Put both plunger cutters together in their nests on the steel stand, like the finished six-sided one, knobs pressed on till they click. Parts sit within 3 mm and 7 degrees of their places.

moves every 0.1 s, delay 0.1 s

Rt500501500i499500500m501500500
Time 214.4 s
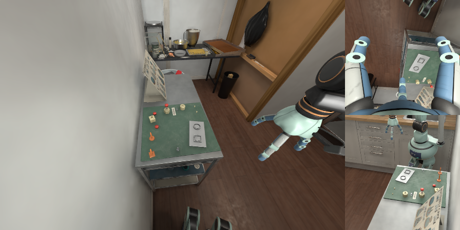C548 R588591300500600499404501528142t500418647i571541647m429541647e554509223

Rt500512500i490494500m510494500
R500499500
Rt500511499i491495499m509495499
R500499500t500507499i491495499m509495499
Rt500506500i490495500m510495500
Rt500505500i490494500m510494500
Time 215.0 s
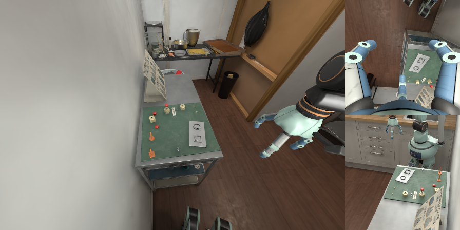C548 R588591300500600499404501528116t500434646i557533646m443533646e554509223

Rt500505500i489494500m511494500
Rt500507500i490494500m510494500
Rt500508500i490494500m510494500 B501500502
Rt500509500i490494500m510494500 B506501512
Rt500509500i490494500m510494500 B512503528
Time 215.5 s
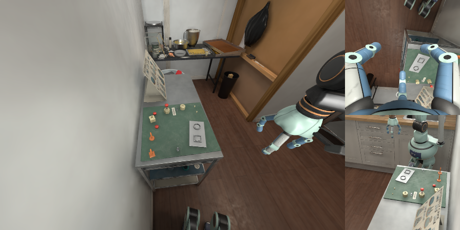C548 R588591300500600499404501528086t500444647i542524647m458524647e554509224

Rt500509500i490494500m510494500 B519505544
Rt500510500i490494500m510494500 B525507557
Rt500512500i490494500m510494500 B529508565
Rt500512500i489494500m511494500 B530509569
Rt500512500i489494500m511494500 B530508567
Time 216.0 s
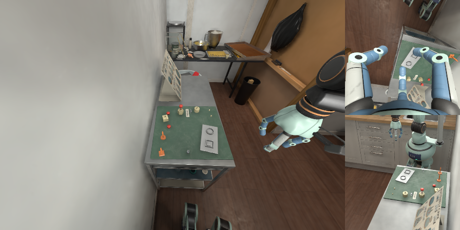C548 R588591300501600499404501528053t500459647i527516647m473516647e553509225

Rt500512500i495497500m505497500 B527507562
Rt500512500i495497500m505497500 B523506552
Rt500509500i499499500m501499500 B517505540
Rt500507497i487492494m513492494 B511503525
Rt500504500i499499500m501499500
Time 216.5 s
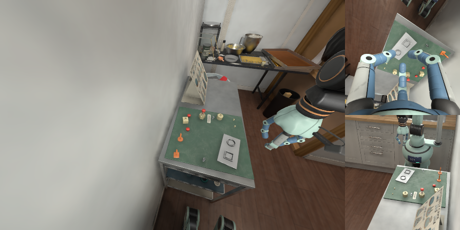C549 R588591300501600499404501528028t500477647i518511647m482511647e554509223

Rt500514494i482490490m518490490
Rt500498501i505503502m495503502
Rt500498502
hold
hold
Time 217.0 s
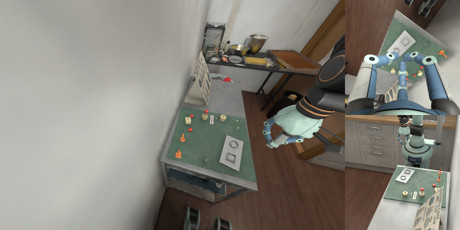C548 R588591300500600499404501528020t500480646i515508645m485508645e554509223

hold
R495500501
R489501502
R480506503
R470511505
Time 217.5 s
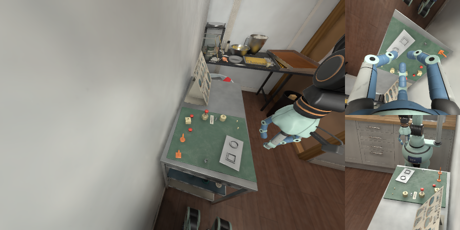C548 R585592301501600499404501528024t500480647i517510646m483510646e554509222

R461516507
R456520508
R454523509
R453523509
R453523508
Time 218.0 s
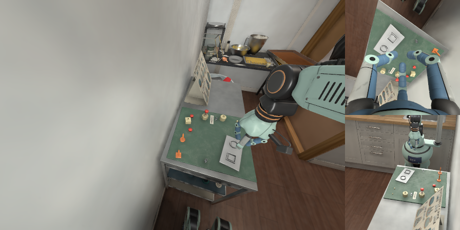C548 R563602305501600499404502528024t500480647i517510646m483510646e556509225

R454523508
R453524509
R453524509501500502500
R454524508
R454524508
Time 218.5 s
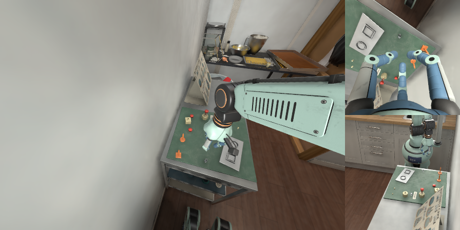C548 R537614309501600500404501528024t500480647i517510646m483510646e554511236

R454525509
R456525509
R461523508
R469521506
R480516504
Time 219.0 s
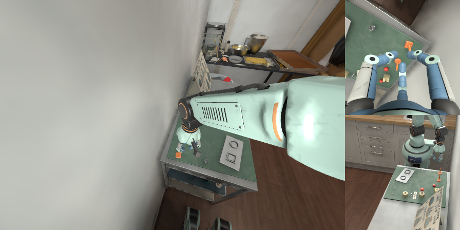C548 R515627314501600500404501528024t500480647i517510646m483510646e546516250

R489510502
R495505501
hold
hold
hold
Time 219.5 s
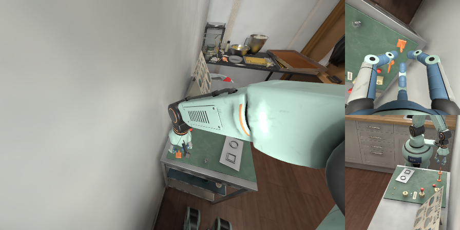C548 R510631315500600500404500528024t500480647i517510646m483510646e544518253

hold
R501505501
R501511501
R501519502
R502525502
R501526502500501500500
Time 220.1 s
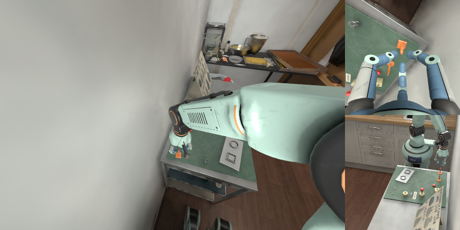C548 R510637315500600500404500528024t500480647i517510646m483510646e543520257

R501523501
R500517500
R500511500
R500506500
hold
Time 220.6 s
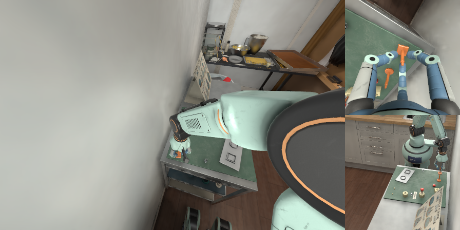C548 R511647315500600500404500528024t500480647i517510646m483510646e541523261

hold
Rt500506500i497498501m503498501
hold
Rt500506499i496498500m504498500
Rt500506500i495497500m505497500
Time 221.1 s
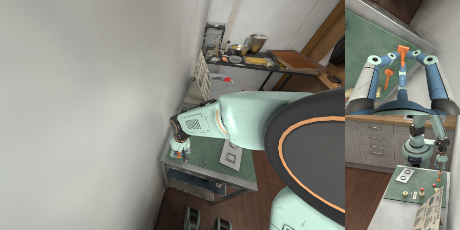C548 R511647315500600500404500528017t500485647i515508647m485508647e541523261

Rt500505500i495497500m505497500
Rt500505500i495497500m505497500
Rt500506500i495497500m505497500
Rt500502500i495497500m501499500
Rt500503498i496498497m505497497
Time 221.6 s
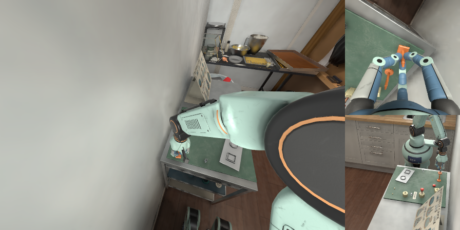C548 R511647315500600500404500528006t500491648i510506648m490506648e541523261

Rt500507496i491495494m510494494
Rt500508495m511494493
Rt500507496m510495494
hold
Ri491495495
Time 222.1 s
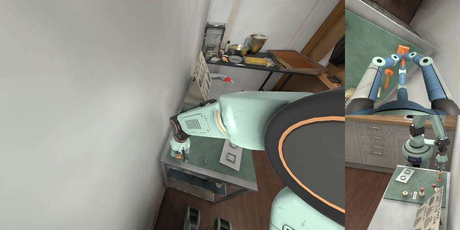C548 R511647315500600500404500528004t500491646i509505647m491506647e541523261

hold
R500499500
R501496500
R504491500500501500500
R514488499500502500500
R525486498500504500500
R537487497500506500500
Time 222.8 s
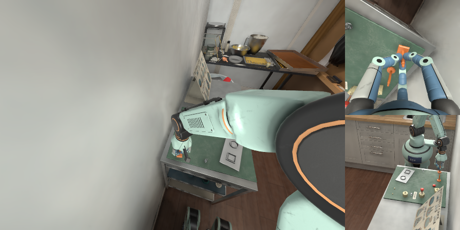C548 R515643315500600500405500530004t500491646i509505647m491506647e545520257

R545489497500508500500
R549492497500509500500
R550493497500509499500t500507496i490495494m510494494
R551494497500510499500t500508495i489494493m511493493
R551495497500510500500t500509495i488493492m512492492
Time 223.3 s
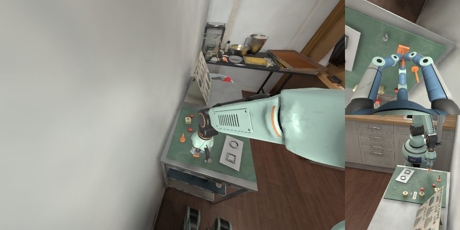C548 R540638314499600501411499545004t500491646i509505647m491505647e553516250

R552496497500510500500
R552496497500510499500i488494493m512493493
R550497497500509499500
R549498497500509499500
R545499498500507499500
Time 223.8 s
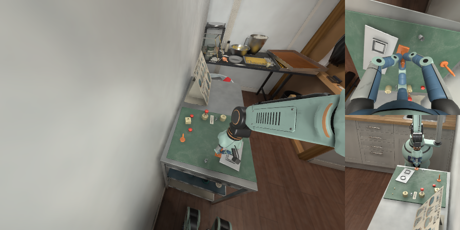C548 R567636312499600501420498560004t500491646i509505646m490505646e559515247

R536501498500505499500
R524503499500503499500
R514504499
R506502500
hold
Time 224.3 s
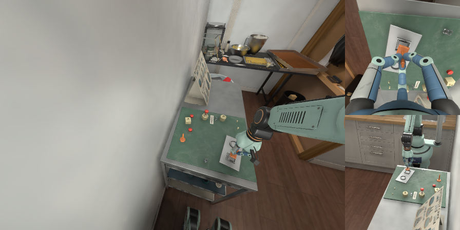C548 R582637311499600501425499566004t500491646i509505646m490505646e562516248

R500500500
hold
hold
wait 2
R499505500500500499500
R497511499500499499500
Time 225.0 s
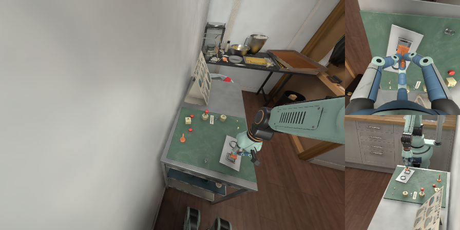C548 R582638311500600501425499566004t500491646i509505646m490505646e562516249

R497513499500499499500
R498513499500499499500
R499510499
R500507500
hold
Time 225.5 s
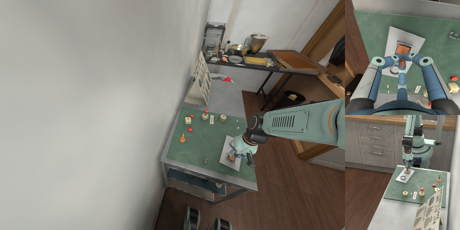C548 R581643310501600501424500564004t500491646i509505646m490505646e563518252

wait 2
Rt500507497i491495495m510495495
Rt500502499i497498499m503498499
Rt500499500i501501500m499500500
Rt500497500i503502500m497502500
Rt500496499i504502499m496502499
Rt500496500
Rt500497500i502501500m498501500
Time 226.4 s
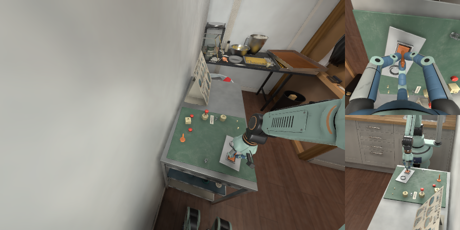C548 R581644310501600501424500565011t500487646i512506646m487507646e563518252

Ri501501501
Rt500495501i504503501m497503501
R500495500t500495500
R499489500m497502500
R498482500t500498500i502501500
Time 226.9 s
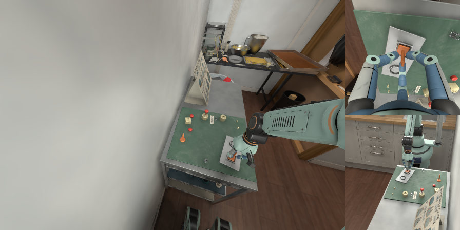C548 R581641310501600501424500565022t500481646i516509647m484510647e562517251

R497477501
R491478504
R483483508
R472488514
R464492517500499501500
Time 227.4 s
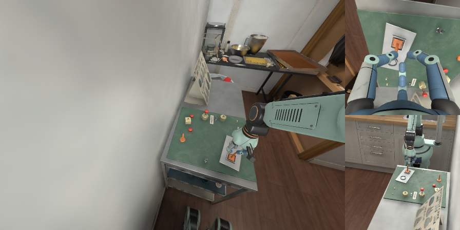C548 R573631314502600501424500565024t500480647i517510647m483510647e559515246

R458495520
R454498522
R453501522
R452503522499499501500
R452504522
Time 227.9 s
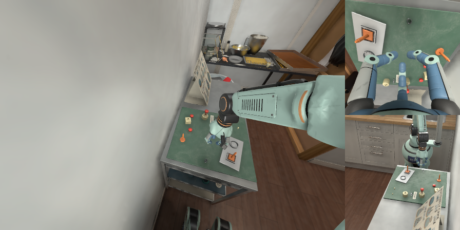C548 R549631326501600500423501564024t500480647i517510647m483510647e554518254

R453504522
R453505523
R455506521
R460506519
R467506515500499501500
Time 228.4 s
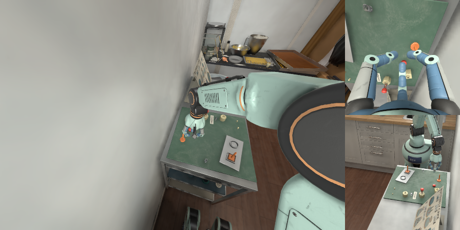C548 R525633337501600500423501563024t500480647i517510647m483510647e545525266

R478507510
R488507506
R495504503
hold
hold
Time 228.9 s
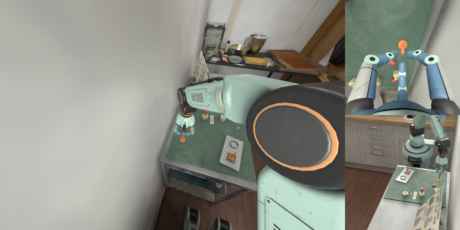C548 R518636340501600500422500563024t500480647i517510647m483510647e542528270

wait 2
R500506499
R500512499
R500519500
R500522500
R500520500
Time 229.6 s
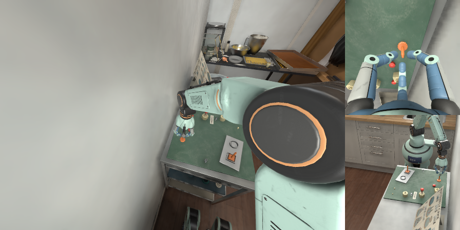C548 R518642340500600500422500563024t500480647i517510647m483510647e541531273

R500514500
R500507499
R500502500
hold
Rt500505500i495497500m504498500
hold
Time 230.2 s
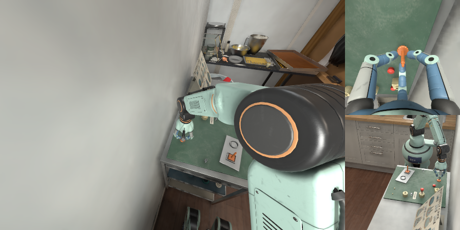C548 R518647340500600500422500563024t500480647i517510647m483510647e541532274

Rt500505500m504498500
Rt500505500i495497500m505498500
Rt500505500i495497500m504498500
Rt500505500i495497500m505497500
Rt500505500i495497500m505497500
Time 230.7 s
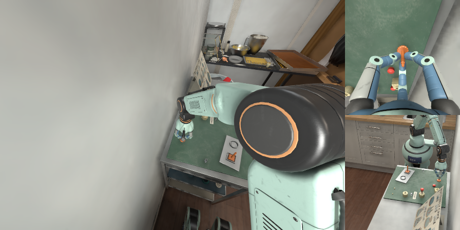C548 R518647340500600500422500563008t500489647i510506647m489507647e541532274

Rt500501499i498499499m501499499
Rt500504497i493496496m506497496
Rt500508495i489494492m510494493
Rt500510495i487493491m513493492
hold
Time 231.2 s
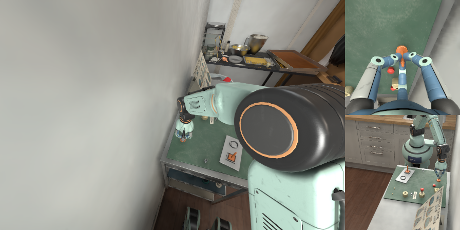C548 R518647340500600500422500563004t500490646i508504646m490505646e541532274

Ri488493493
hold
hold
R502497500
R506493499
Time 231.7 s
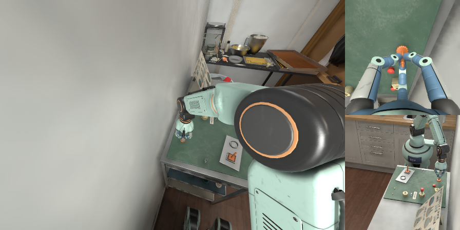C548 R518647340500600500422500563004t500491646i508505646m491506646e541532274

R516492498500501501500
R527493496
R539493495500501500500
R547492494500502499500
R551492493
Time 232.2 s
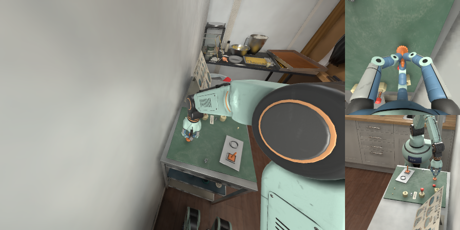C548 R532643338500600500423500564004t500491646i508505646m491506646e549527269

R551494493499502500500
R551495494
R552495494500502499500
R552495493
R552495493500502499500
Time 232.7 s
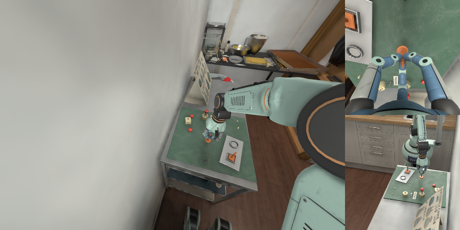C548 R560640335499600500425500567004t500491646i508505646m491506646e559524265

R552496493
R550497494500502499500
R544498494
R537499495500501499500
R525502497
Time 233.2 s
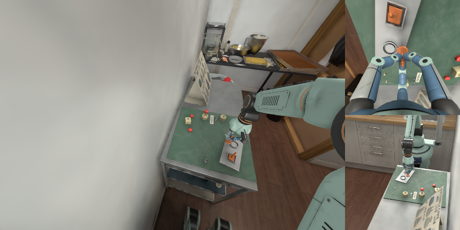C548 R586638331500600500427500569004t500491646i508505646m491506646e567525263

R514504498
R506503499
hold
R500500500
hold
hold
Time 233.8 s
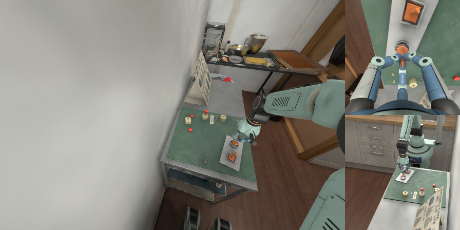C548 R592639330500600500427500569004t500491646i508505646m491506646e568525264

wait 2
R500503500499501501500
R501507500
R501510501
R501509501
R500507500
R500505500
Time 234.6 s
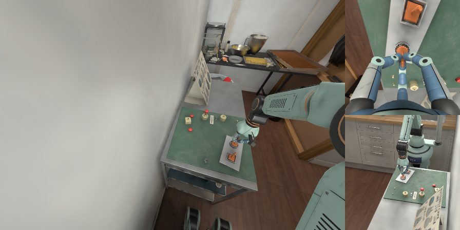C548 R592643330499600499428500569004t500491646i508505646m491506646e569527266

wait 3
Rt500507497i491495495m509495495
Rt500502499i497498498m503498498
Rt500499500i501501500m499501500
Rt500497500i503502500m497502500
Rt500496500i504502500m496502500
hold
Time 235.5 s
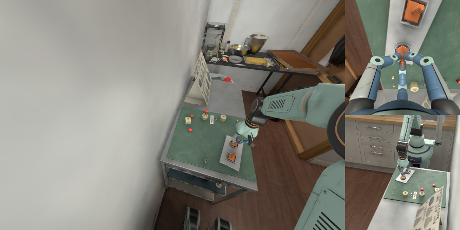C548 R592644330499600499428500569010t500488646i511506647m488507646e569527266

Rt500497500i503502500m499501500
hold
Rt500495500i504503500m497502500
R500495500
R500488500t500494500i505503500m495503500
R500480501t500484500i514508500m486508500
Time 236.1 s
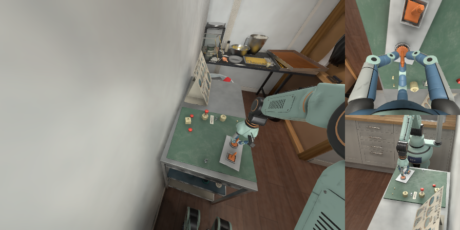C548 R592642330499600499428500569021t500481646i516509647m484509646e569526265

R500476504500498501500t500485500m486507500
R500479513500496501500
R500485524500495500500i505503500m495503500
R499494536500493500500
R499501545501490500500
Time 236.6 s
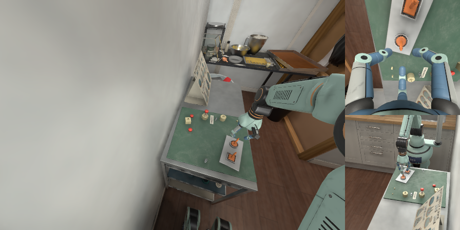C548 R592632338499600499424500565052t500466646i529517647m470517646e569528268

R499508551501488499500
R499511553501487499500
R499513554501487500500
R499514553501488500500
R499515547501490499500
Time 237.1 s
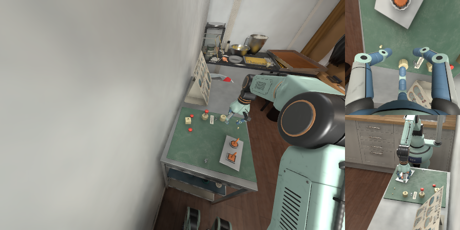C548 R591637366499600499411500546053t500466646i530517647m470517646e571551288

R499515538501492499500
R500513525501495500500
R500510514
R500505506501499500500
hold
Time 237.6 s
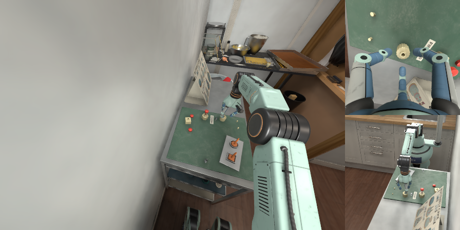C548 R591643381500600499407500537053t500466646i530517647m470517646e571568297

R500500500501500500500
hold
R500499500
hold
hold
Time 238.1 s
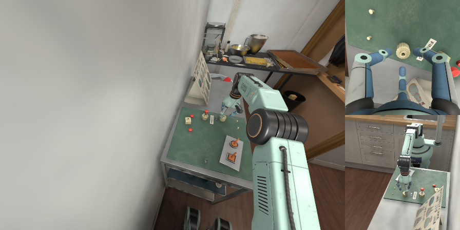C548 R591643381500600500407500537053t500466646i530517647m470517646e571567297

hold
R500505500
R499509500
R499514500
R499517500
R500516500
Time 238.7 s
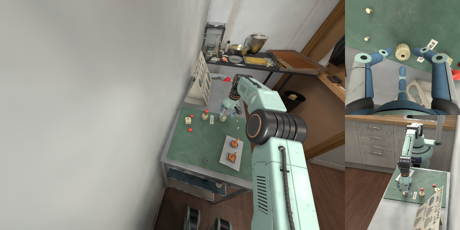C548 R591648381500600500407500537053t500466646i530517647m470517646e571569298

R500511500
R500506500
hold
hold
R500499500t500506500i495497500m504497500
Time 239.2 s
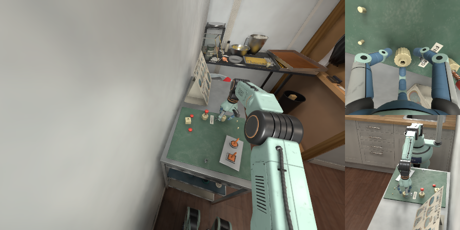C548 R591652381500600500407500537053t500466646i530517647m470517646e571570298

Rt500512500i490494500m510494500
Rt500512500i490494500
Rt500501500i496498500m504498500
Rt500503498i494496497m505497498
Rt500509496i488493494m511494495
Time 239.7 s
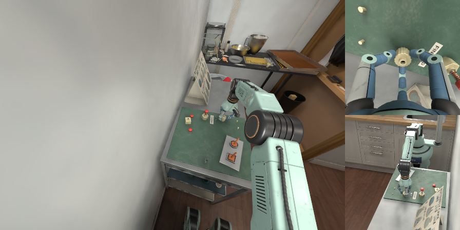C548 R591652381500600500407500537036t500474646i522513647m477513647e571570298

Rt500514495i483491492m516491492
Ri485491493
Ri485491493
hold
Rt500511495
R500499500
R500495500
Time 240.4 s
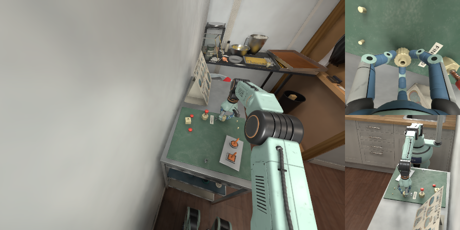C548 R591652381500600500407500537033t500476646i521512646m478512646e571570298

R500490499
R500484496
R500480491
R501477480
R501478469
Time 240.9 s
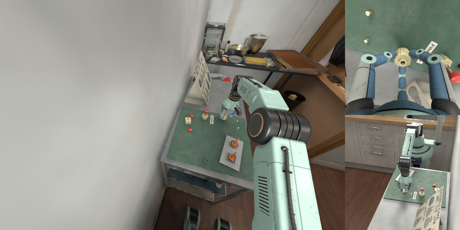C548 R591644378500600500407500537033t500476646i521512646m478512646e571560294

R501479459
R501481454m516493493
R501482452
R501484452499501500500
R501486452
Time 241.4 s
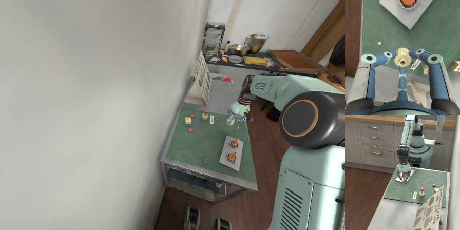C548 R591634355500600501407500537033t500477646i521512646m478513646e569535275

R502487453
R501489458
R501492465
R501497476499500499500
R501501487
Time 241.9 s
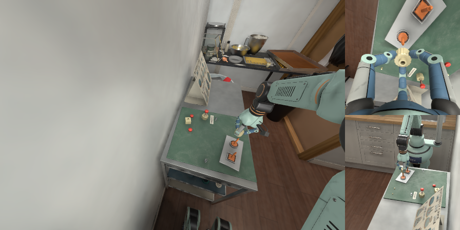C548 R592628333500600501407500537033t500477646i521512646m478513646e567523260

R500502495i484492493
R500501499
R500500500
hold
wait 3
R501505500
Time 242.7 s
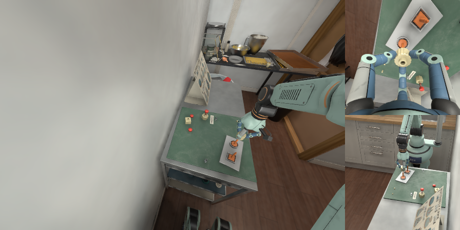C548 R592629330501600500407501537033t500477646i521513646m478513646e566522259

R501512500500501501500
R501520500
R501524500500501501500
R500522500
R500517500
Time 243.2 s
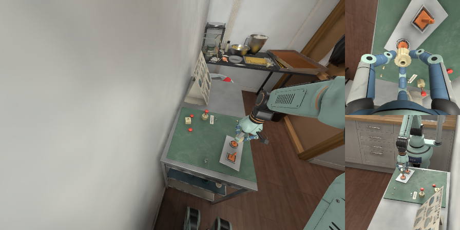C548 R592638330499600500408499539033t500477646i521513646m478513646e568525264

R500515500
R500514500
R500513500
R500513499
R500511499
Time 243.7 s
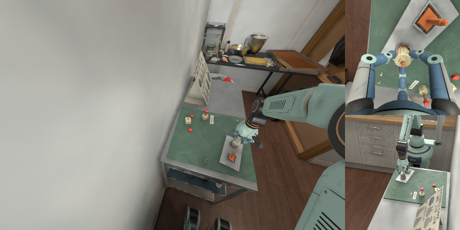C548 R592645330499600500408499539033t500477646i521513646m478513646e570528267

R500509500
R500508501
R500506500
R500503500
R500501500
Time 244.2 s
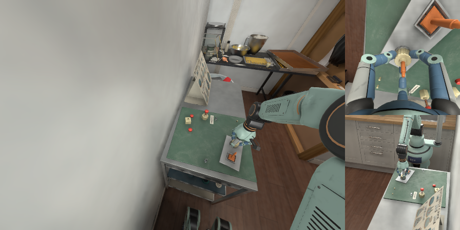C548 R592650330499600500408499539033t500477645i521513646m478513646e570529269

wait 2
Rt500505498i492496497m508496497
Rt500499500i499500500m501500500
Rt500498500i502501500m498501500
Rt500496500i503502500m497502500
Ri503502500m497502500
Ri502501500
Rt500498500i502501500
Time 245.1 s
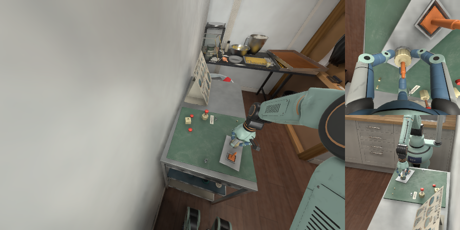C548 R592650330499600500408499539042t500472646i525515646m474515646e570530269

Rt500498500m499500500
R500497500t500494501i505502500m496502500
R500492500
R499483500
R498474501
R496469503500501500500t500497500i502501500m497501500
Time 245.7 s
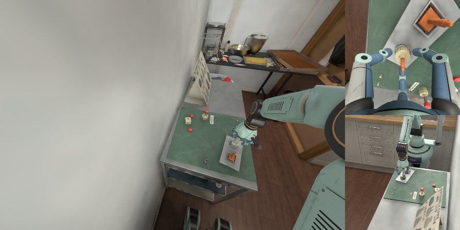C548 R592643331499600500408499539052t500466647i530517646m471517646e569527266

R492469505
R489472508500501500500
R485476510500501500500
R482482513500501500500
R478487516500501500500
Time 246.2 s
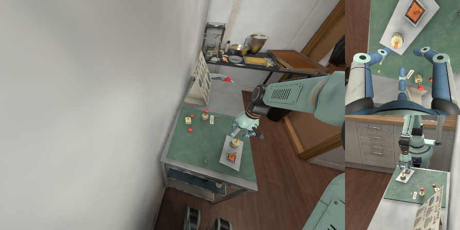C548 R585629335500600500409500541057t500463647i531518646m468518646e565523262

R474492519
R469496522500502501500
R466501524
R464506525500502500500
R462510527500502500500
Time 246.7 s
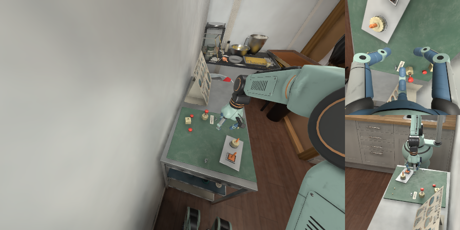C548 R568628347500600500410500544057t500463647i531518646m468518646e560528269

R460512529500502500500
R458514530500502500500
R457515530501502501500
R457515530501502501500
R457516530500502500500
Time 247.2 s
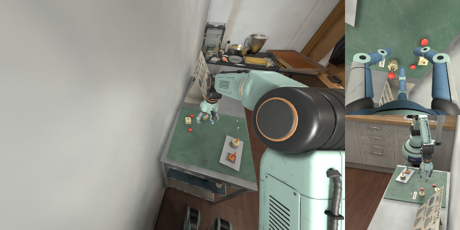C548 R546635363500600500412500547057t500463647i531518646m468518646e551540283

R460516529500502500500
R466516525
R475513518501501501500
R484511511
R493507505
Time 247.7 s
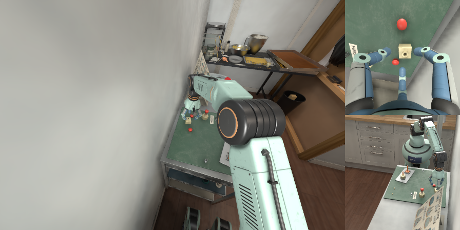C548 R530643375500600499413500549057t500463647i531518646m468518646e543554293

R498503502
hold
R500500500
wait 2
R500504500
R500509500
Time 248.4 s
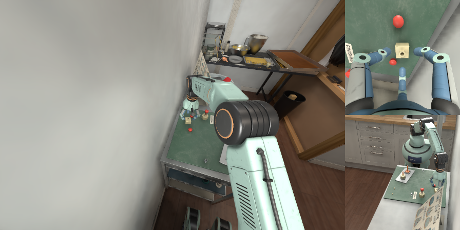C548 R529644375500600500413500549057t500463647i531518646m468518646e543555293

R501515500
R501518500
R500516500
R500512499
hold
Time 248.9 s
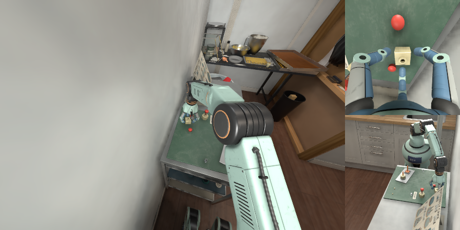C548 R529652375500600500413500549057t500463647i531518646m468518646e543558295

R500501500
hold
Rt500512500i490494500m510495500
hold
Rt500512500i490494500m510495500
Rt500501500i499499500m501500500
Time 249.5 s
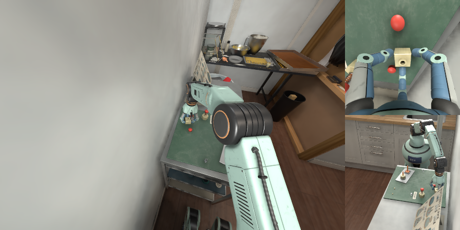C548 R529652375500600500413500549040t500473647i525515647m476514646e543558295

Rt500505498i494495497m504498498
Rt500509495i488491493m509494495
Rt500511495i486490493m512493495
Rt500509496i490492495m508496497
Ri490492496m508496497
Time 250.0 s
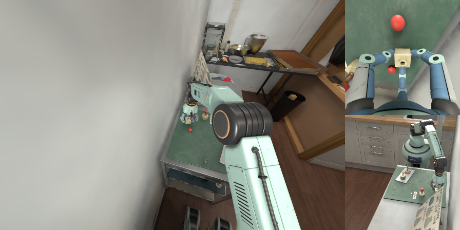C548 R529652375500600500413500549037t500473646i523514646m478512645e543558295

Rt500511496i488491494m509495496
Rt500512496i486490494m511494496
R500497500t500512495i485489493m512494495
R500492500i486489493
R502488498
R505487494
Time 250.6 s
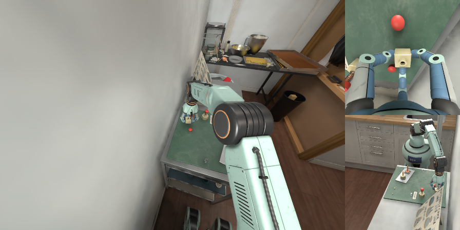C548 R529650375500600500413500549036t500474646i523514646m479513645e543557294

R512487485500502500500
R520486475500505500500
R527486466500507500500
R531486461499508499500
R533486459499510499500
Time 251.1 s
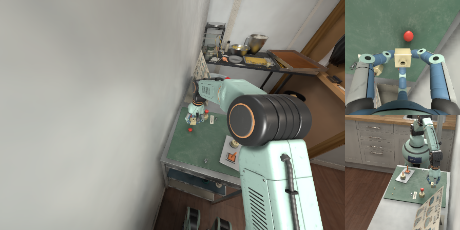C548 R539643363500600501417499556036t500474646i523514646m479513645e549540283

R534486458499511500500i486488493
R535486457499511500500
R534487457498511500500
R534487458498511500500
R535487458499510500500
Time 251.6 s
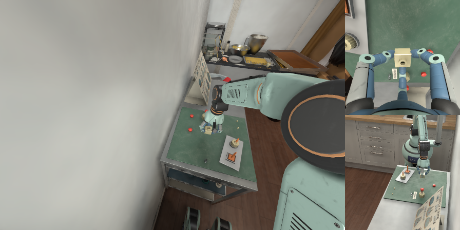C548 R557635340500600500430500571036t500474646i524514646m479513645e557524265

R534488458499510499500
R534488458499510499500
R532490460499509500500
R529492464499507500500
R522496473499504499500
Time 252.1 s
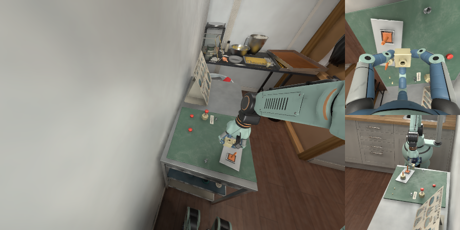C548 R575629317499600500444500583036t500474646i524514646m479513645e560515247

R515499483499502499500i486487493m511494496
R508501491
R503501497499501500500
hold
hold
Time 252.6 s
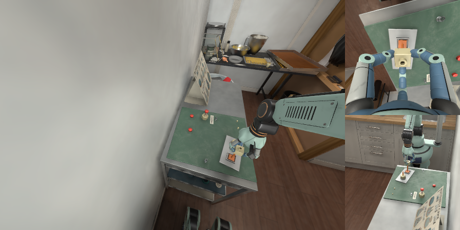C548 R581629310500600499447501585036t500473646i524513646m479512645e561514244

hold
hold
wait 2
R500506500
R501513500500501500500m509494496
R501520501500502500500
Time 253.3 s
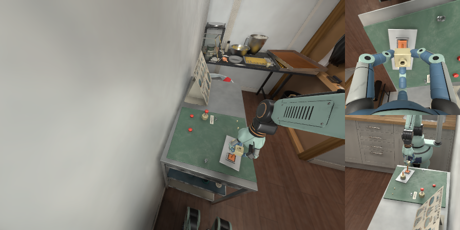C548 R581631311500600498447501585036t500473646i524513646m479512645e561515246

R501523501501503500500
R500521500
R500517499
R500515500
R500514501
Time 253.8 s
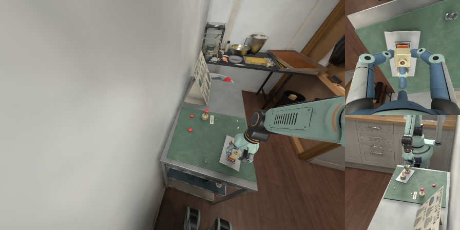C548 R581642311500600499449500586036t500473646i524513646m479512645e563518252

R500514500
R500513500
R500511499
R500509500
R500507500
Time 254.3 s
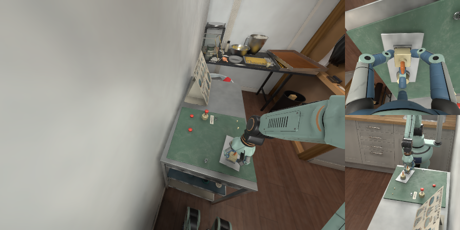C548 R581649311500600499449500586036t500473646i524513646m479512645e564520256

R500506500
hold
R500501500
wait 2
Rt500507498i492494497m504497498
Rt500501500i499500500m501500500
R500498500t500498500i502501500m498501500
R500493500t500496500i504502500m497502500
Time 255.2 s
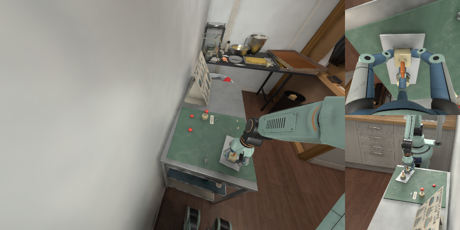C548 R581650311500600499449500586039t500472646i525514646m478513645e564521257

R497487500
R492482499m498501500
R481483497t500507500i491496500m502499501
R467489496t500510500m502499501
R455495495t500504500i495498500
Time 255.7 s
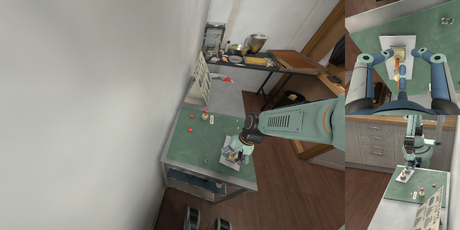C548 R573642310500600500449500586036t500474646i522513646m477514646e560517251

R449500494500499500500t500504500i496498500m503498500
R450504494m503498500
R456507495t500500501i500499500m500499500
R467509496t500505498i493496497m506496497
R481509498t500501500i499500500m502499500
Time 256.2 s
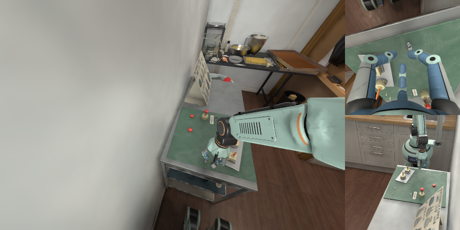C548 R549644307501600500448501586028t500478647i518510646m480511646e555516250

R492506499t500505498i495497498m505497498
R497503500t500508497i491495496m509495496
Rt500499501i502501501m499501501
R500500500t500496502
hold
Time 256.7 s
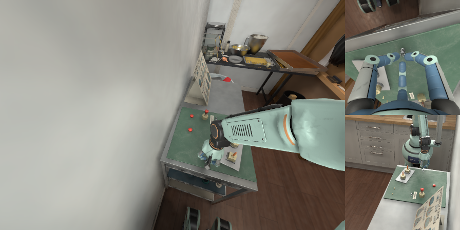C548 R547646307500600500448500586021t500481646i515509645m484509645e554517251

hold
R500503500
R500507500
R500511500
R499513500
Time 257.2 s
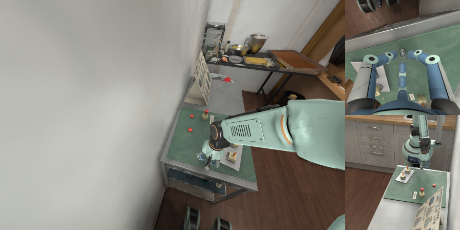C548 R547649307500600500448500586026t500479647i518510646m482511646e554518253

R499512500
R500509500
hold
R500501500
hold
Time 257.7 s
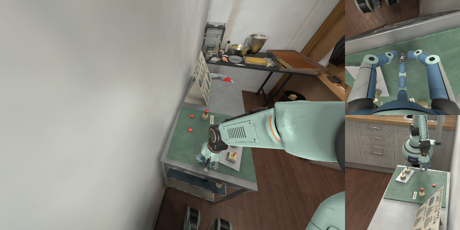C548 R546653307500600500448500586026t500479647i518510646m482511646e554519256

Rt500505500i492495500m508495500
hold
Rt500505500i496498500m504498500
Rt500505500i497498500m504498500
Rt500501500i499500500m501500500
Rt500503498i494497497m505497497
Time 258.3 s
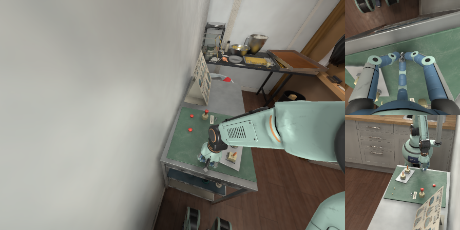C548 R546653307500600500448500586012t500485647i512507647m488507647e554519256

Rt500505497i492495496m507496496
Rm506496497
hold
hold
R501495500i494497497
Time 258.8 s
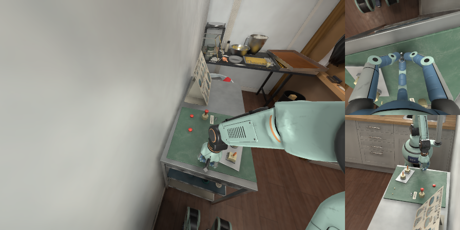C548 R546653307500600500448500586010t500486646i510506646m489506646e554519256

R503489500
R511481501
R520475503499500500500
R532472504498500499500
R540472506497500498500
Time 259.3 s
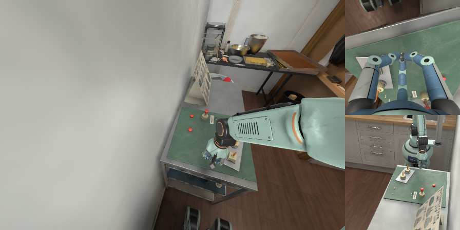C548 R555642308500600499448501586010t500486646i510506646m489506646e556516249

R545473506497500498500
R545475506497500498500
R540480506
R535485505499500499500
R524493503499499499500
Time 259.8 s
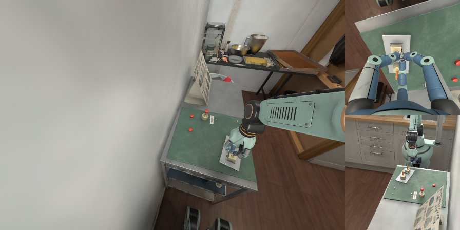C548 R577630311502600495449506586010t500486646i510506646m489506646e560515246

R514499502
R506501501
hold
hold
Ri494496497m506496497
R500500500
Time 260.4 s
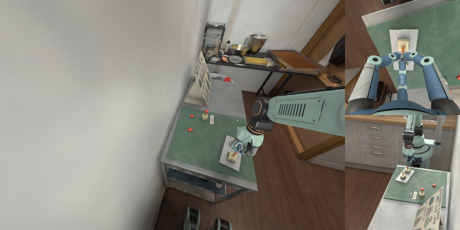C548 R581630311503600494448507585010t500486646i510506646m489506646e561515247

hold
hold
R500504500501501500500
R500508500503501500500
R500510500
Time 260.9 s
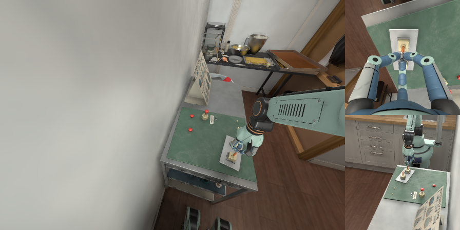C548 R581631311503600495449506586009t500486646i510506646m490506646e561515247

R500510500501500501500
R500512500
R500512500
R500513500
R500513500
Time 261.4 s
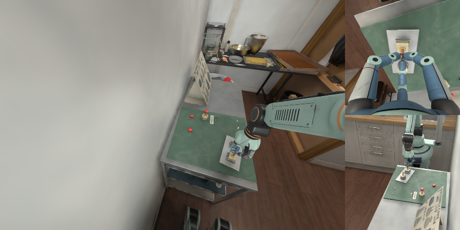C548 R581637311502600497449504586009t500486646i510506646m490506646e562517251

R500512501
R500509500
R500505500
hold
hold
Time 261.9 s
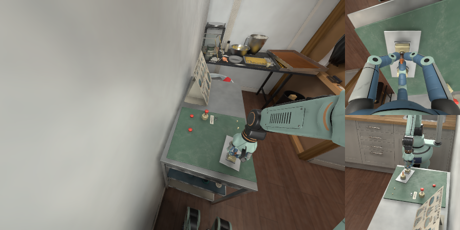C548 R581642311502600497449504586009t500486646i510506646m490506646e563518253

Rt500502499i497498498m503498498
Rt500501500i499500500m501500500
Rt500498500i502501500m498501500
Rt500496500i503502500m497502500
hold
Rt500499500i503502500m497502500
Ri503502500
Rm498501500
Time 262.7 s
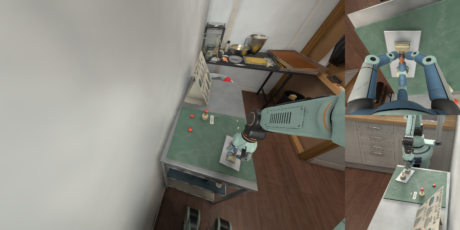C548 R581642311502600497449504586018t500482646i514508646m486508646e563518253

R500498500t500496500i504503500m495503500
R500493500
R500487501500499500500m497502500
R500482503
R500481510500498500500
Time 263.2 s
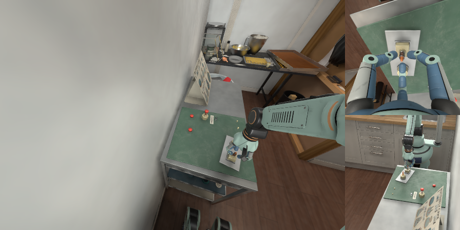C548 R581638312502600497448504585027t500478646i518511646m481511646e562517250

R499485520501498500500
R499492530501497500500
R498497539500495500500
R498502545500494501500
R498506549501494501500
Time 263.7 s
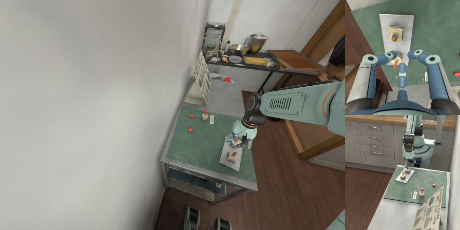C548 R580632327502600497443503582027t500478646i518511646m481511646e563522260

R499509550501493501500
R499510550501493500500
R498511550502493500500
R497511550502493501500
R498512550502493501500
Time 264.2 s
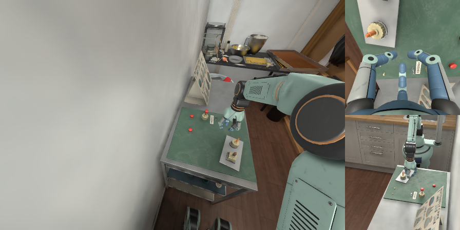C548 R579637354501600498433502574027t500478646i518511646m481511646e565538280

R499513549502494500500
R499513545501495500500
R498512538501496500500
R499511528501497500500
R500509517501498500500
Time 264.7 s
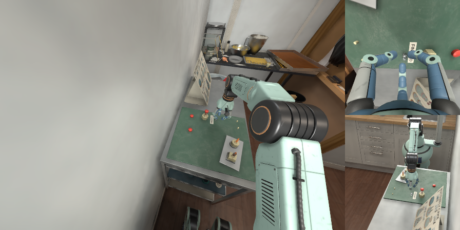C548 R578644377500600499426501567027t500478646i518511646m481511646e565560295

R500506508
R500503503
hold
hold
hold
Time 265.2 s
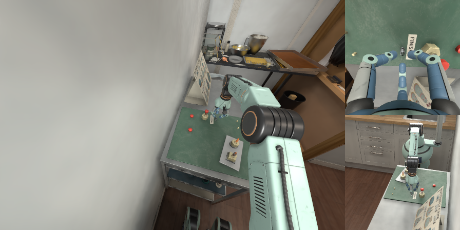C548 R578646380500600500425500566027t500478646i518511646m481511646e565563297

hold
R500503499
R500507499
R500511499
R500514499
R500513499
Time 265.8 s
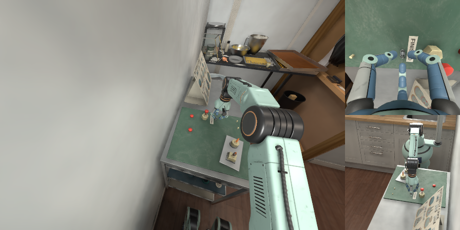C548 R578650380500600500425500566027t500478646i518511646m481511646e565564297

R500509500
hold
hold
Rt500505500i495497500m504498500
R500500500t500503500i499499500m501500500
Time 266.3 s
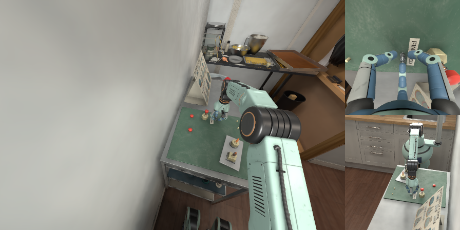C548 R578653380500600500425500566026t500479646i518511646m482511646e565565298

Rt500504499i495497498m505497498
Rt500504500i496498500m503498500
Rm502498501
Rt500503501i498499501m501499502
Rt500504501i497498501m503498501
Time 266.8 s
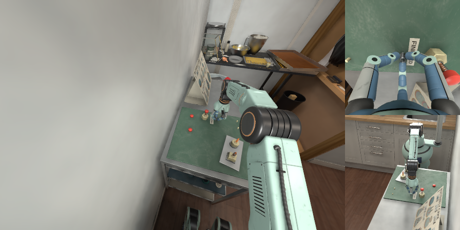C548 R578653380500600500425500566015t500485646i513508646m485508647e565565298

Ri497498500m504498500
Rt500503499i496498498m504498498
Rt500505497i492495496m508496496
Ri493496496
Rm506496497
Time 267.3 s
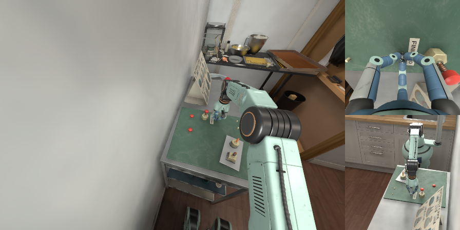C548 R578653380500600500425500566009t500488646i511506646m488507646e565565298

hold
hold
R500496498
R502490494
R505485483
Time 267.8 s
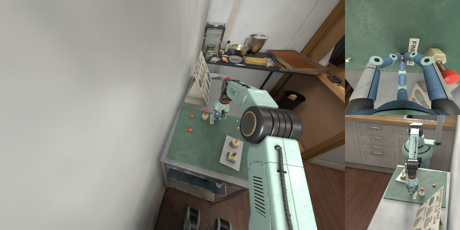C548 R579651379500600500425500566009t500488646i510506646m488506646e565563296

R508482472
R510479462
R512477456
R513477453
R513478452
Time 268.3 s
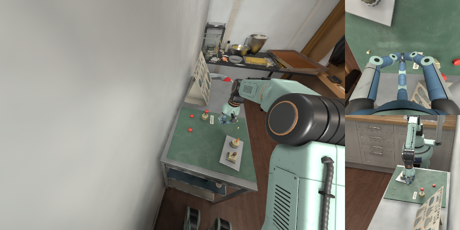C548 R584640358500600501425500566009t500488646i510506646m488506646e567540281

R514479452
R513479452
R512482457
R510487464
R507494475
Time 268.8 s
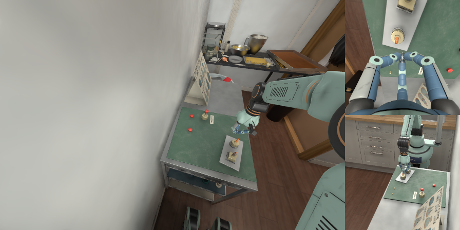C548 R591630335500600501425500566009t500488646i510506646m488506646e567524262

R505499485
R502500494
R501500499499500499500
R500500500
hold
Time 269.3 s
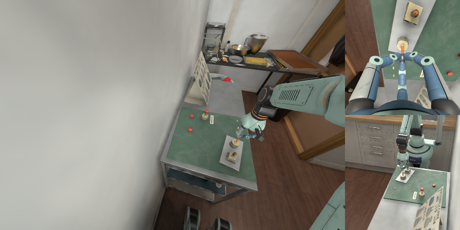C548 R592629330501600499425501566009t500488646i510506646m488506646e567523260

hold
hold
Ri495496497m507497497
hold
hold
R500504500
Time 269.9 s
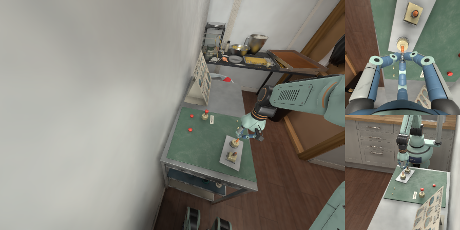C548 R592629330501600499425501566009t500488646i511506646m488507646e567523260

R500508500
R500510500
R500510500
R500511500
R500513500
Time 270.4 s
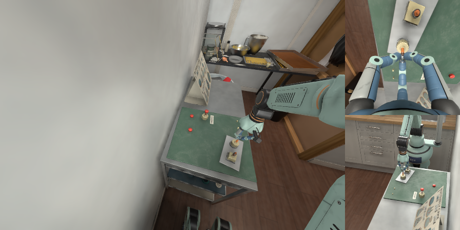C548 R592634330501600499425501566009t500488646i511506646m488507646e567524262

R500514500
R500513500
R500511500i494497497m505496497
R500509500
R500505500
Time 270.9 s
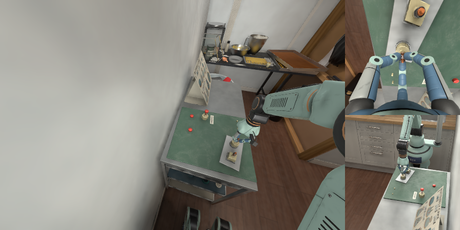C548 R592641330501600499425501566009t500488646i511506646m488506646e568526265

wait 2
Rt500504498i496497498m504497498
Rt500501499i499499499m502499499
Rt500499500i501501500m499501500
Rt500497500i503502500m497502500
Rt500496500i504502500m496502500
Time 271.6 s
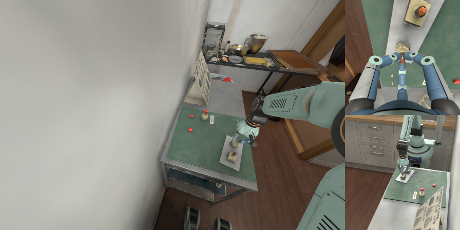C548 R592641330501600499425501566012t500486646i512507646m487507647e568526265

hold
Rt500497500i503502500m499501500
hold
Rt500495500i504503500m497502500
R500495500m497502500
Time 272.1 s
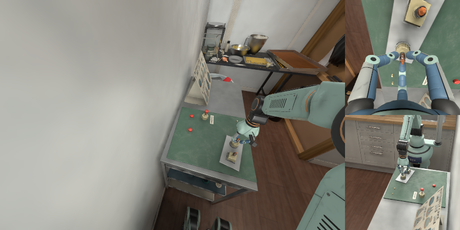C548 R592641330501600499425501566021t500481646i516509646m484509646e568526265

R499489500t500494500i505503500m495504500
R498482502t500493500i506503500m494504500
R496478504t500495500i505503500
R491478510
R484480516
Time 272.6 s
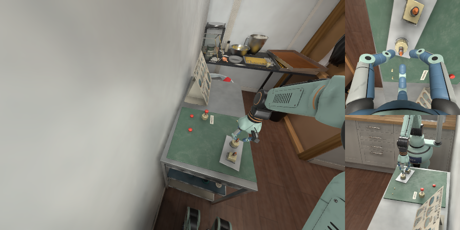C548 R590632333501600500425501566038t500473646i523513646m477513646e566524262

R478483523
R474487528
R469491532501500501500
R465494535
R463496538
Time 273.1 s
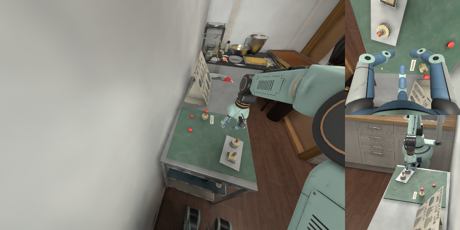C548 R575625348501600500425501566039t500473646i524514646m477514646e562528269

R463498539
R463500538
R464501537
R466504536
R468506533
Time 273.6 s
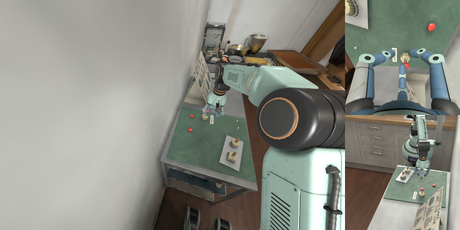C548 R555625369501600500425501566039t500473646i524514646m477514646e555542284

R471510530
R474513528
R477517525
R480519521
R484523517501500501500
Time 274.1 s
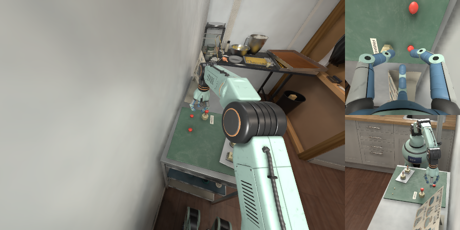C548 R542633383501600500425501566039t500473646i524514646m477514646e548561296

R487526513
R491528510
R494528507
R497522503
R499515501
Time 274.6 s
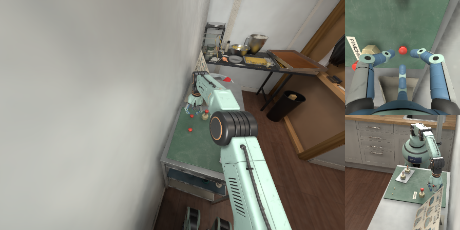C548 R537647387500600500425500566039t500473646i524514646m477514646e545573301

R500507500
hold
hold
hold
hold
R500503501
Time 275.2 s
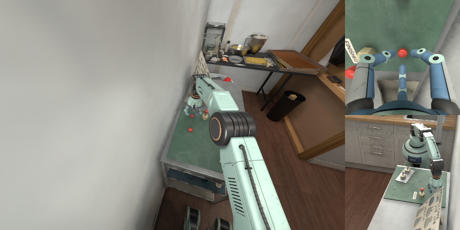C548 R537649387500600501425500566039t500473646i524514646m477514646e545573301

R500507501
R500511500
R500513500
R500512500
R500509500
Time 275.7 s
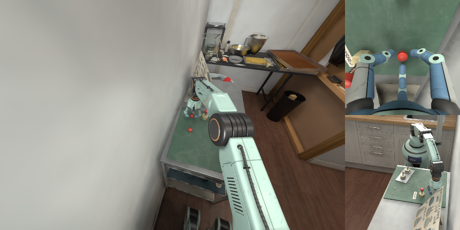C548 R537654388500600501425500566039t500473646i524514646m477514646e545575302

hold
hold
Rt500505500i495497500m505497500
Rt500511500i490494500m510494500
Rt500511500i490494500m510494500
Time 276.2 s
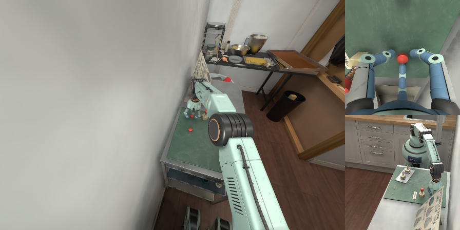C548 R537655388500600501425500566030t500477646i520512647m480511647e545575302

Rt500502499i497498499m503498499
Rt500505497i493496496m507496496
Rt500510495i487493492m513492492
Rt500512495i485492492m516491492
Rm515492492
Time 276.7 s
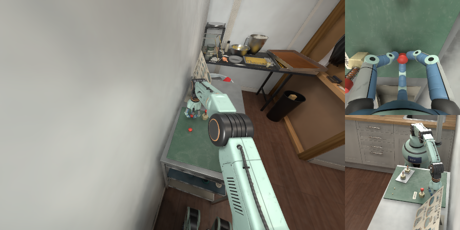C548 R537655388500600501425500566019t500483645i516509645m485509646e545575302

hold
hold
R501495500
R501488499
R504480496
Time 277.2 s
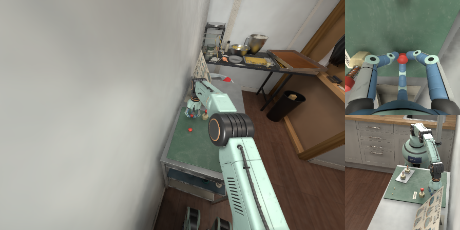C548 R537653387500600501425500566019t500483645i516509645m485509646e545574302

R508476491
R515475485
R520476480499500500500
R526478473
R531481468
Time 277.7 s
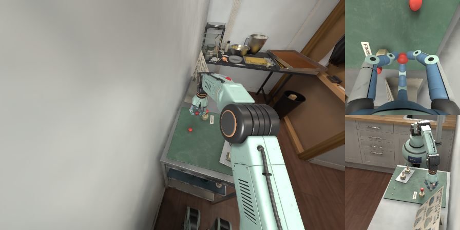C548 R546640378500600500425500566019t500483645i516509645m485509646e551556294

R535484464
R537487462499500499500
R538489461
R539491461
R539491460498500500500
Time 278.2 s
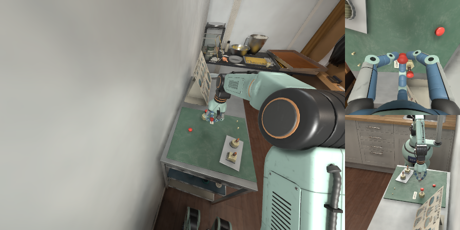C548 R566634358500600500425500566019t500483645i516509645m485509646e560536278

R538492461
R538493461
R538494461
R534495465499500499500
R528497472
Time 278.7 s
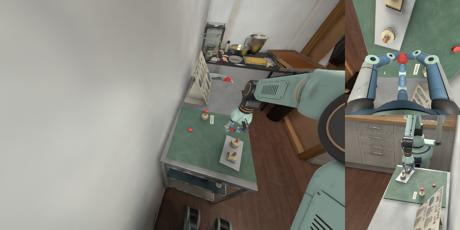C548 R586630337500600499425501566019t500483645i516509645m485509646e566525264

R519500480
R511502488
R505502495
hold
hold
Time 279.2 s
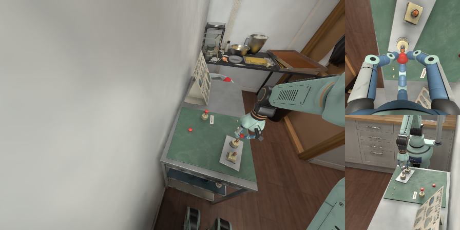C548 R592630331500600498425502566019t500483645i516509645m485509646e567523261

hold
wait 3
R500505500
R500510500
R500511500500500499500
R500510500
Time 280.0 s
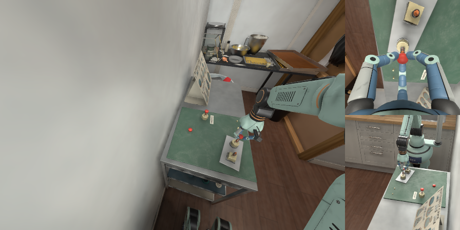C548 R592633331501600498425502566019t500483645i516509645m485509646e567524262

R500509500
R500507500
R500505500
R500505500
Rm513491492
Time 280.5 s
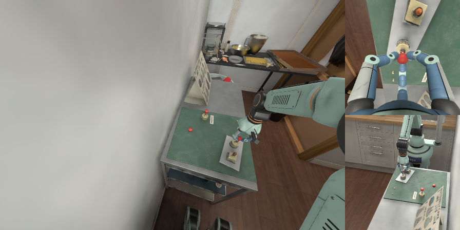C548 R592637331501600498425502566019t500483645i516509645m485509646e568525264

hold
hold
Rt500514493i483490491m517490490
Rt500523487i472484481m528484480
R500502500t500527483i467481474m533481473
R500504500
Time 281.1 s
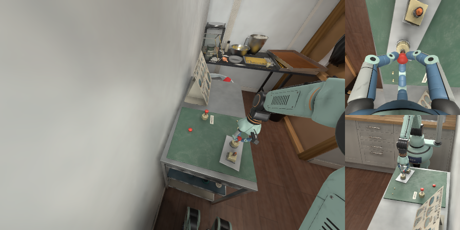C548 R592637331501600498425502566018t500483645i515508645m485508645e568525264

R500506500t500527483m533481473
R500509500
R500511500
R500512500i467481473
R500514500
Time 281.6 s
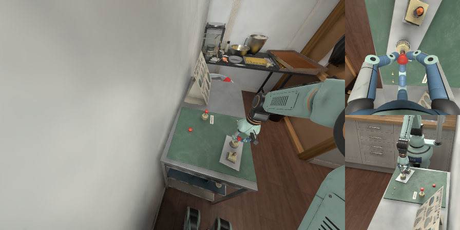C548 R592638331502600499425502566017t500484645i515508645m486508644e568526265

R500515500
hold
hold
R500511500
R500507500
R500502500
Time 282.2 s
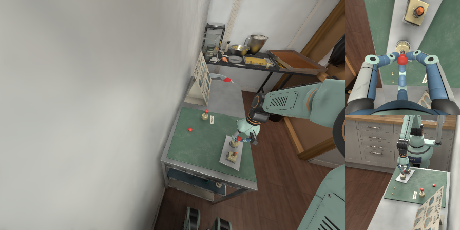C548 R592638331502600499425502566017t500484645i515508644m486508644e568526265

R500497500
R500492500
R500488500
R500489499
R501492500
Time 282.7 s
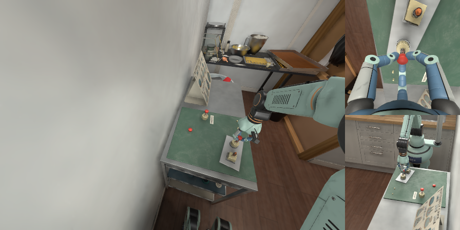C548 R592635331501600498425502566017t500484645i515508644m486508645e567524262

hold
R500499500
hold
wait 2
R500502500t500522487i472484480m529484479
R499505500t500519490i476487484m525486483
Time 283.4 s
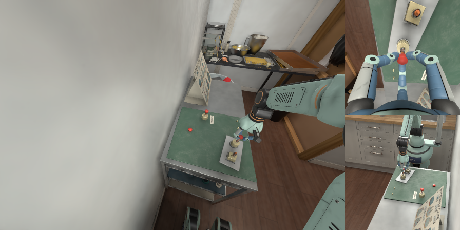C548 R592633330501600498425502566017t500483645i515508644m486508645e567524262

R499507501t500516492i478488487m522488486
R500508501t500514493i480489488m520489488
R500507500t500514493i482490489m518490489
R500506500t500513494i482491490m517490490
R500504500t500512494i483492491m516491491
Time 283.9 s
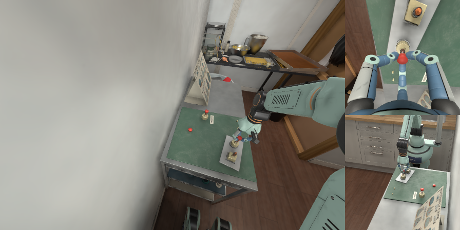C548 R592637331501600498425502566018t500483645i515508645m486508645e568525264

R500503500i484492491m515491491
Rt500512495i484493492
Rt500511495i485493492m515492492
hold
hold
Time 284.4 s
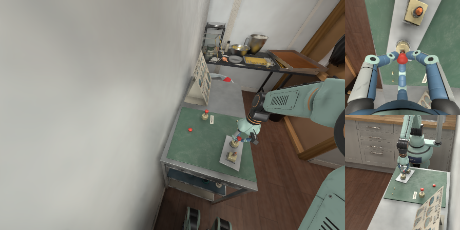C548 R592638331501600498425502566020t500481646i516508646m485508646e568526264

Rt500506498i492496497m508496497
Rt500500501i499500500m501500500
Rt500498500i502501500m498501500
Rt500497500i503502500m497502500
Rt500497499
hold
Ri501501500m498501500
Rt500499500i501501500m498502500
R500497500t500495501i505503501m495503501
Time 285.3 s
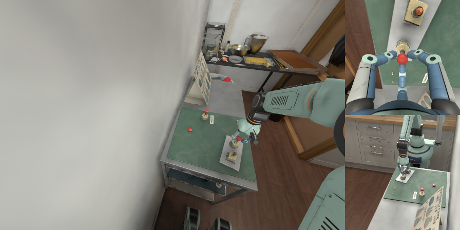C548 R592638331501600498425502566028t500478646i519510646m481510646e568526264

R500492500m495503501
R497486501i504503501
R491482503t500498500
R483484507m499501500
R475490511
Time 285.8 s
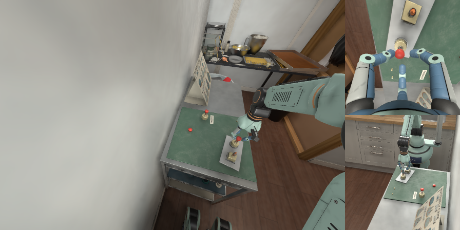C548 R588631332502600498425502566039t500473647i524514647m476513647e566524262

R466498515
R459505519
R455510521501500501500
R452514521
R452515521501500501500
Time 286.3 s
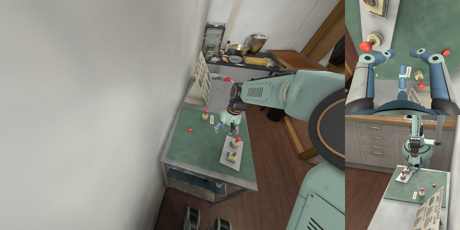C548 R566634342502600499425502566039t500472646i524514647m476514647e559527268

R451516521
R451517521
R452518521501500501500
R456518520
R462518517
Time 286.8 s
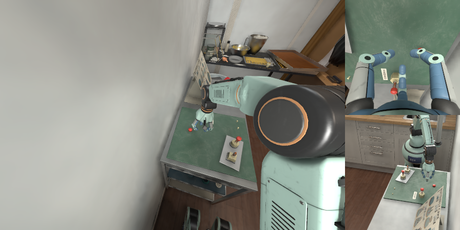C548 R540643353501600499425501566039t500472646i524514647m476514647e549536279

R471515513
R483512508
R492508504501500501500
hold
hold
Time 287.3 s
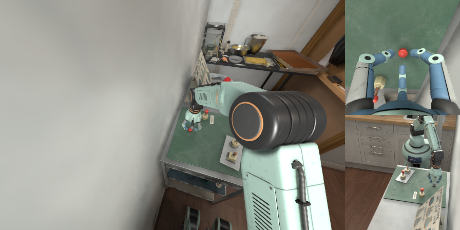C548 R531649357500600500425500566039t500472646i524514647m476514647e545542284

hold
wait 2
R500503500
R500506500
R500511500
R500513500
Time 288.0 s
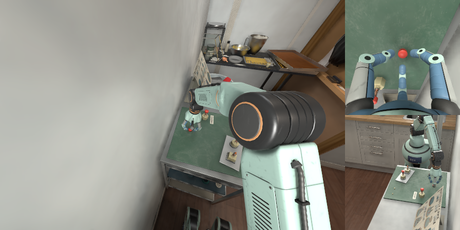C548 R531651358500600500425500566039t500472646i524514647m476514647e545543285

R500512500
R500508500
R500504500
hold
Rt500506500i495497500m505497500
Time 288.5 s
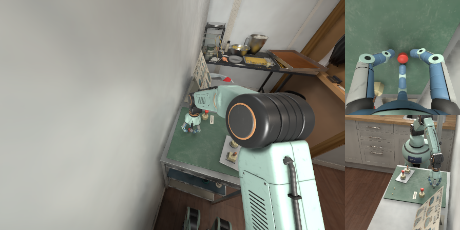C548 R531655358500600500425500566039t500472646i524514647m476514647e545544286

Rt500512500i490494500m511494500
Rt500512500i489494500
Rt500503499i496498498m504498498
Rt500506497i491495495m509495495
Rt500510494i485491491m515492491
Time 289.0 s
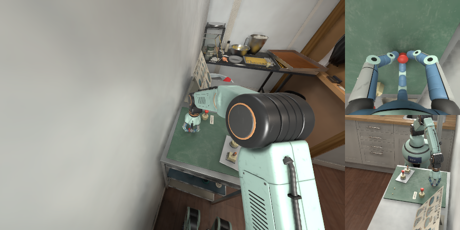C548 R531655358500600500425500566022t500481647i517510647m483510647e545544286

Rt500512494i484491491m516491491
Ri485491492m515492492
hold
hold
R501496498
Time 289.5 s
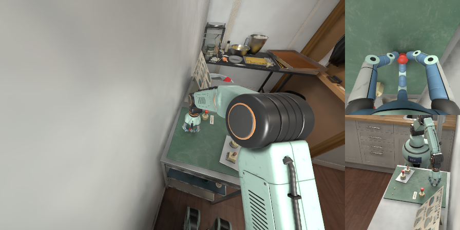C548 R531655358500600500425500566019t500483645i515509646m484509646e545544286

R504492496
R511488490
R518486483499500500500
R526484476
R531482471
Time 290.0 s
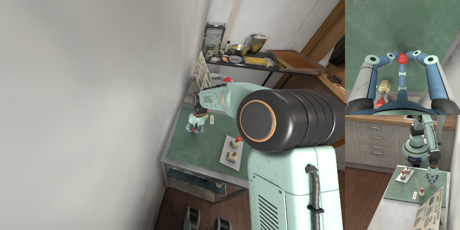C548 R539649350500600500425500566019t500483645i515509646m484509646e549537279

R534481468
R535482468499500499500
R536483468
R536483467498500499500
R535483467
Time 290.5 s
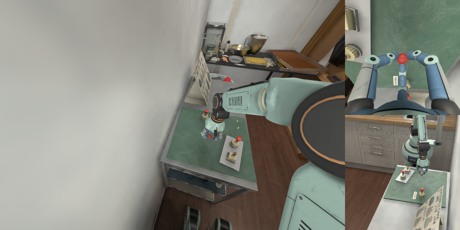C548 R558639333501600499425501566019t500483645i515509646m484509646e557524264

R535484468
R535484468499500499500
R534485469
R530488472499500499500
R525492477
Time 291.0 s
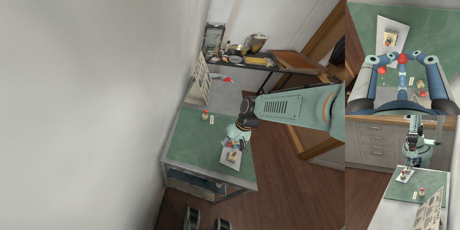C548 R576631316501600498425502566019t500483645i515509646m484509646e560516249

R517497484499500499500i486490493m514491493
R510500491
R505501496
hold
R500500500
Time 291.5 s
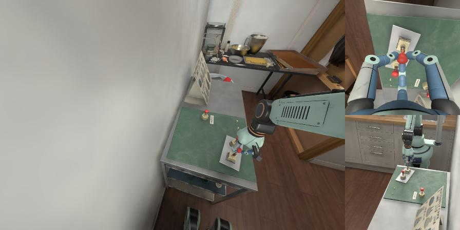C548 R581630311502600498425503566019t500482646i515509646m484508646e561515246

hold
hold
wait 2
R500504500501500501500
R500509500501500502500
R500511499501500502500
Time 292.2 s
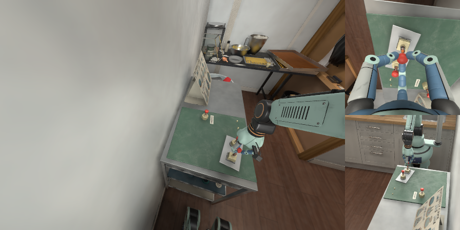C548 R581632311501600498425502566019t500482646i515509646m484508646e561515247

R500510500
R500508500500500501500
R500507500
R500506500
R500505500
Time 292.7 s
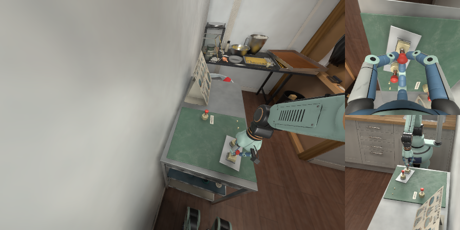C548 R581636311499600498425500566019t500482646i515509646m484508646e562516249

hold
hold
hold
Rt500515493i483488489m518490490
Rt500524486i472482478m529484479
R500502500t500528482i467479471m534481472
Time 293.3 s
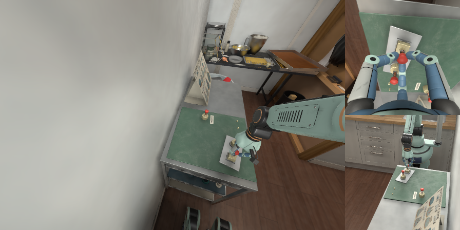C548 R581637311499600499425500566018t500483645i515508646m485508646e562517249

R500504500
R500506500i467480472m533481473
R500509500m532481474
R500511500
R500513500500500500500i466482472m533481473
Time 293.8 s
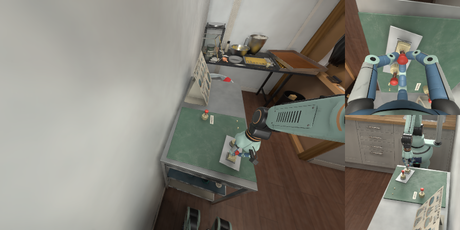C548 R581638311499600499425500566017t500484645i515507645m486508645e563517251

R500513500
R500514500
hold
hold
R500510500
R500506500
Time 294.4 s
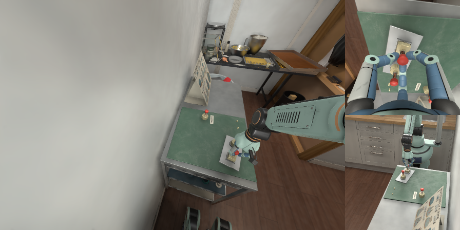C548 R581639311499600499425500566017t500484644i515508644m487509644e563517251

R500501500
R500496500
R500491500
R499488500
R499489499
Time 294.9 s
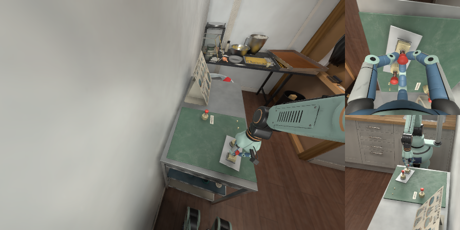C548 R581636311499600499425500566017t500484644i515508645m486508645e562516248

R500492500
hold
hold
hold
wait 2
R500502500t500522488i471482479m529484479
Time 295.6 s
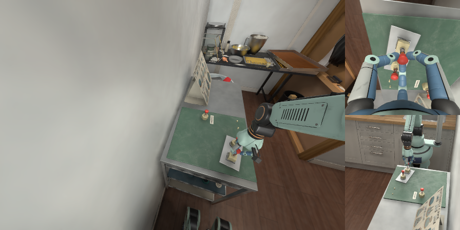C548 R581633311499600499425500566017t500484644i515508645m486508645e562515247

R500505500t500519490i475484483m525486483
R501507500t500517492i478486486m523488486
R501508500501500500500t500515493i479488488m520489488
R500508501t500514493i480490489m518490489
R500506500t500514494i481491490m517491491
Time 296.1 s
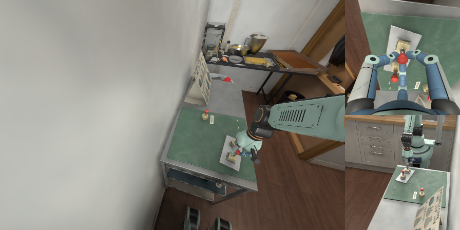C548 R581636311499600500425499566018t500483645i516507645m486509645e562516249

R500504500t500513494i482491490m516491491
R500503500
Rt500512494i484491491m516492491
Rm515492491
Rm515492492
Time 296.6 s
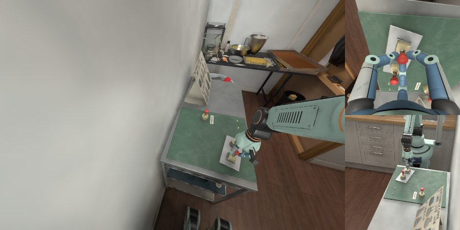C548 R581638311499600500425499566019t500482646i516508646m485509645e562517250

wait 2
Rt500506497i492495496m508496496
Rt500499500i499500500m501500500
Rt500498500i502501500m498501500
Rt500496500i503502500m497502500
hold
Rt500498500
Rt500499500i501501500m498501500
Rt500499501m498501501
R500498500t500487501i511507501m488506501
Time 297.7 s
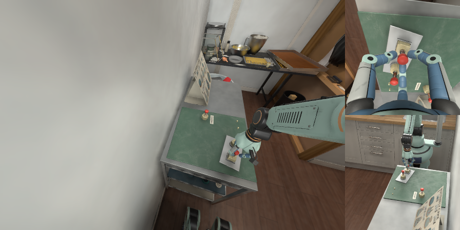C548 R581638311499600500425499566028t500478646i520510646m482511645e563517250

R500493500m488506501
R500484499
R499475498t500496500i504503500
R498470494m498501500
R496470488
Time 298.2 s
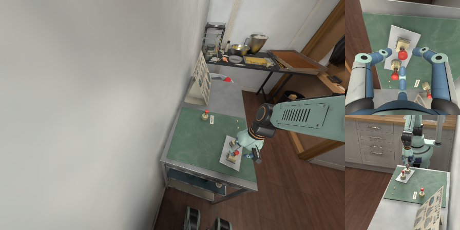C548 R581630310499600500425499566054t500465647i530517647m470517647e560514243

R496476486
R497485489
R498492493
hold
hold
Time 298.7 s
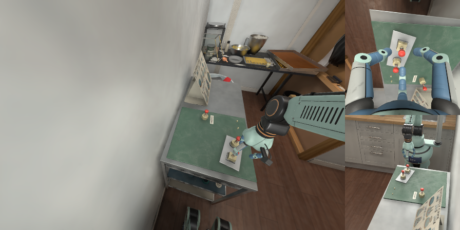C548 R579621305499600500425499566054t500465647i530517647m469518647e558511235

hold
hold
hold
hold
hold
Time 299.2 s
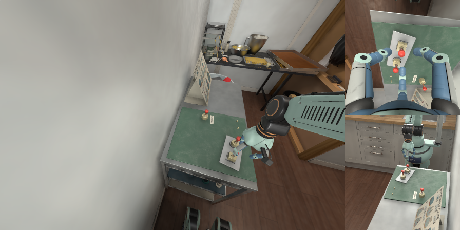C548 R579621305499600500425499566054t500465647i530517647m469518647e558511235

hold
hold
hold
hold
hold
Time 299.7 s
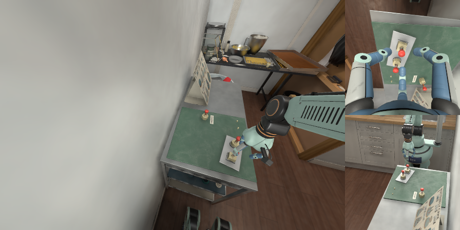C548 R579621305499600500425499566054t500465647i530517647m469518647e558511235

done
